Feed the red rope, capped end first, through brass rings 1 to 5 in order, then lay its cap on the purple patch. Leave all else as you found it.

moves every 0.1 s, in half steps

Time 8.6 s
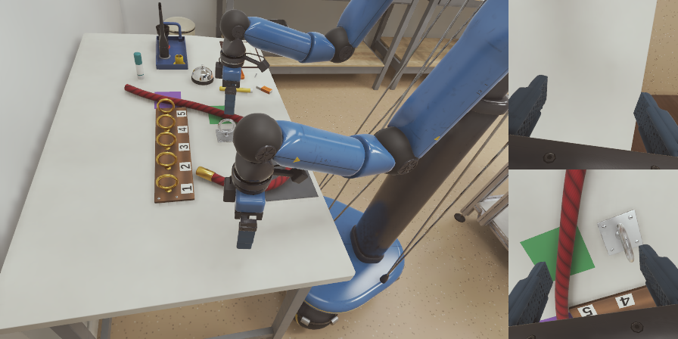C546 R497645454500600500502500400094e573600475 L510639342501600500502500400094e582603367

R500500500500500500474 L500500500500500500476
R488492514500482500500 L494498512500484503500
R468480536500456500500 L488496530499456508500
R455474549500440500500 L484496541499440508500
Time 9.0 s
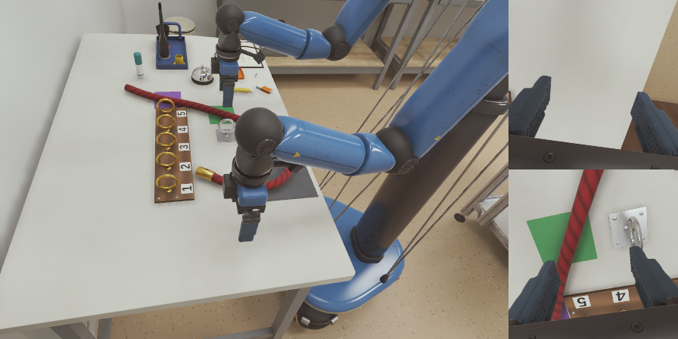C546 R492642459500600500524500403069e570599476 L508639346497600499524500403080e583603369

R453474553500434500500 L482496545502438506500
R453474556500434500500 L482496545503436503500
R451472554500434500500 L484496544504434502500
R453472553500434500500 L485496543504436502500
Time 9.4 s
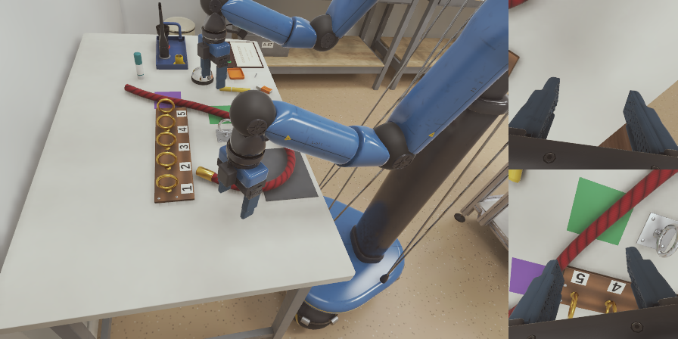C546 R481636471500600500568499427068e560595479 L504638356495600499567502426070e582604371

R453472553501434502500 L485496543506436501500
R453472553501434502500 L484496544506436501500
R453472553500434500500 L484496544504436502500
R453472553500434500500 L484496544504436502500
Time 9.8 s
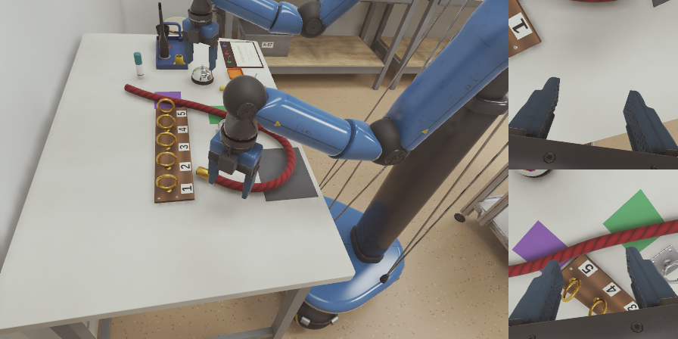C546 R471630483501600500595499469068e550588483 L501637365495600499594504467070e580603374

R453472553501434502500 L484494544506436501500
R453472550501436502500 L485494543506436501500
R456474548500438500500 L485496543506434501500
R469482535500456500500 L485496545504436499500
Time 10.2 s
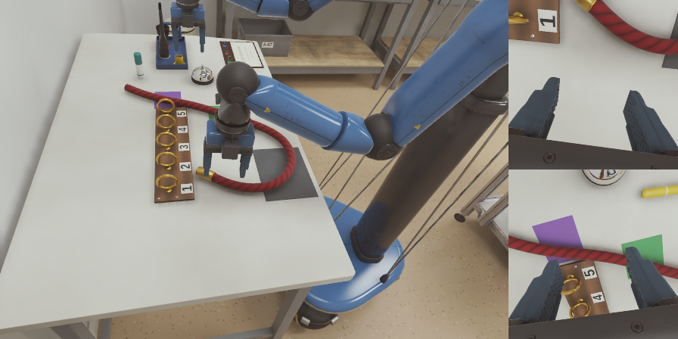C546 R461625493501600500599499516068e540579488 L497636375495600500599505516070e577602376

R487492516 L485496545503436497500
R500498503501496502500 L485496543502436496500
R502498499 L487496541503436495500
L487494544503436495500
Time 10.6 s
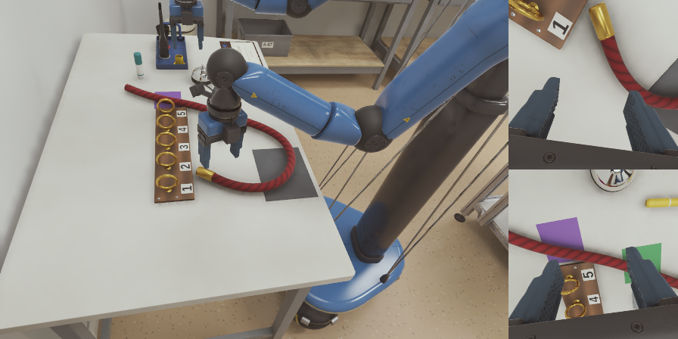C546 R460624494500600500598500520068e539578489 L494636385499600500579501561070e572600379

L485494543502436496500
L485496543502436499500
L487496544500436500500
L489496532500452500500
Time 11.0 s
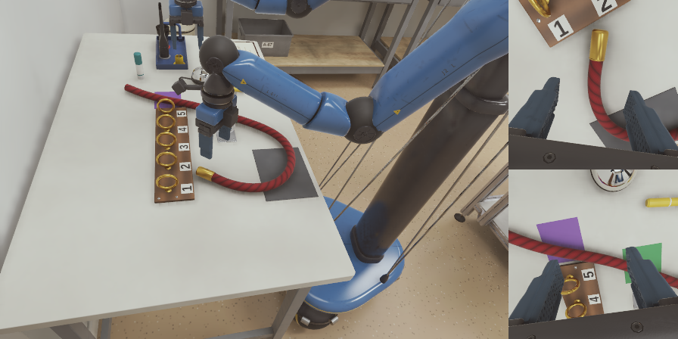C546 R460624494500600500598500520068e539578489 L491635394500600500543500590070e567597383

L496498514500478500500
hold
hold
hold
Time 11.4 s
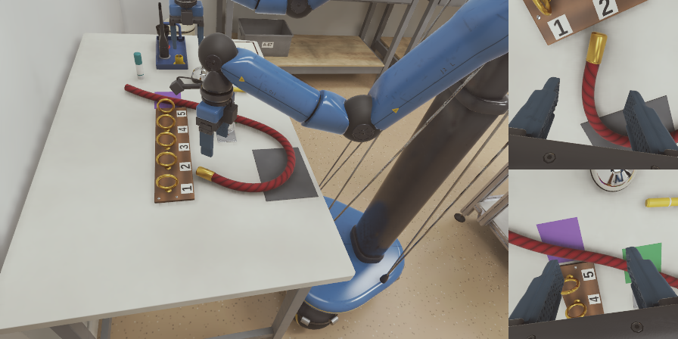C546 R460624494500600500598500520068e539578489 L490635395500600500538500593070e567597384

hold
L500500500
R500510500e501512502 L500510500e500512500
R500528500e501530502 L500528500e500528500
R500542500e501542502 L500542500e502540499
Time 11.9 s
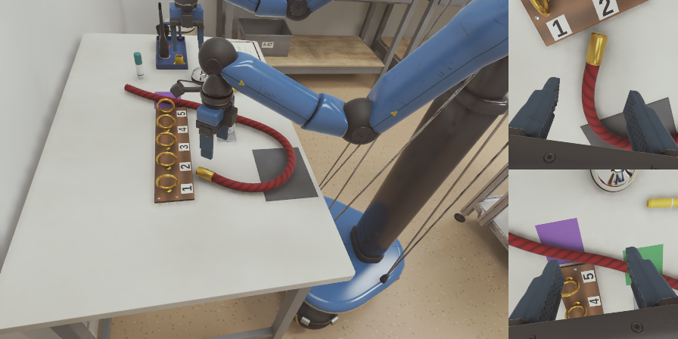C546 R460627494500600500598500520068e539581489 L490638395500600500538500593070e567600383

R500546500e501544502 L500546500e502542499
R500544500e501542502 L500544500e502542499
R500536500e500540500 L500536500e500540500
R500520500e500530500 L500520500e497530500
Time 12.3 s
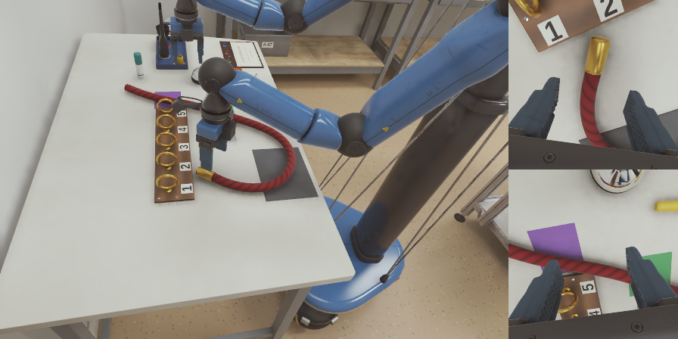C546 R460637494500600500598500520068e539590489 L490648395500600500538500593070e567609383

Re500512500 Le500512500
hold
hold
hold
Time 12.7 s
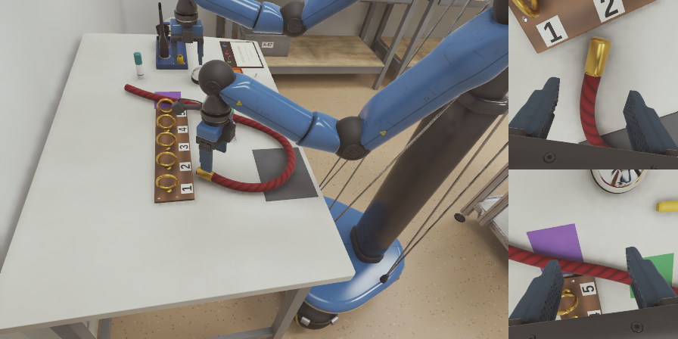C546 R460638494500600500598500520068e539591489 L490648395500600500538500593070e566611384

hold
L518522493500500500482
L534546485500498500500
L537558483500496500500
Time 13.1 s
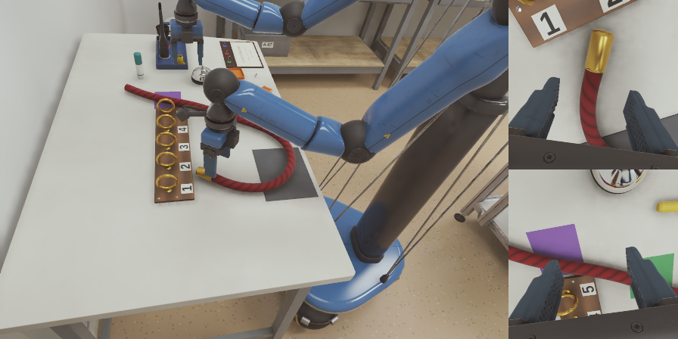C546 R460638494500600500598500520068e539591489 L494653394500600500537500593070e571613383

L530562486
L519562492500498500500
L507552497
L500530500
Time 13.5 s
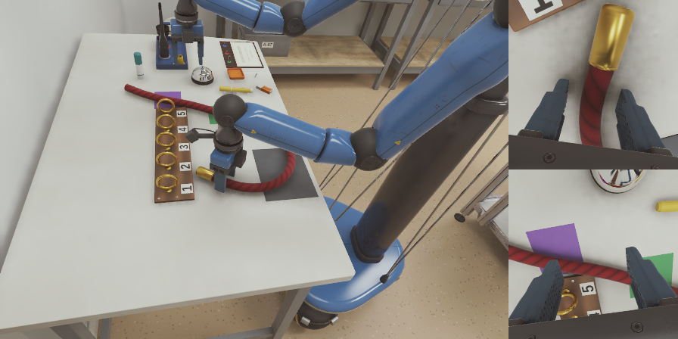C546 R460638494500600500598500520068e539591489 L498666391500600500536500593052e577616381

hold
hold
L502498499500500500462
hold
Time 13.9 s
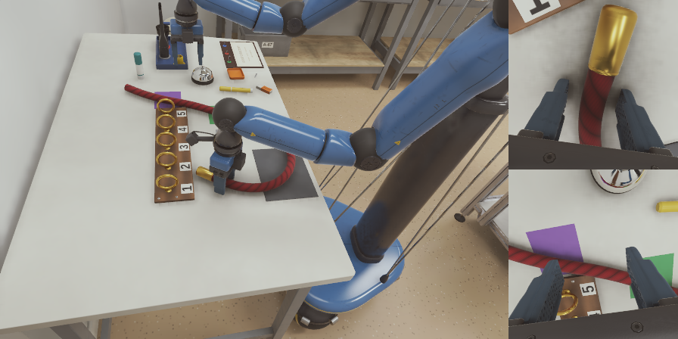C546 R460638494500600500598500520068e539591489 L498668391500600500536500593052e577616381

hold
hold
hold
hold
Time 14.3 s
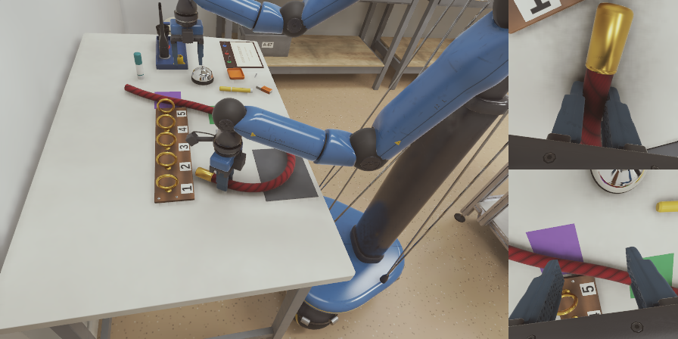C546 R460638494500600500598500520068e539591489 L498668391500600500536500593023e577616381

hold
hold
L498458501502500509500
L499418498503500520500
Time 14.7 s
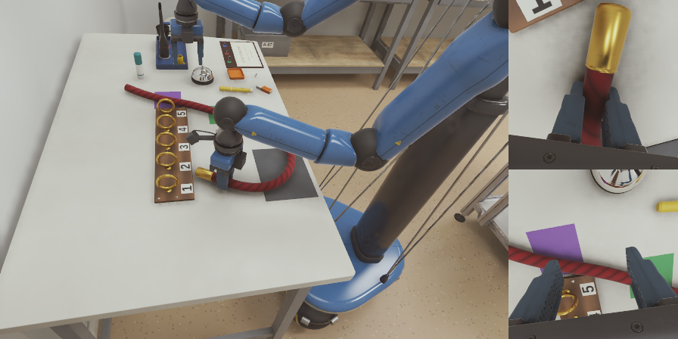C546 R460638494500600500598500520068e539591489 L498664391498600500536501593023e578616381

L509406480503502526500
R503498500 L522410457501506527500
L532430431499510524500
L539456412496514521500
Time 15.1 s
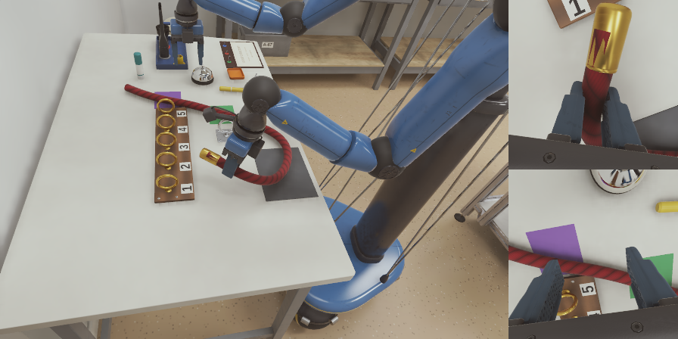C546 R460638495500600500598500520068e539591489 L502645383478598502539507592023e589619378

L543474401493516516500
L544484395488516514500
L544490392486518514500
L544490392483520517500
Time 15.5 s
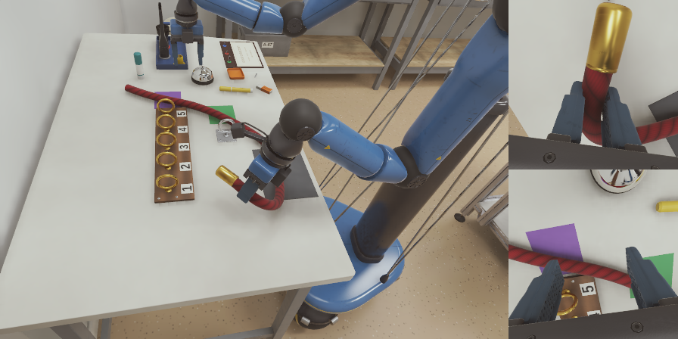C546 R460638494500600500598500520068e539591489 L512641360466594500549518585023e602621375

L542486392478520515500
L538482390474520513500
L535474390469522509500
L533466391465522508500
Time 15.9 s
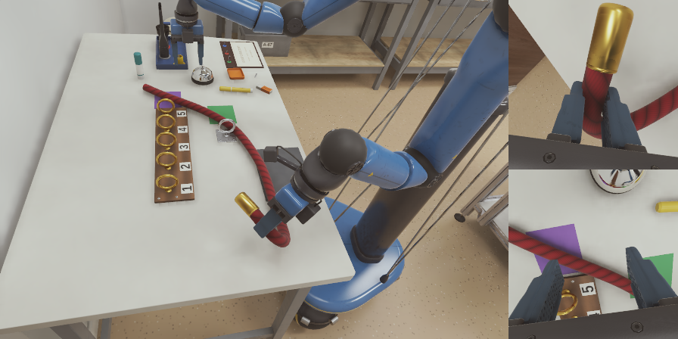C546 R460638494500600500598500520068e539591489 L520637336456589490559538571023e609621377

L527456393461522503500
L523446394460522499500
L517438399462524492500
L506430405463522486500
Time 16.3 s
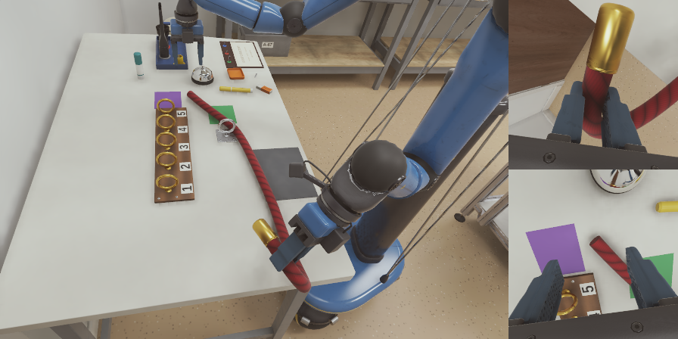C546 R460638494500600500598500520068e539591489 L526626313453584474570554547023e603621372

L485426412466522484500
L463428425473522486500
L431446453484520490500
L407468483495516497500
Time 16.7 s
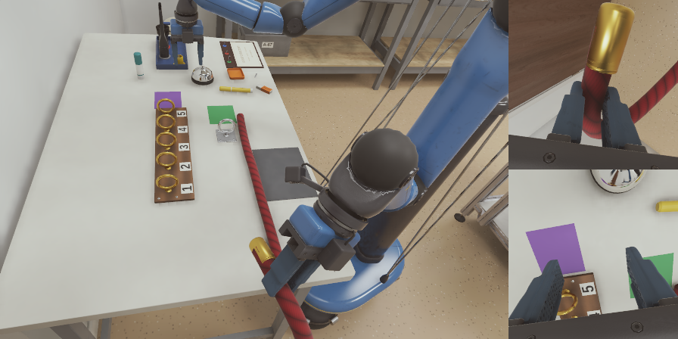C546 R460638494500600500598500520068e539591489 L517612297456583465581553524023e587617357

L394490511504510502500
L393510532512506506500
L397526547518504503500
L403534555523502500500
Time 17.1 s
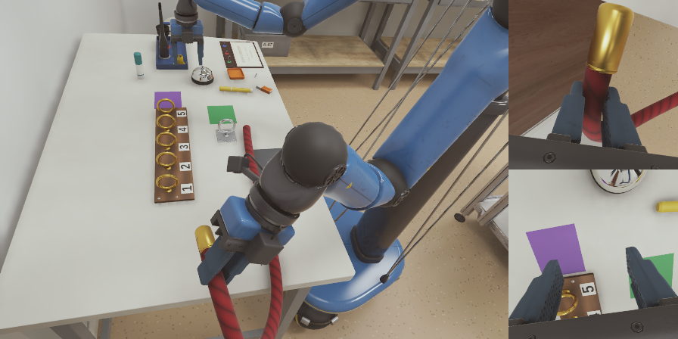C546 R460638494500600500598500520068e539591489 L494613302454585474582552523023e574611353

L411542561523500494500
L417548566524500488500
L426556575523500484500
L439560580521502478500
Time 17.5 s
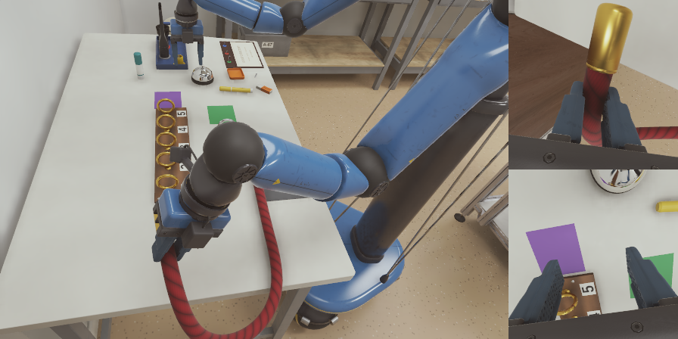C546 R460638494500600500598500520068e539591489 L475624316462592490586540531023e562605354

L454566586519504472500
L466570589516506469500
L479572589512508470500
L490572590507510471500
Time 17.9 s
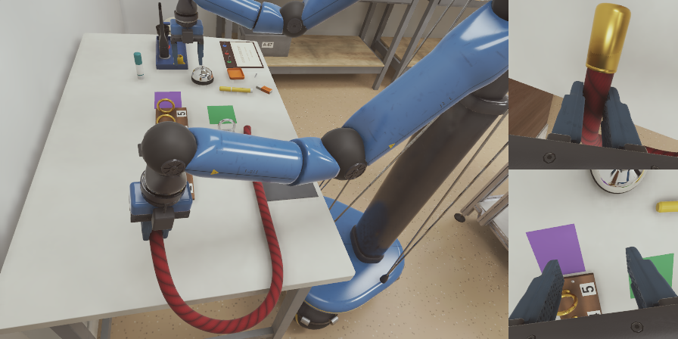C546 R460638494500600500598500520068e539591489 L467640335483599502594515530023e551598358

L499572588504510476500
L504568584502512483500
L506560572500510490500
L507546556498508494500
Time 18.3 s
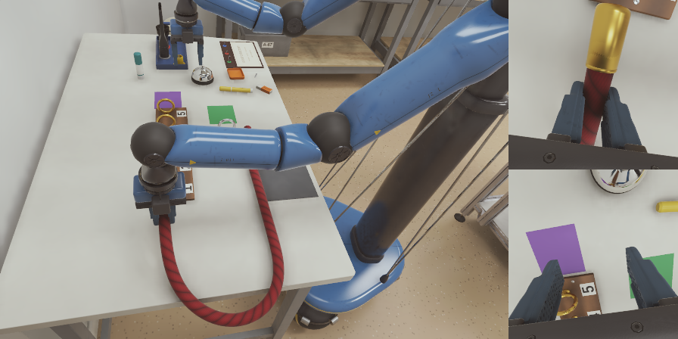C546 R460638494500600500598500520068e539591489 L467655353498600504598501522023e547596365

L505526532
hold
hold
hold
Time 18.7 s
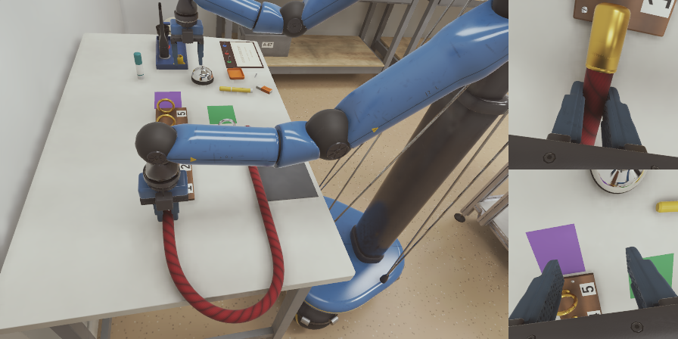C546 R460638494500600500598500520068e539591489 L467658357499600503598500520023e547596367

hold
hold
L499506511
L497512525
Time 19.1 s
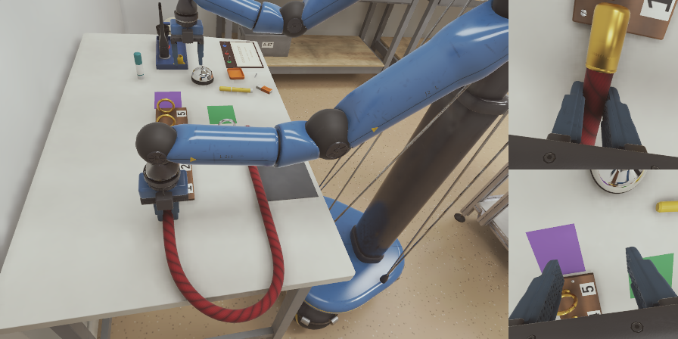C546 R460638494500600500598500520068e539591489 L467660358499600503598500520023e547596368

L493510539
L490504549
L490500554
L490500554
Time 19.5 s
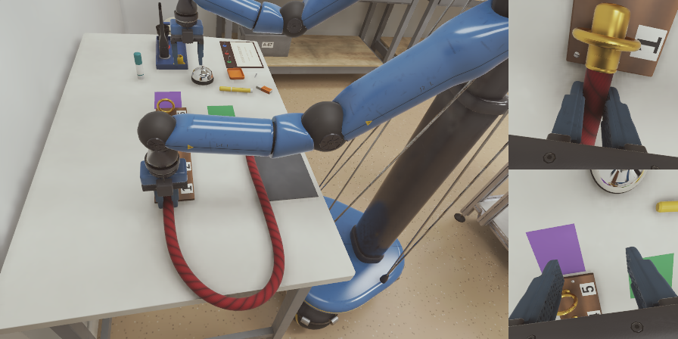C546 R460638494500600500598500520068e539591489 L465661369499600503598500520023e545595372

L490500554503500500500
L489502550503502500540
L494502531500500500540
L499500511500500500540
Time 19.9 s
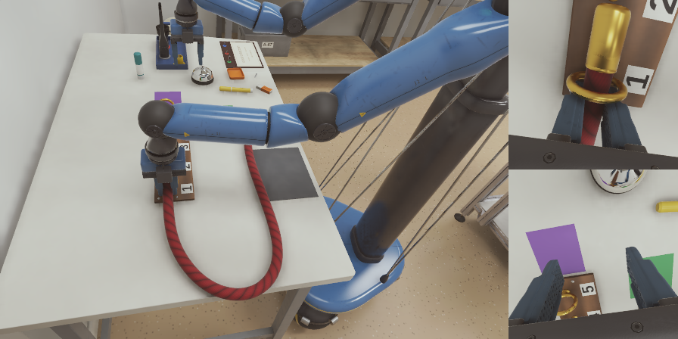C546 R460638494500600500598500520068e539591489 L463662378500600504598500520023e543593376

L500498500500500500540
L502498499500500500540
hold
hold
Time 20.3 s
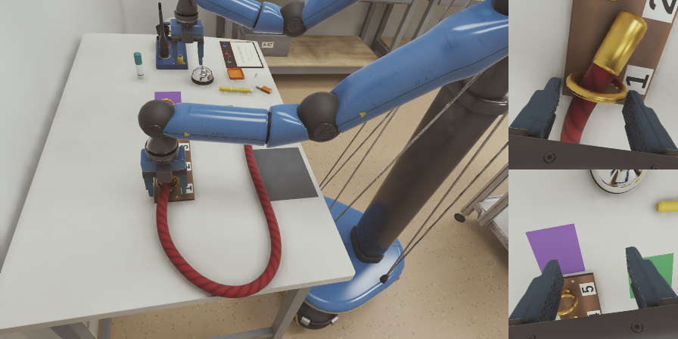C546 R460638494500600500598500520068e539591489 L463662378500600504598500520068e543593376

hold
L499500506
L493504536496500501500
L487506564492500499500
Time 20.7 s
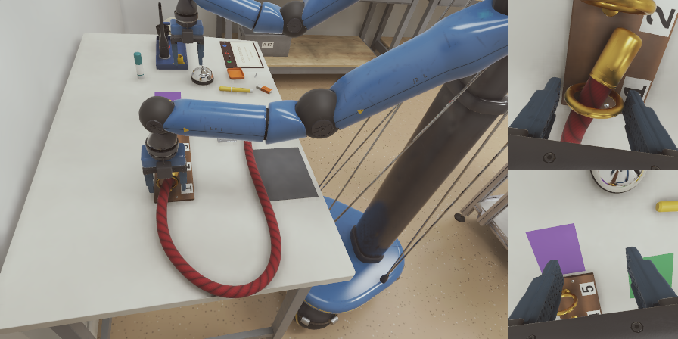C546 R460638494500600500598500520068e539591489 L462662383499600502598500520068e542592378

L490504549
hold
L501500502
hold
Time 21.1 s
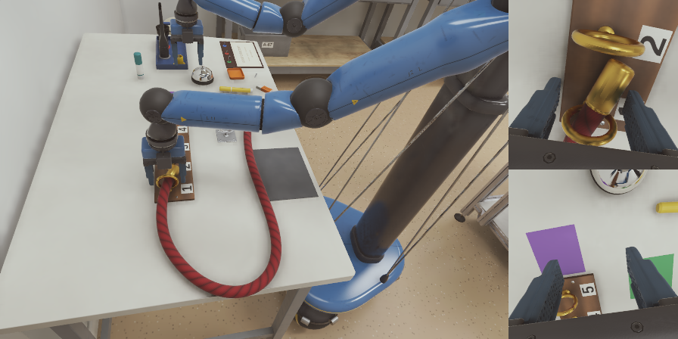C546 R460638495500600500598500520068e539591489 L461663387500600500598500520068e540589382

hold
hold
L506510501496500498480
L510520500492500499460
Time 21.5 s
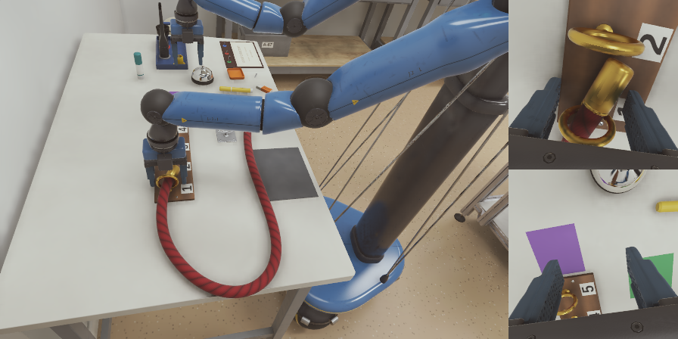C546 R460638494500600500598500520068e539591489 L462664387501600498598500520068e540589382

L507514499494500499460
L503504497497500500460
hold
L500500500500500500461
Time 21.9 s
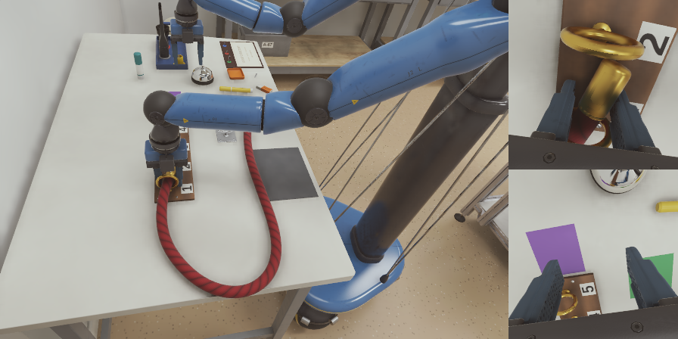C546 R460638494500600500598500520068e539591489 L463666387501600496598500520032e540590383

hold
hold
L503500500
L501498502503500500500
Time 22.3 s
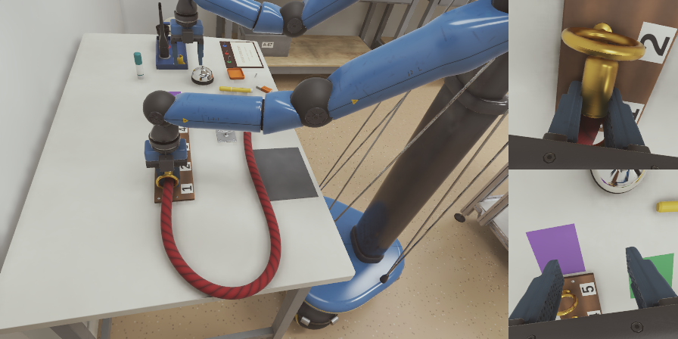C546 R460638494500600500598500520068e539591489 L462665387501600496598500520027e540589383

L496486508510500502500
L489476519515500503500
L486486540
L487500557503500500513
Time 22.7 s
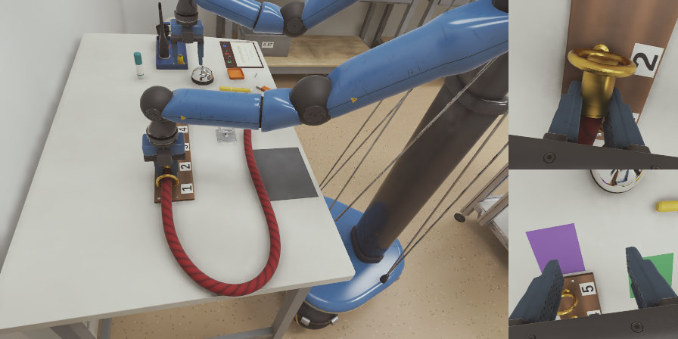C546 R460638494500600500598500520068e539591489 L460663393500600504598500519026e539588383

L491504543
hold
hold
L502498499
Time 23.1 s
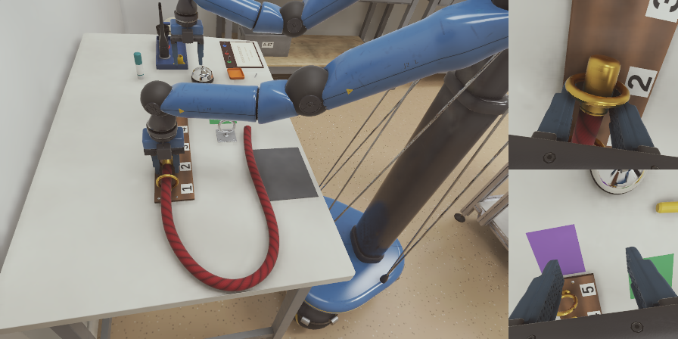C546 R460638495500600500598500520068e539591489 L459663397499600504598500519039e537585386

hold
L502500493
L507506461496500498500
L515510432493500498500
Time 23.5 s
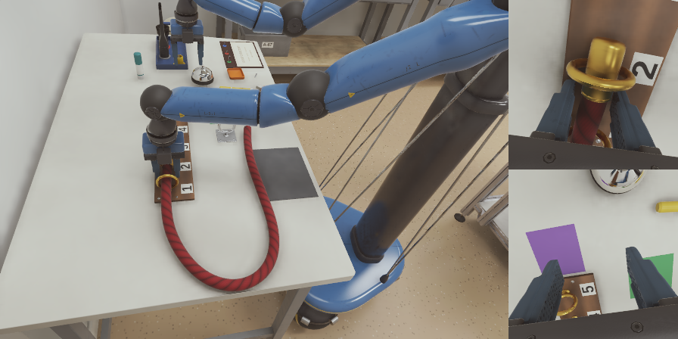C546 R460638495500600500598500520068e539591489 L461664391500600502598499520039e538586384

L510506448494500499500
L505500481
hold
L500498500500500500475
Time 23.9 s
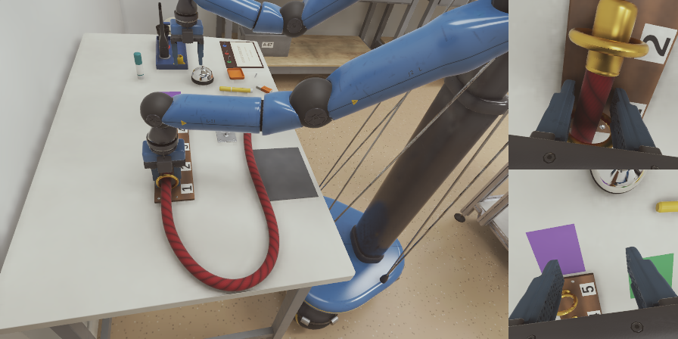C546 R460638494500600500598500520068e539591489 L462665387500600500598500520039e539589382

hold
hold
hold
L502498499
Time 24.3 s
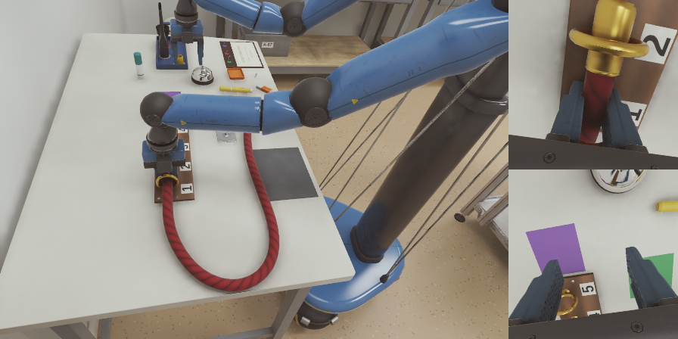C546 R460638494500600500598500520068e539591489 L461665387500600500598500520024e539589382

hold
L499498506
L493496539
L488494568500500500540
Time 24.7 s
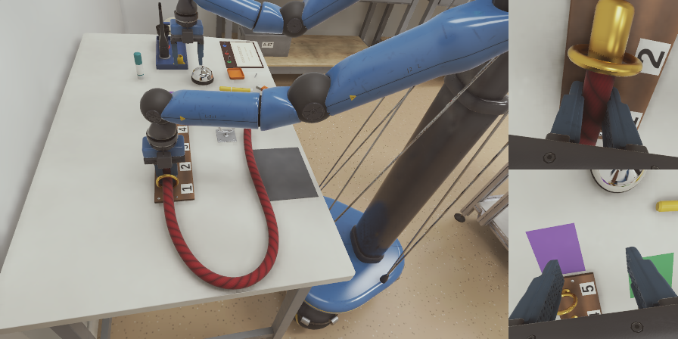C546 R460638494500600500598500520068e539591489 L460665392500600500598500520024e538587383

L491496553498500501540
L496498521500498500540
L500500503501500502540
L500498497501500502539
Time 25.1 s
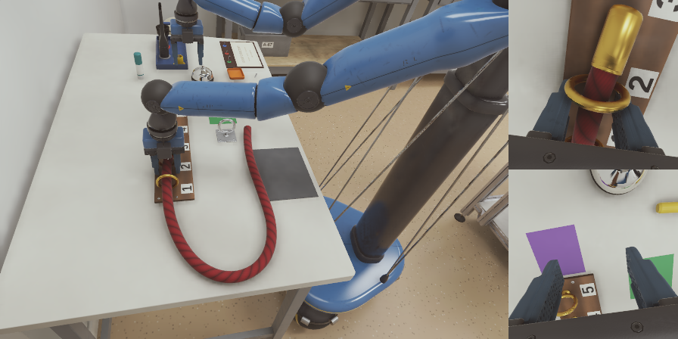C546 R460638495500600500598500520068e539591489 L460664397500600500598500520050e536584387

hold
hold
L500500500
L498500507500500503500
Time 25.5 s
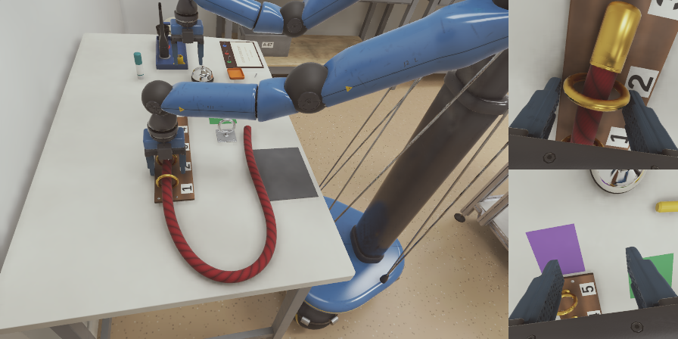C546 R460638494500600500598500520068e539591489 L459664397500600500598500520068e536584387

L489492537497500515500
L485488564494500525500
L492490547495500519500
hold
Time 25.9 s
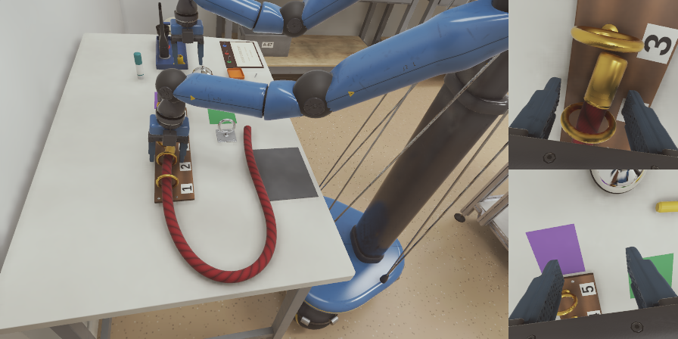C546 R460638495500600500598500520068e539591489 L457662406486599497597514520068e542590391

L500500500
hold
hold
hold
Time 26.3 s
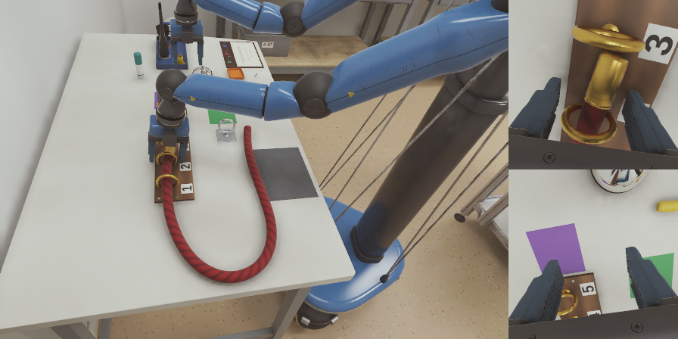C546 R460638494500600500598500520068e539591489 L457663406486599497597514520068e542591391

L503506500494500499480
L506512501489498499460
L504508502492498499460
L501502502497500500460
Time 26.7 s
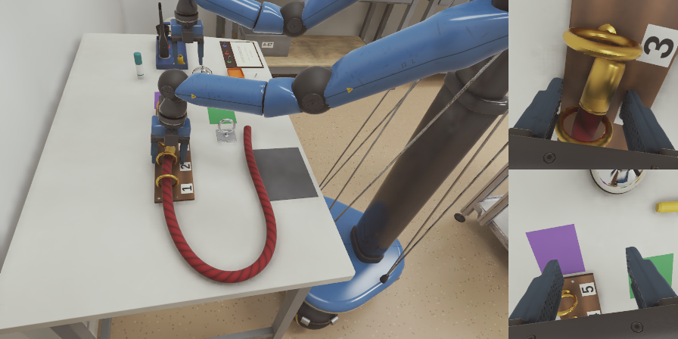C546 R460638495500600500598500520068e539591489 L458664407487599492597514520056e541589393

L500500500500500500460
L502500499500500500465
hold
L500498500
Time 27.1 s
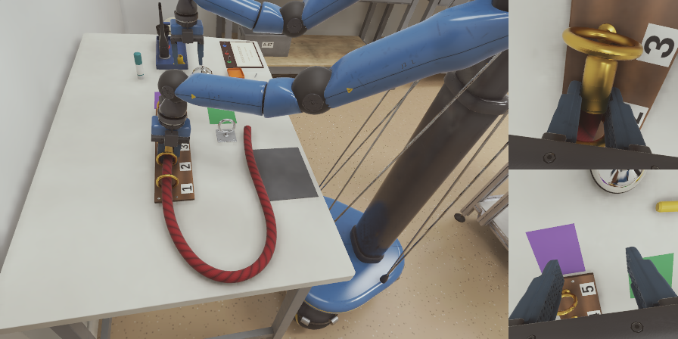C546 R460638494500600500598500520068e539591489 L458665406487599492597514520027e541589393

hold
L500496500502500499500
L497486505513502503500
L493478516522504505500
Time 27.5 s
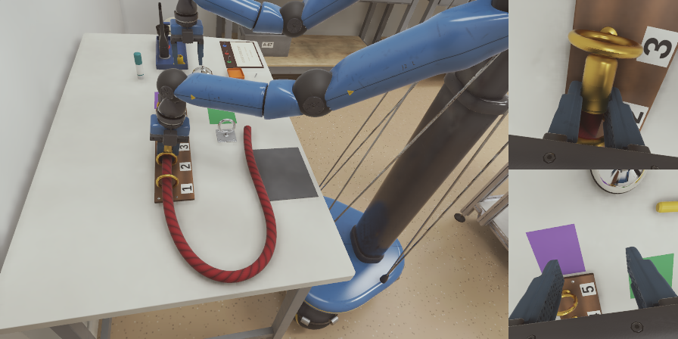C546 R460638494500600500598500520068e539591489 L457663407486599498597514520026e542590392

L490490542517502502500
L485502561506500501513
L491504546
hold
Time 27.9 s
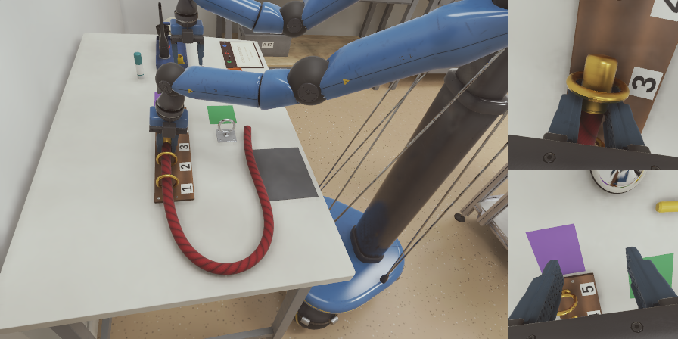C546 R460638495500600500598500520068e539591489 L455663417486599503597514520026e539585395

hold
hold
hold
L502502493
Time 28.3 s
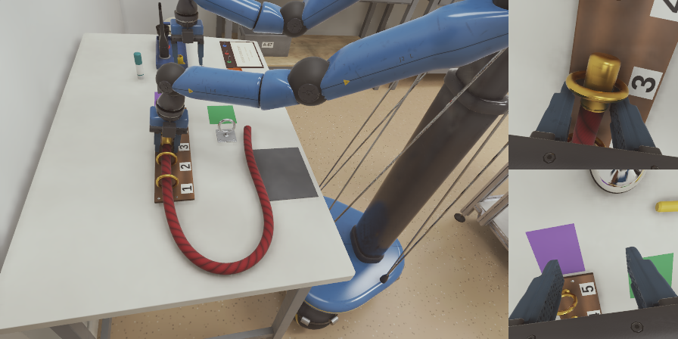C546 R460638494500600500598500520068e539591489 L455663416485599503597514520039e539585395

L506508462494500499500
L512514432489498499500
L510510448492498499500
L505504481
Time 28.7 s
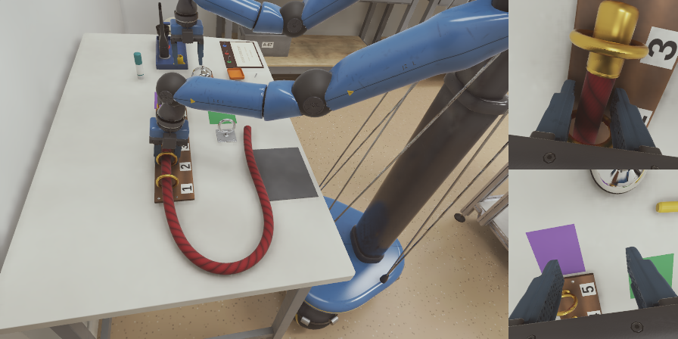C546 R460638494500600500598500520068e539591489 L456665406486599498597514520039e541590392

L500500497499500498500
L502500499499500498474
hold
hold
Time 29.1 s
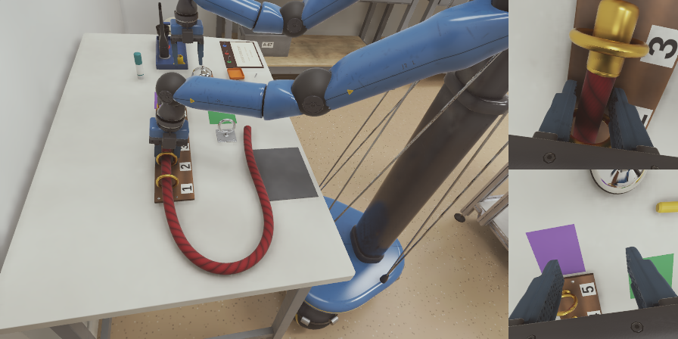C546 R460638495500600500598500520068e539591489 L457665406486599497597514520030e541589392

hold
hold
hold
L499498506
L494498533
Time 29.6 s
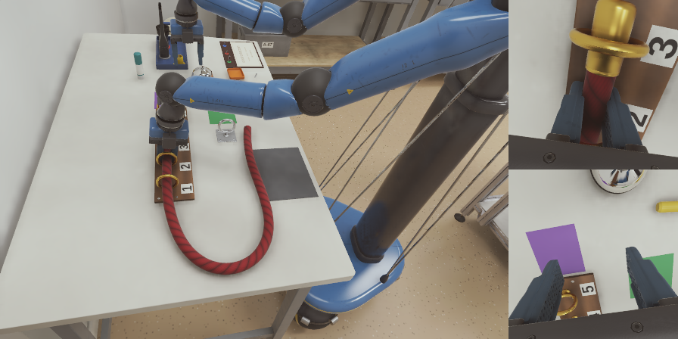C546 R460638494500600500598500520068e539591489 L457665407487599497597514520023e541589392

L487496564500500500516
L490496557500500500500
L496496527
hold
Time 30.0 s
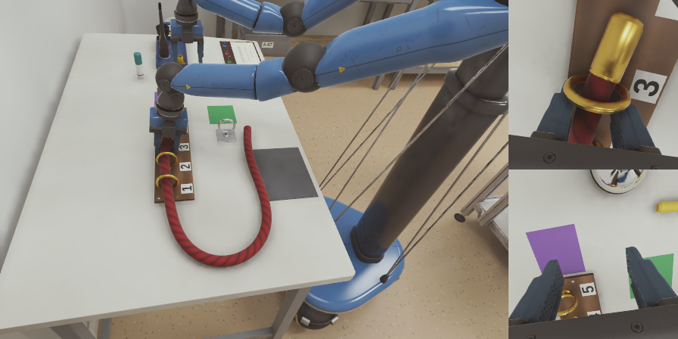C546 R460638495500600500598500520068e539591489 L455665417487599497597514520039e535579398

L500498497
hold
hold
hold
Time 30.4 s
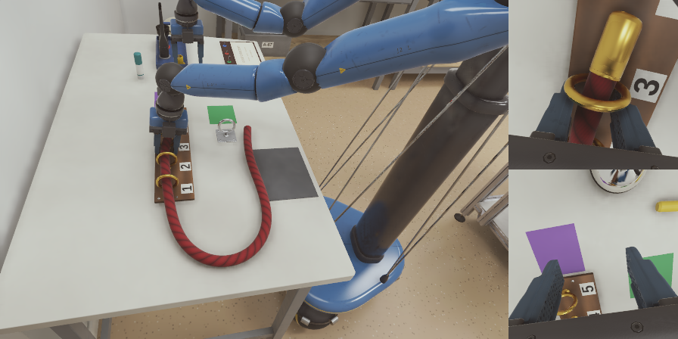C546 R460638494500600500598500520068e539591489 L455664416486599497597514520039e535580398

R500502474498500504500 L504472502
R499504447 L508446501
R499506434499500506500 L513438494
R497506420499500508500 L525436470
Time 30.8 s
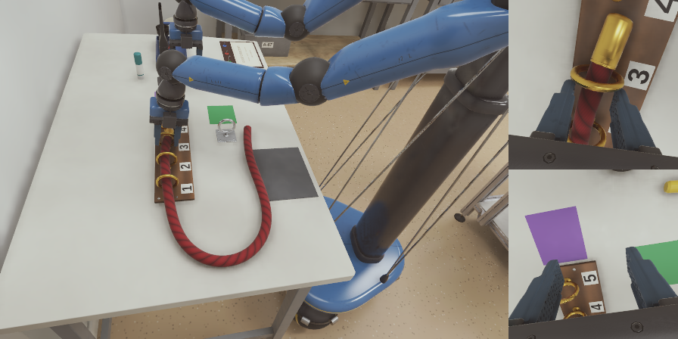C546 R460639485497600499598503520068e540593485 L456655416486599497597514520039e541587396

R498510404498500510500 L535436444500500500500
R495510391498500510500 L544452418
R494510384497500513500 L551472400
R494510381497500513500 L553484388
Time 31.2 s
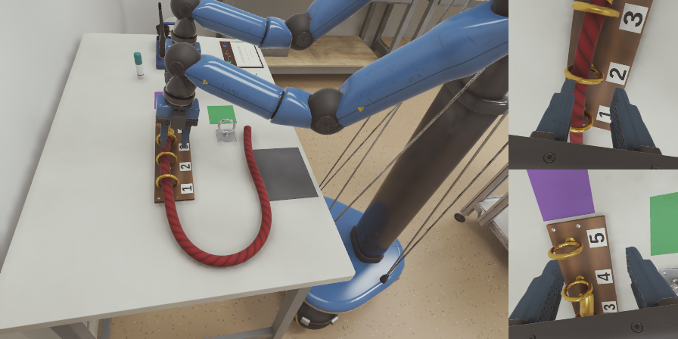C546 R459641462489599498597511520068e543595475 L465644400485599497597515520039e551600387

R496512383497500513500 L554486385
R493512383497500513500 L555486386498500501500
R493516385496500511500 L553486388
R488538405498500510500 L553486388
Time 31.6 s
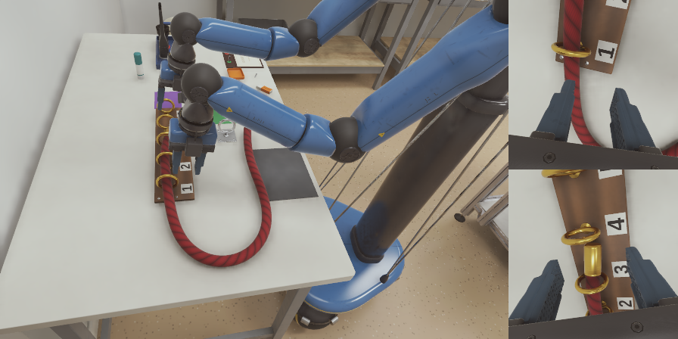C546 R457644436481598496596520519068e544593464 L477641375484599497597516520039e562608377

R482570433498500510500 L552486389
R480582462 L545488402
R479574486 L537490422
R486548498 L524494450
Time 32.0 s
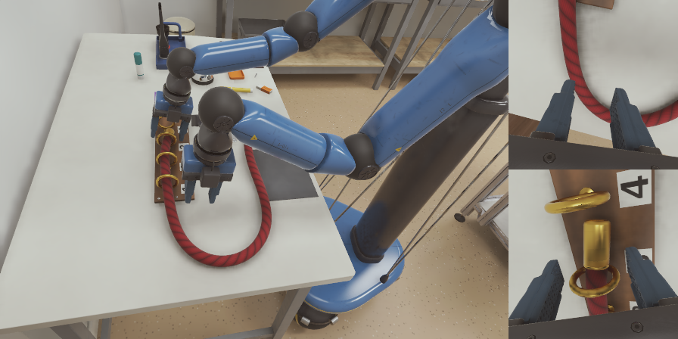C546 R453660425477597495595524519068e539585457 L486638354484599498597516520039e568611369

R495518504 L509498480
hold
hold
hold
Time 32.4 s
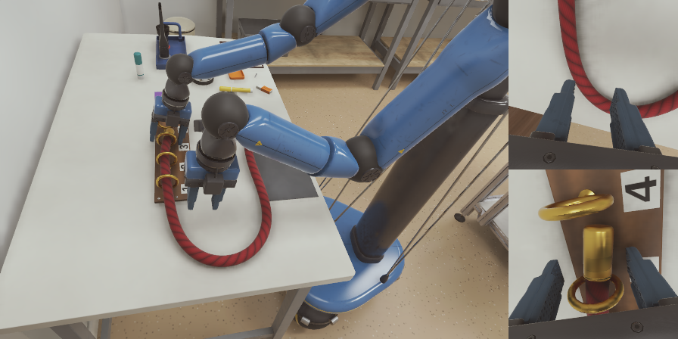C546 R453663426476597495595524519068e538583457 L488638351485599497597515520039e568611368

hold
R503502503494498499480
R504504505489498499460
R504502505492498499460
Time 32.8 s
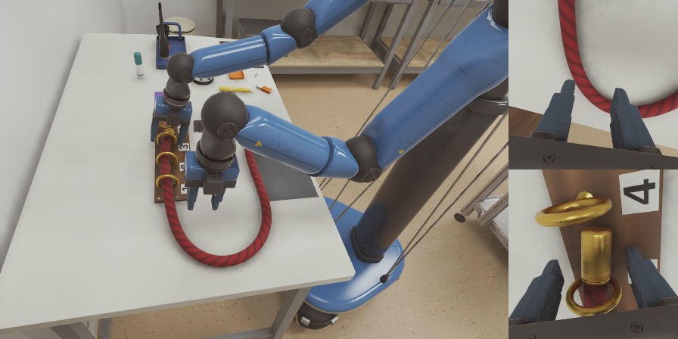C546 R453663426477597491595524519068e539585459 L488638351485599497597515520039e568611368

R501500502497498500460
R501500502500500500460
R500500500500500500465 L502500499
R502500499
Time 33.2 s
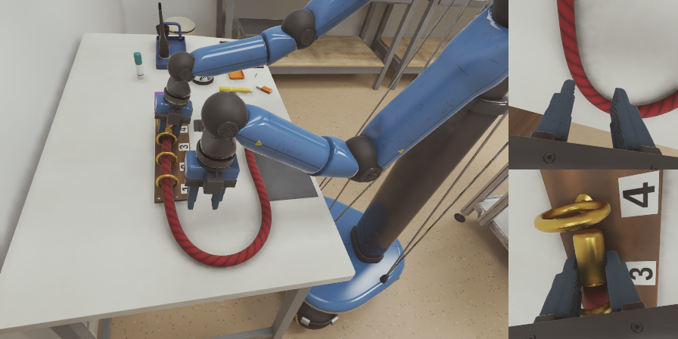C546 R453663427477597489595525519028e539586460 L488638351485599497597515520039e568611368

hold
hold
R500498503502500499500
R496488511513504503500
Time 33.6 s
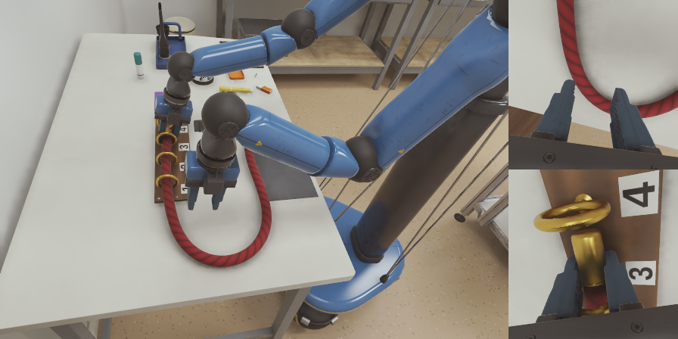C546 R453663427478597490595524519027e539586459 L488638351485599497597515520039e569612368

R492478525522506505500
R490486542515504503500
R489500553506502501513
R493506539
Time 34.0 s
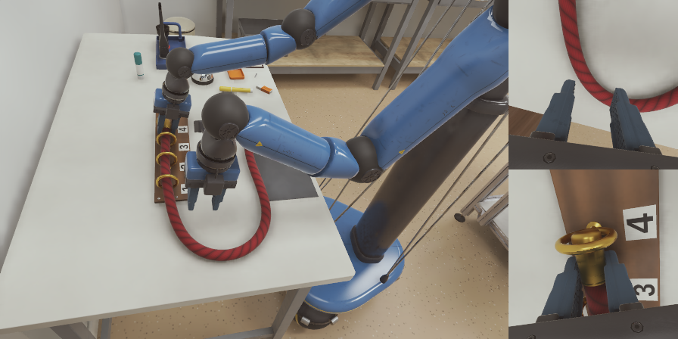C546 R451661435475597501595524519027e539586461 L488638351485599497597515520039e569612368

hold
hold
hold
hold
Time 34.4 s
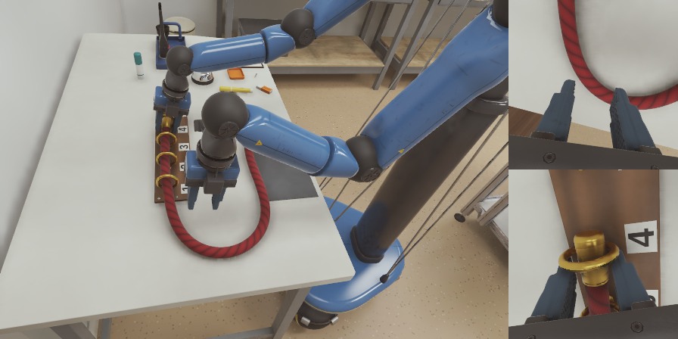C546 R451661437475597501595524519040e539587461 L488638351485599497597515520039e568612368

R502500493 L500500500
R507510461494498499500
R510518433489496499500
R508512450492498499500
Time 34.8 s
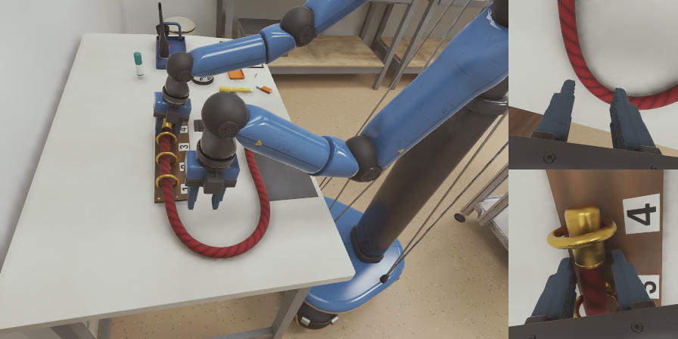C546 R452664429476597497595524519040e537583458 L488638352485599497597515520039e568612368

R504502479
hold
R498498501499500498475
hold
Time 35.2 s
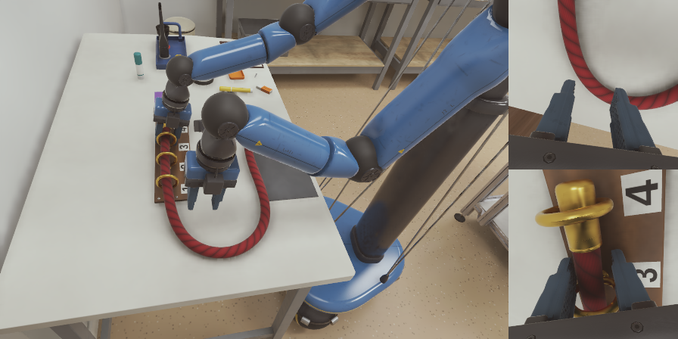C546 R452664426476597495595524519040e537581457 L488638352485599497597515520039e568612368

hold
R503500500
hold
hold
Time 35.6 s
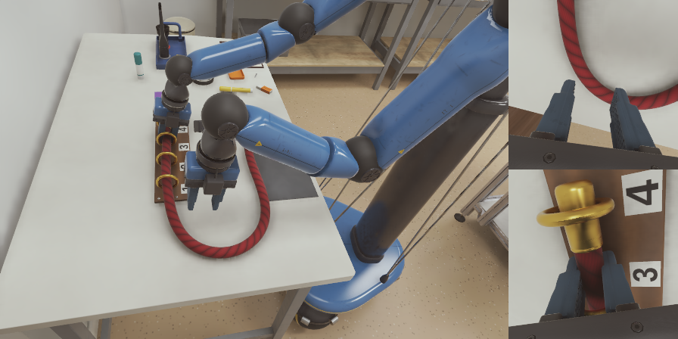C546 R452664426477597495595524519023e537582457 L488638351485599497597515520039e569612368

R499500508
R491498540
R485496568501500502513
R490496552
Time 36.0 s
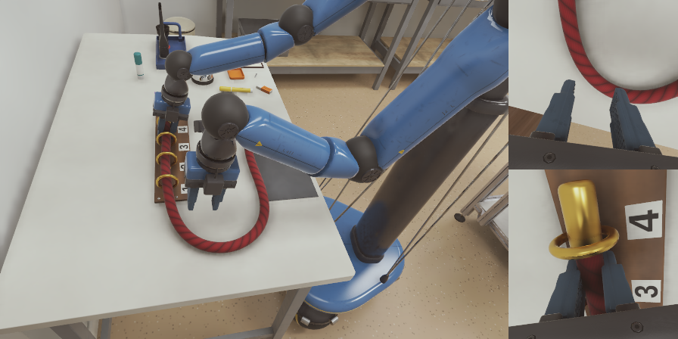C546 R451664434476597496595524519023e537585461 L488638351485599497597515520039e568612368

hold
hold
hold
hold
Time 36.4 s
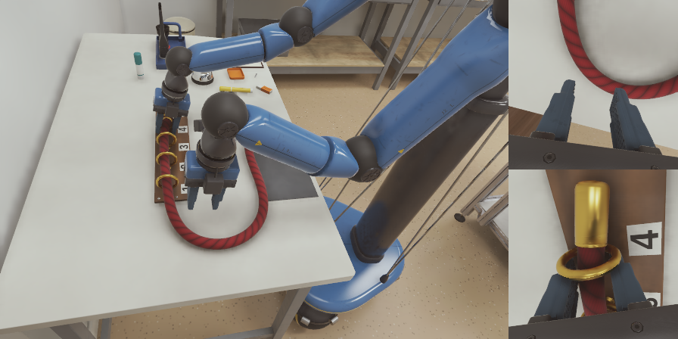C546 R450663436476597496595524519036e538586463 L488638351485599497597515520039e568611368

R501500502500500500532
hold
R500498500
hold
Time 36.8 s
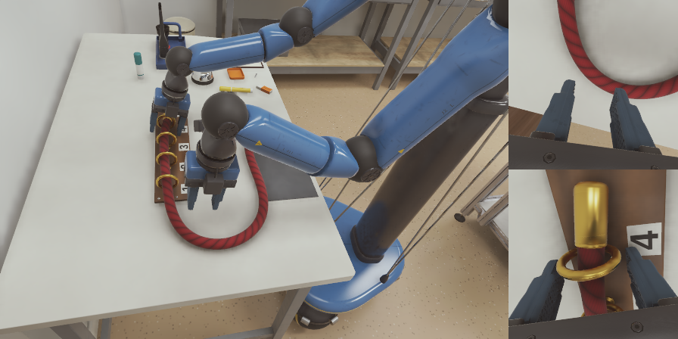C546 R450663437476597496595524519068e538586463 L488638351485599497597515520039e568612368

R499498506
R494496538499500496500
R490494564501500492500
R490496549
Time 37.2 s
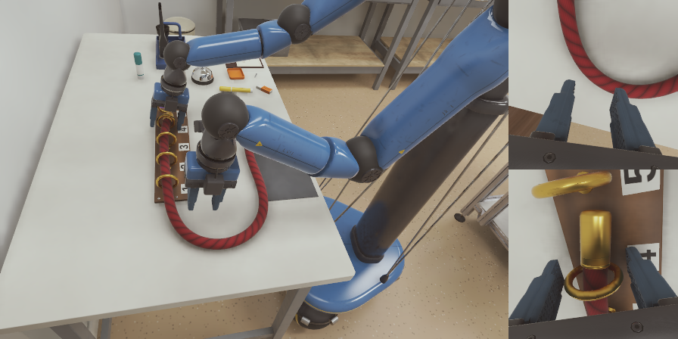C546 R449663444479598496596521519068e536585466 L488638351485599497597515520039e569612368

R497498518
hold
hold
hold
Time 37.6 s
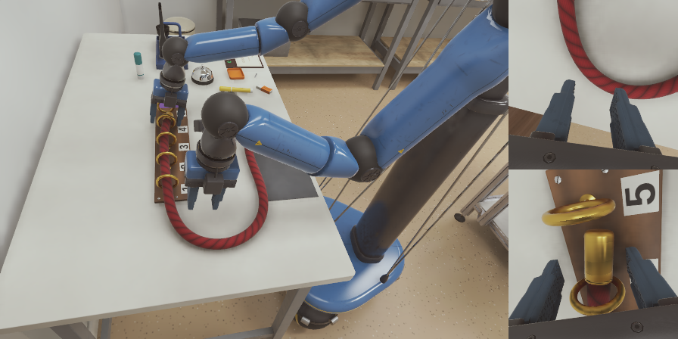C546 R449662446480598496596521519068e536584467 L488638351485599497597515520039e568612368

hold
R504504499493498498480
R506508498487496497460
R504504499492498499460
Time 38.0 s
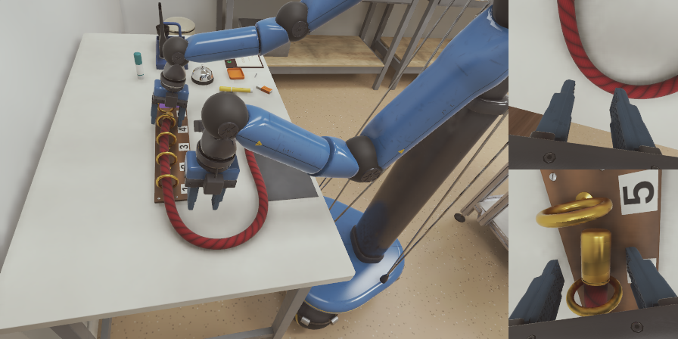C546 R449663446481598491596520520068e536585468 L488638351485599497597515520039e568612368

R502500499497500500460
R500500500500500500460
R500500500500500500469
hold
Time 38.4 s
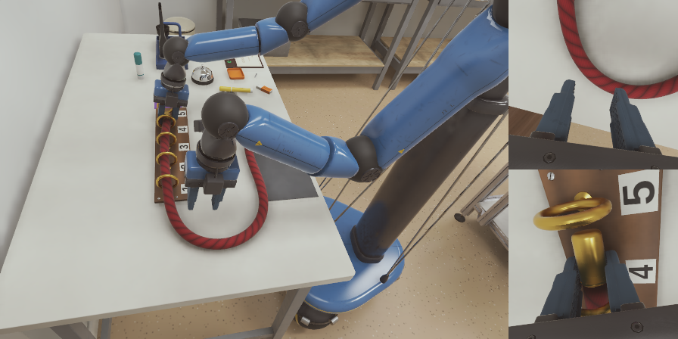C546 R449664446481598490596521519027e536585469 L488638351485599497597515520039e568612368

hold
hold
R501496502501500502500
R497486513513502503500
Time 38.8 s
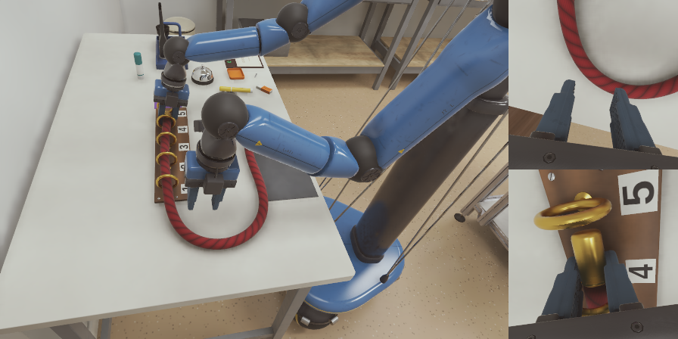C546 R449663446480598492596521519027e536586469 L488638351485599497597515520039e568612368

R493478526524504504500
R488486543518504503500
R490502552506502501513
R493506536
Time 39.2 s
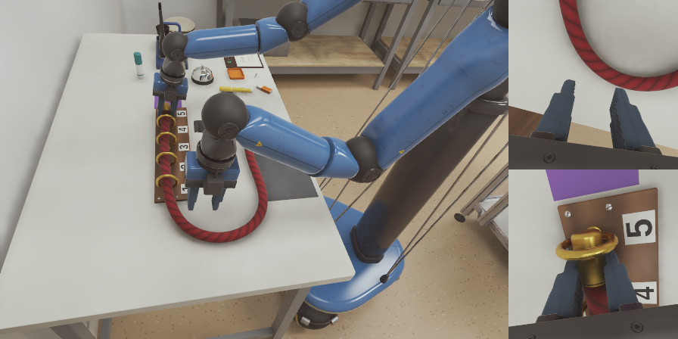C546 R447662455479598502596520519027e536586469 L488638351485599497597515520039e568612368

R497502515
hold
R502500490
R507508458494498499500
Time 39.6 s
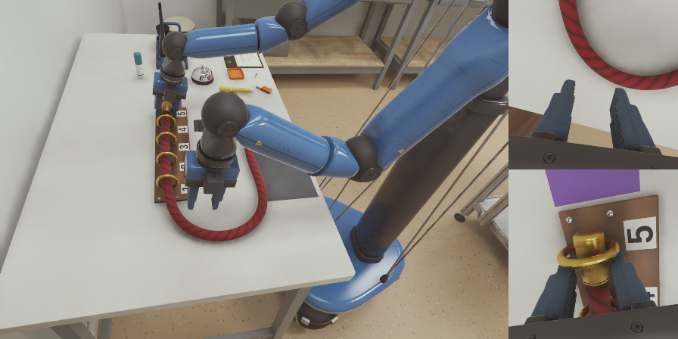C546 R447662454479598501596521519040e535585470 L488638351485599497597515520039e568611368

R512516432489498499500
R508512450492498499500
hold
R500500497
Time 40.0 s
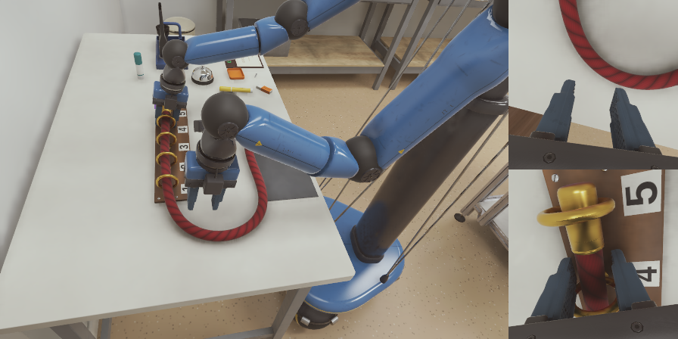C546 R448664446480598496596521519040e535583467 L488638351485599497597515520039e568612368

R502500499500500500474
hold
hold
hold
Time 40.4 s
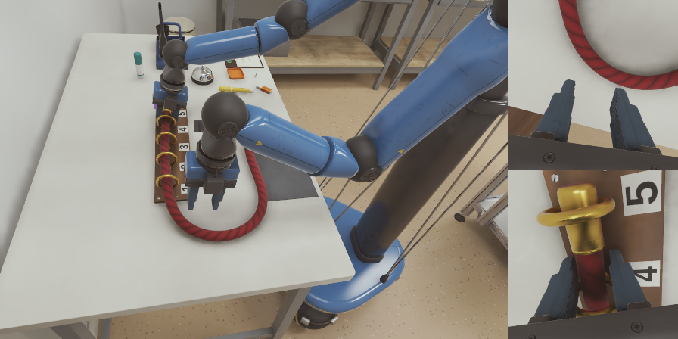C546 R448664446479598496596521519028e535583467 L488638351485599497597515520039e568612368

hold
R502500499
R499500506
R494498538
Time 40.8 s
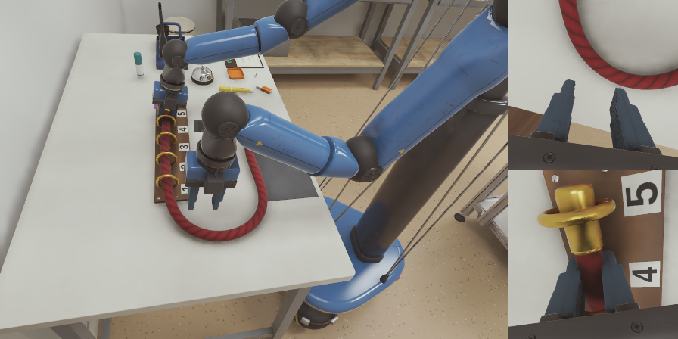C546 R448664447480598496596521520023e535583467 L488638351485599497597515520039e569612368

R487496570500500500540
R489498553500500500540
R495498519500500500540 L500498503
R500498503500500500540
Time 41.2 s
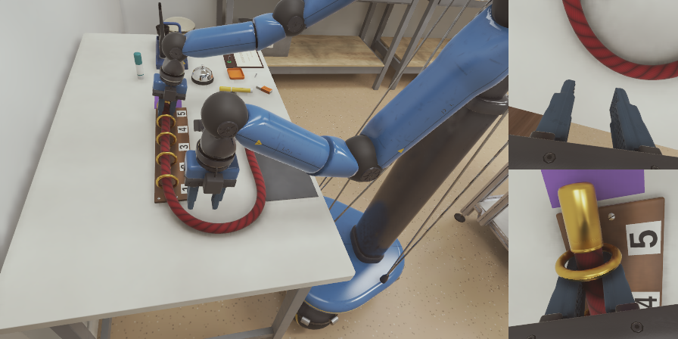C546 R446664456480598496596521519029e534583471 L488638352485599497597515520039e568611368

R502496499500500500540
R502498499500500500532
R502500499
hold
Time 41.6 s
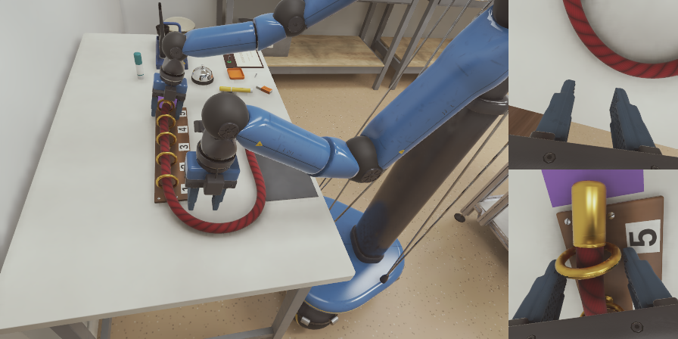C546 R447664456480598496596521519063e534584472 L488638351485599497597515520039e569612368

hold
hold
R499498506500500503500
R492494538497500513500
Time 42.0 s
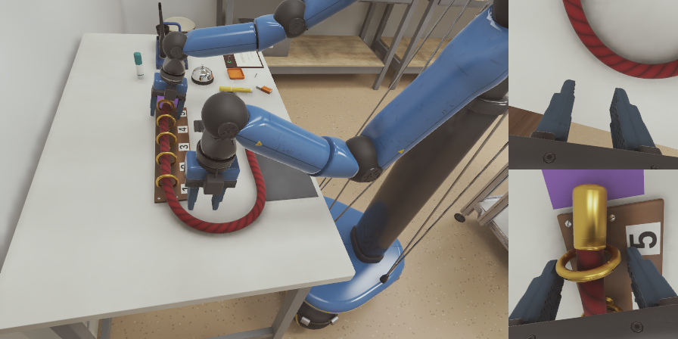C546 R446663457478597495595523519069e535585472 L488638351485599497597515520039e568612368

R486490565496500521500
R492494550
R498498517499500506500
L500500500
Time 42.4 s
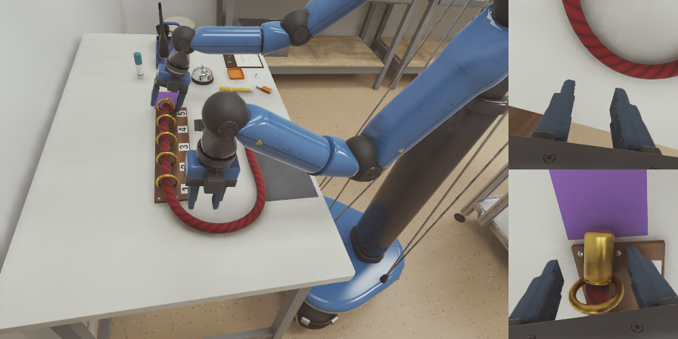C546 R445662466469595494593531519069e541593477 L488638352485599497597515520039e568611368

R500500497500500500500
R499498498500500500480
R503502503
R507504505500500500460
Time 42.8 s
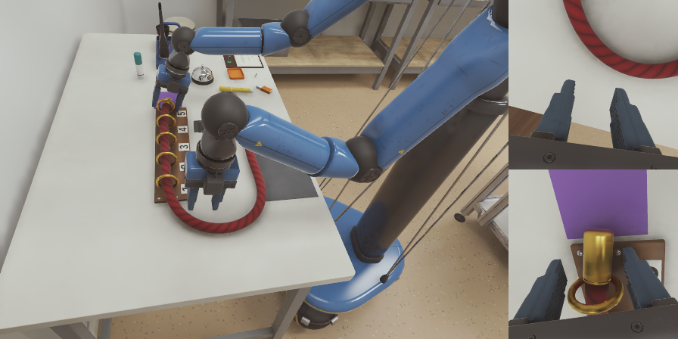C546 R445663465470595494593531519054e541593477 L488638351485599497597515520039e569612368

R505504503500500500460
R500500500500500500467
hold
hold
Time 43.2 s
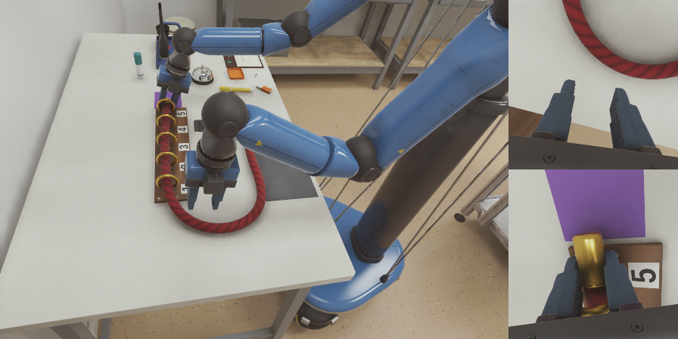C546 R445663466470595494593531519027e541593478 L488638351485599497597515520039e568612368

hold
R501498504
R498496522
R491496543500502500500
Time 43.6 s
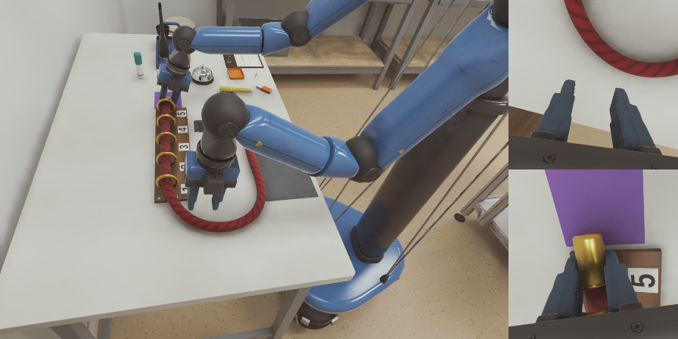C546 R445663469470595494593531519027e541593478 L488638351485599497597515520039e569612368

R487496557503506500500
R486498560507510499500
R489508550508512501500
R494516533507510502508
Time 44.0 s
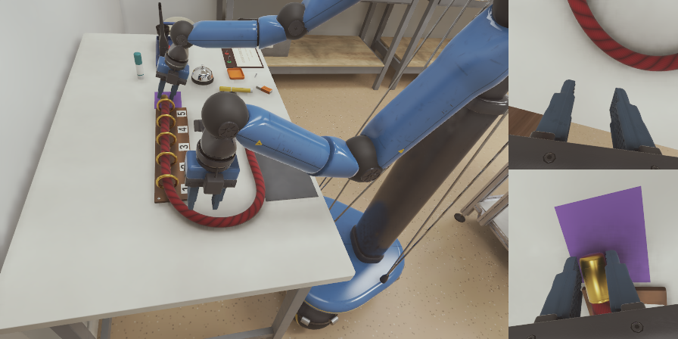C546 R442664480469595500594531513028e538590482 L488638352485599497597515520039e568612368

R498512517
R501510507502502499500
hold
R498502501500500500540
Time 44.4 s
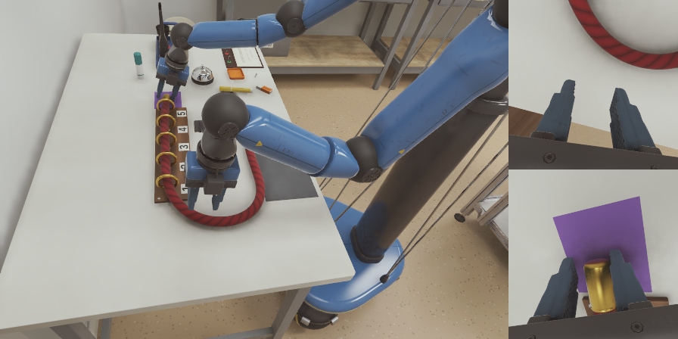C546 R441665482469595502594531512044e537589483 L488638351485599497597515520039e569612368

R503496500500500500540
R504492499500500500528
hold
hold
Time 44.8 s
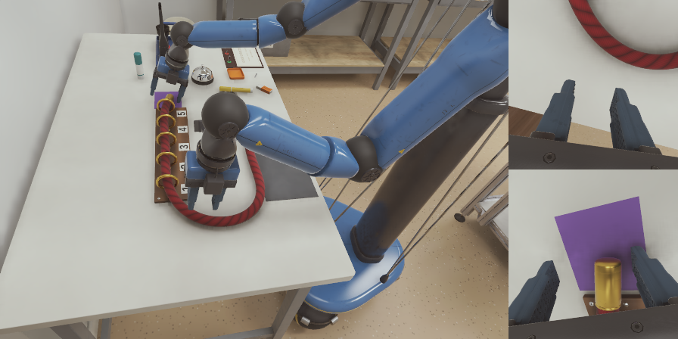C546 R442664482469595502594531512078e538590483 L488638351485599497597515520039e568612368

hold
hold
R510472500
R520442499
R537428498
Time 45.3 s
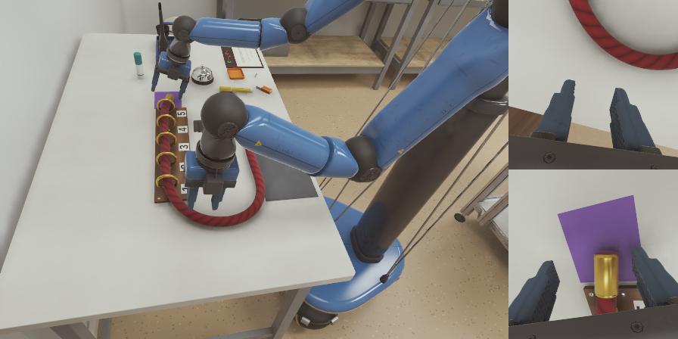C546 R444658482469595502594531512078e542594483 L488638351485599497597515520039e568612368

R553426499
R564436500
R568448502
R562460501
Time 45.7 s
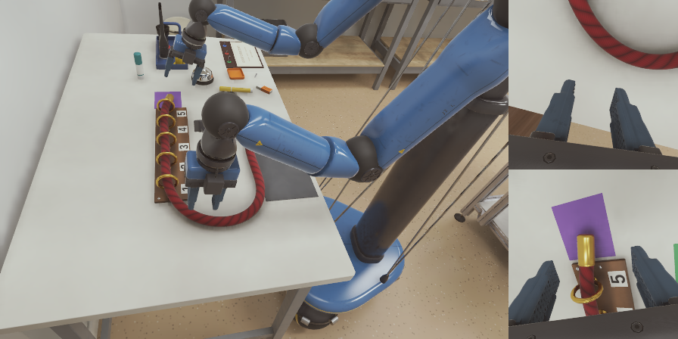C546 R457644481468595502594531512078e554604483 L488638351485599497597515520039e568612368

R550470501
R528484500
hold
hold
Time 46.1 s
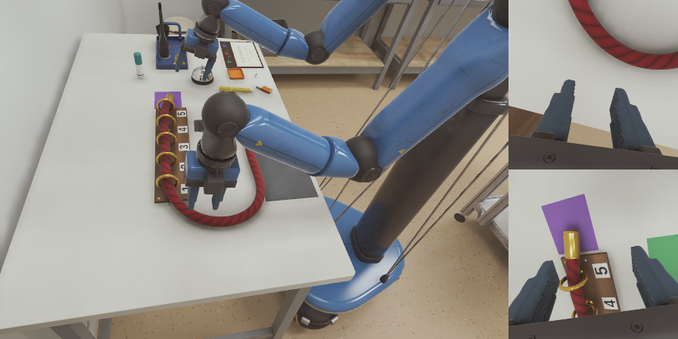C546 R464640482469595502594531512078e559608483 L488638351485599497597515520039e568612368

hold
hold
hold
hold
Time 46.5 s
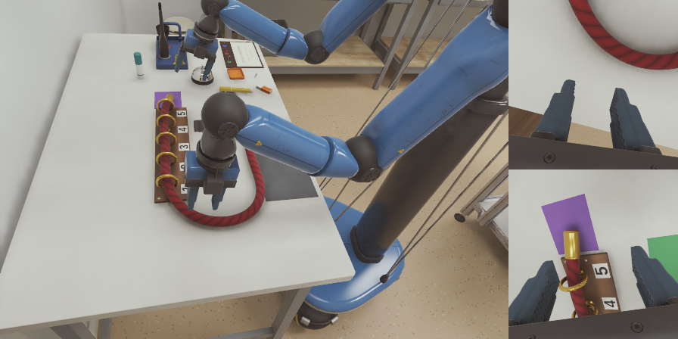C546 R464640482469595502594531512078e558608483 L488638351485599497597515520039e568612368

hold
hold
hold
hold
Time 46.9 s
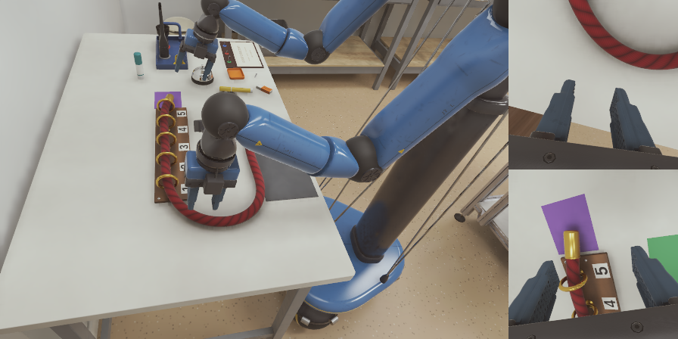C546 R464640482469595502594531512078e558608483 L488638351485599497597515520039e569612368

hold
hold
hold
hold
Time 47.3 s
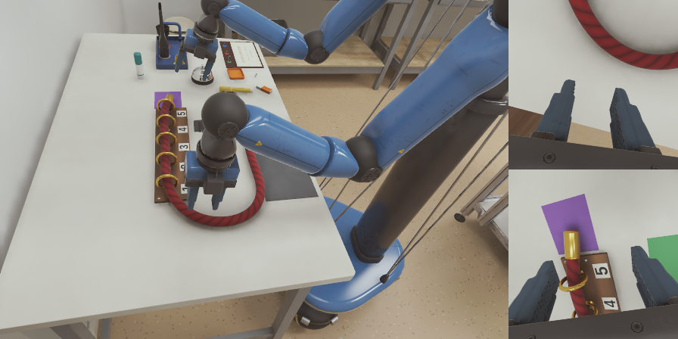C546 R464640482469595502594531512078e558608483 L488638351485599497597515520039e569612368

done
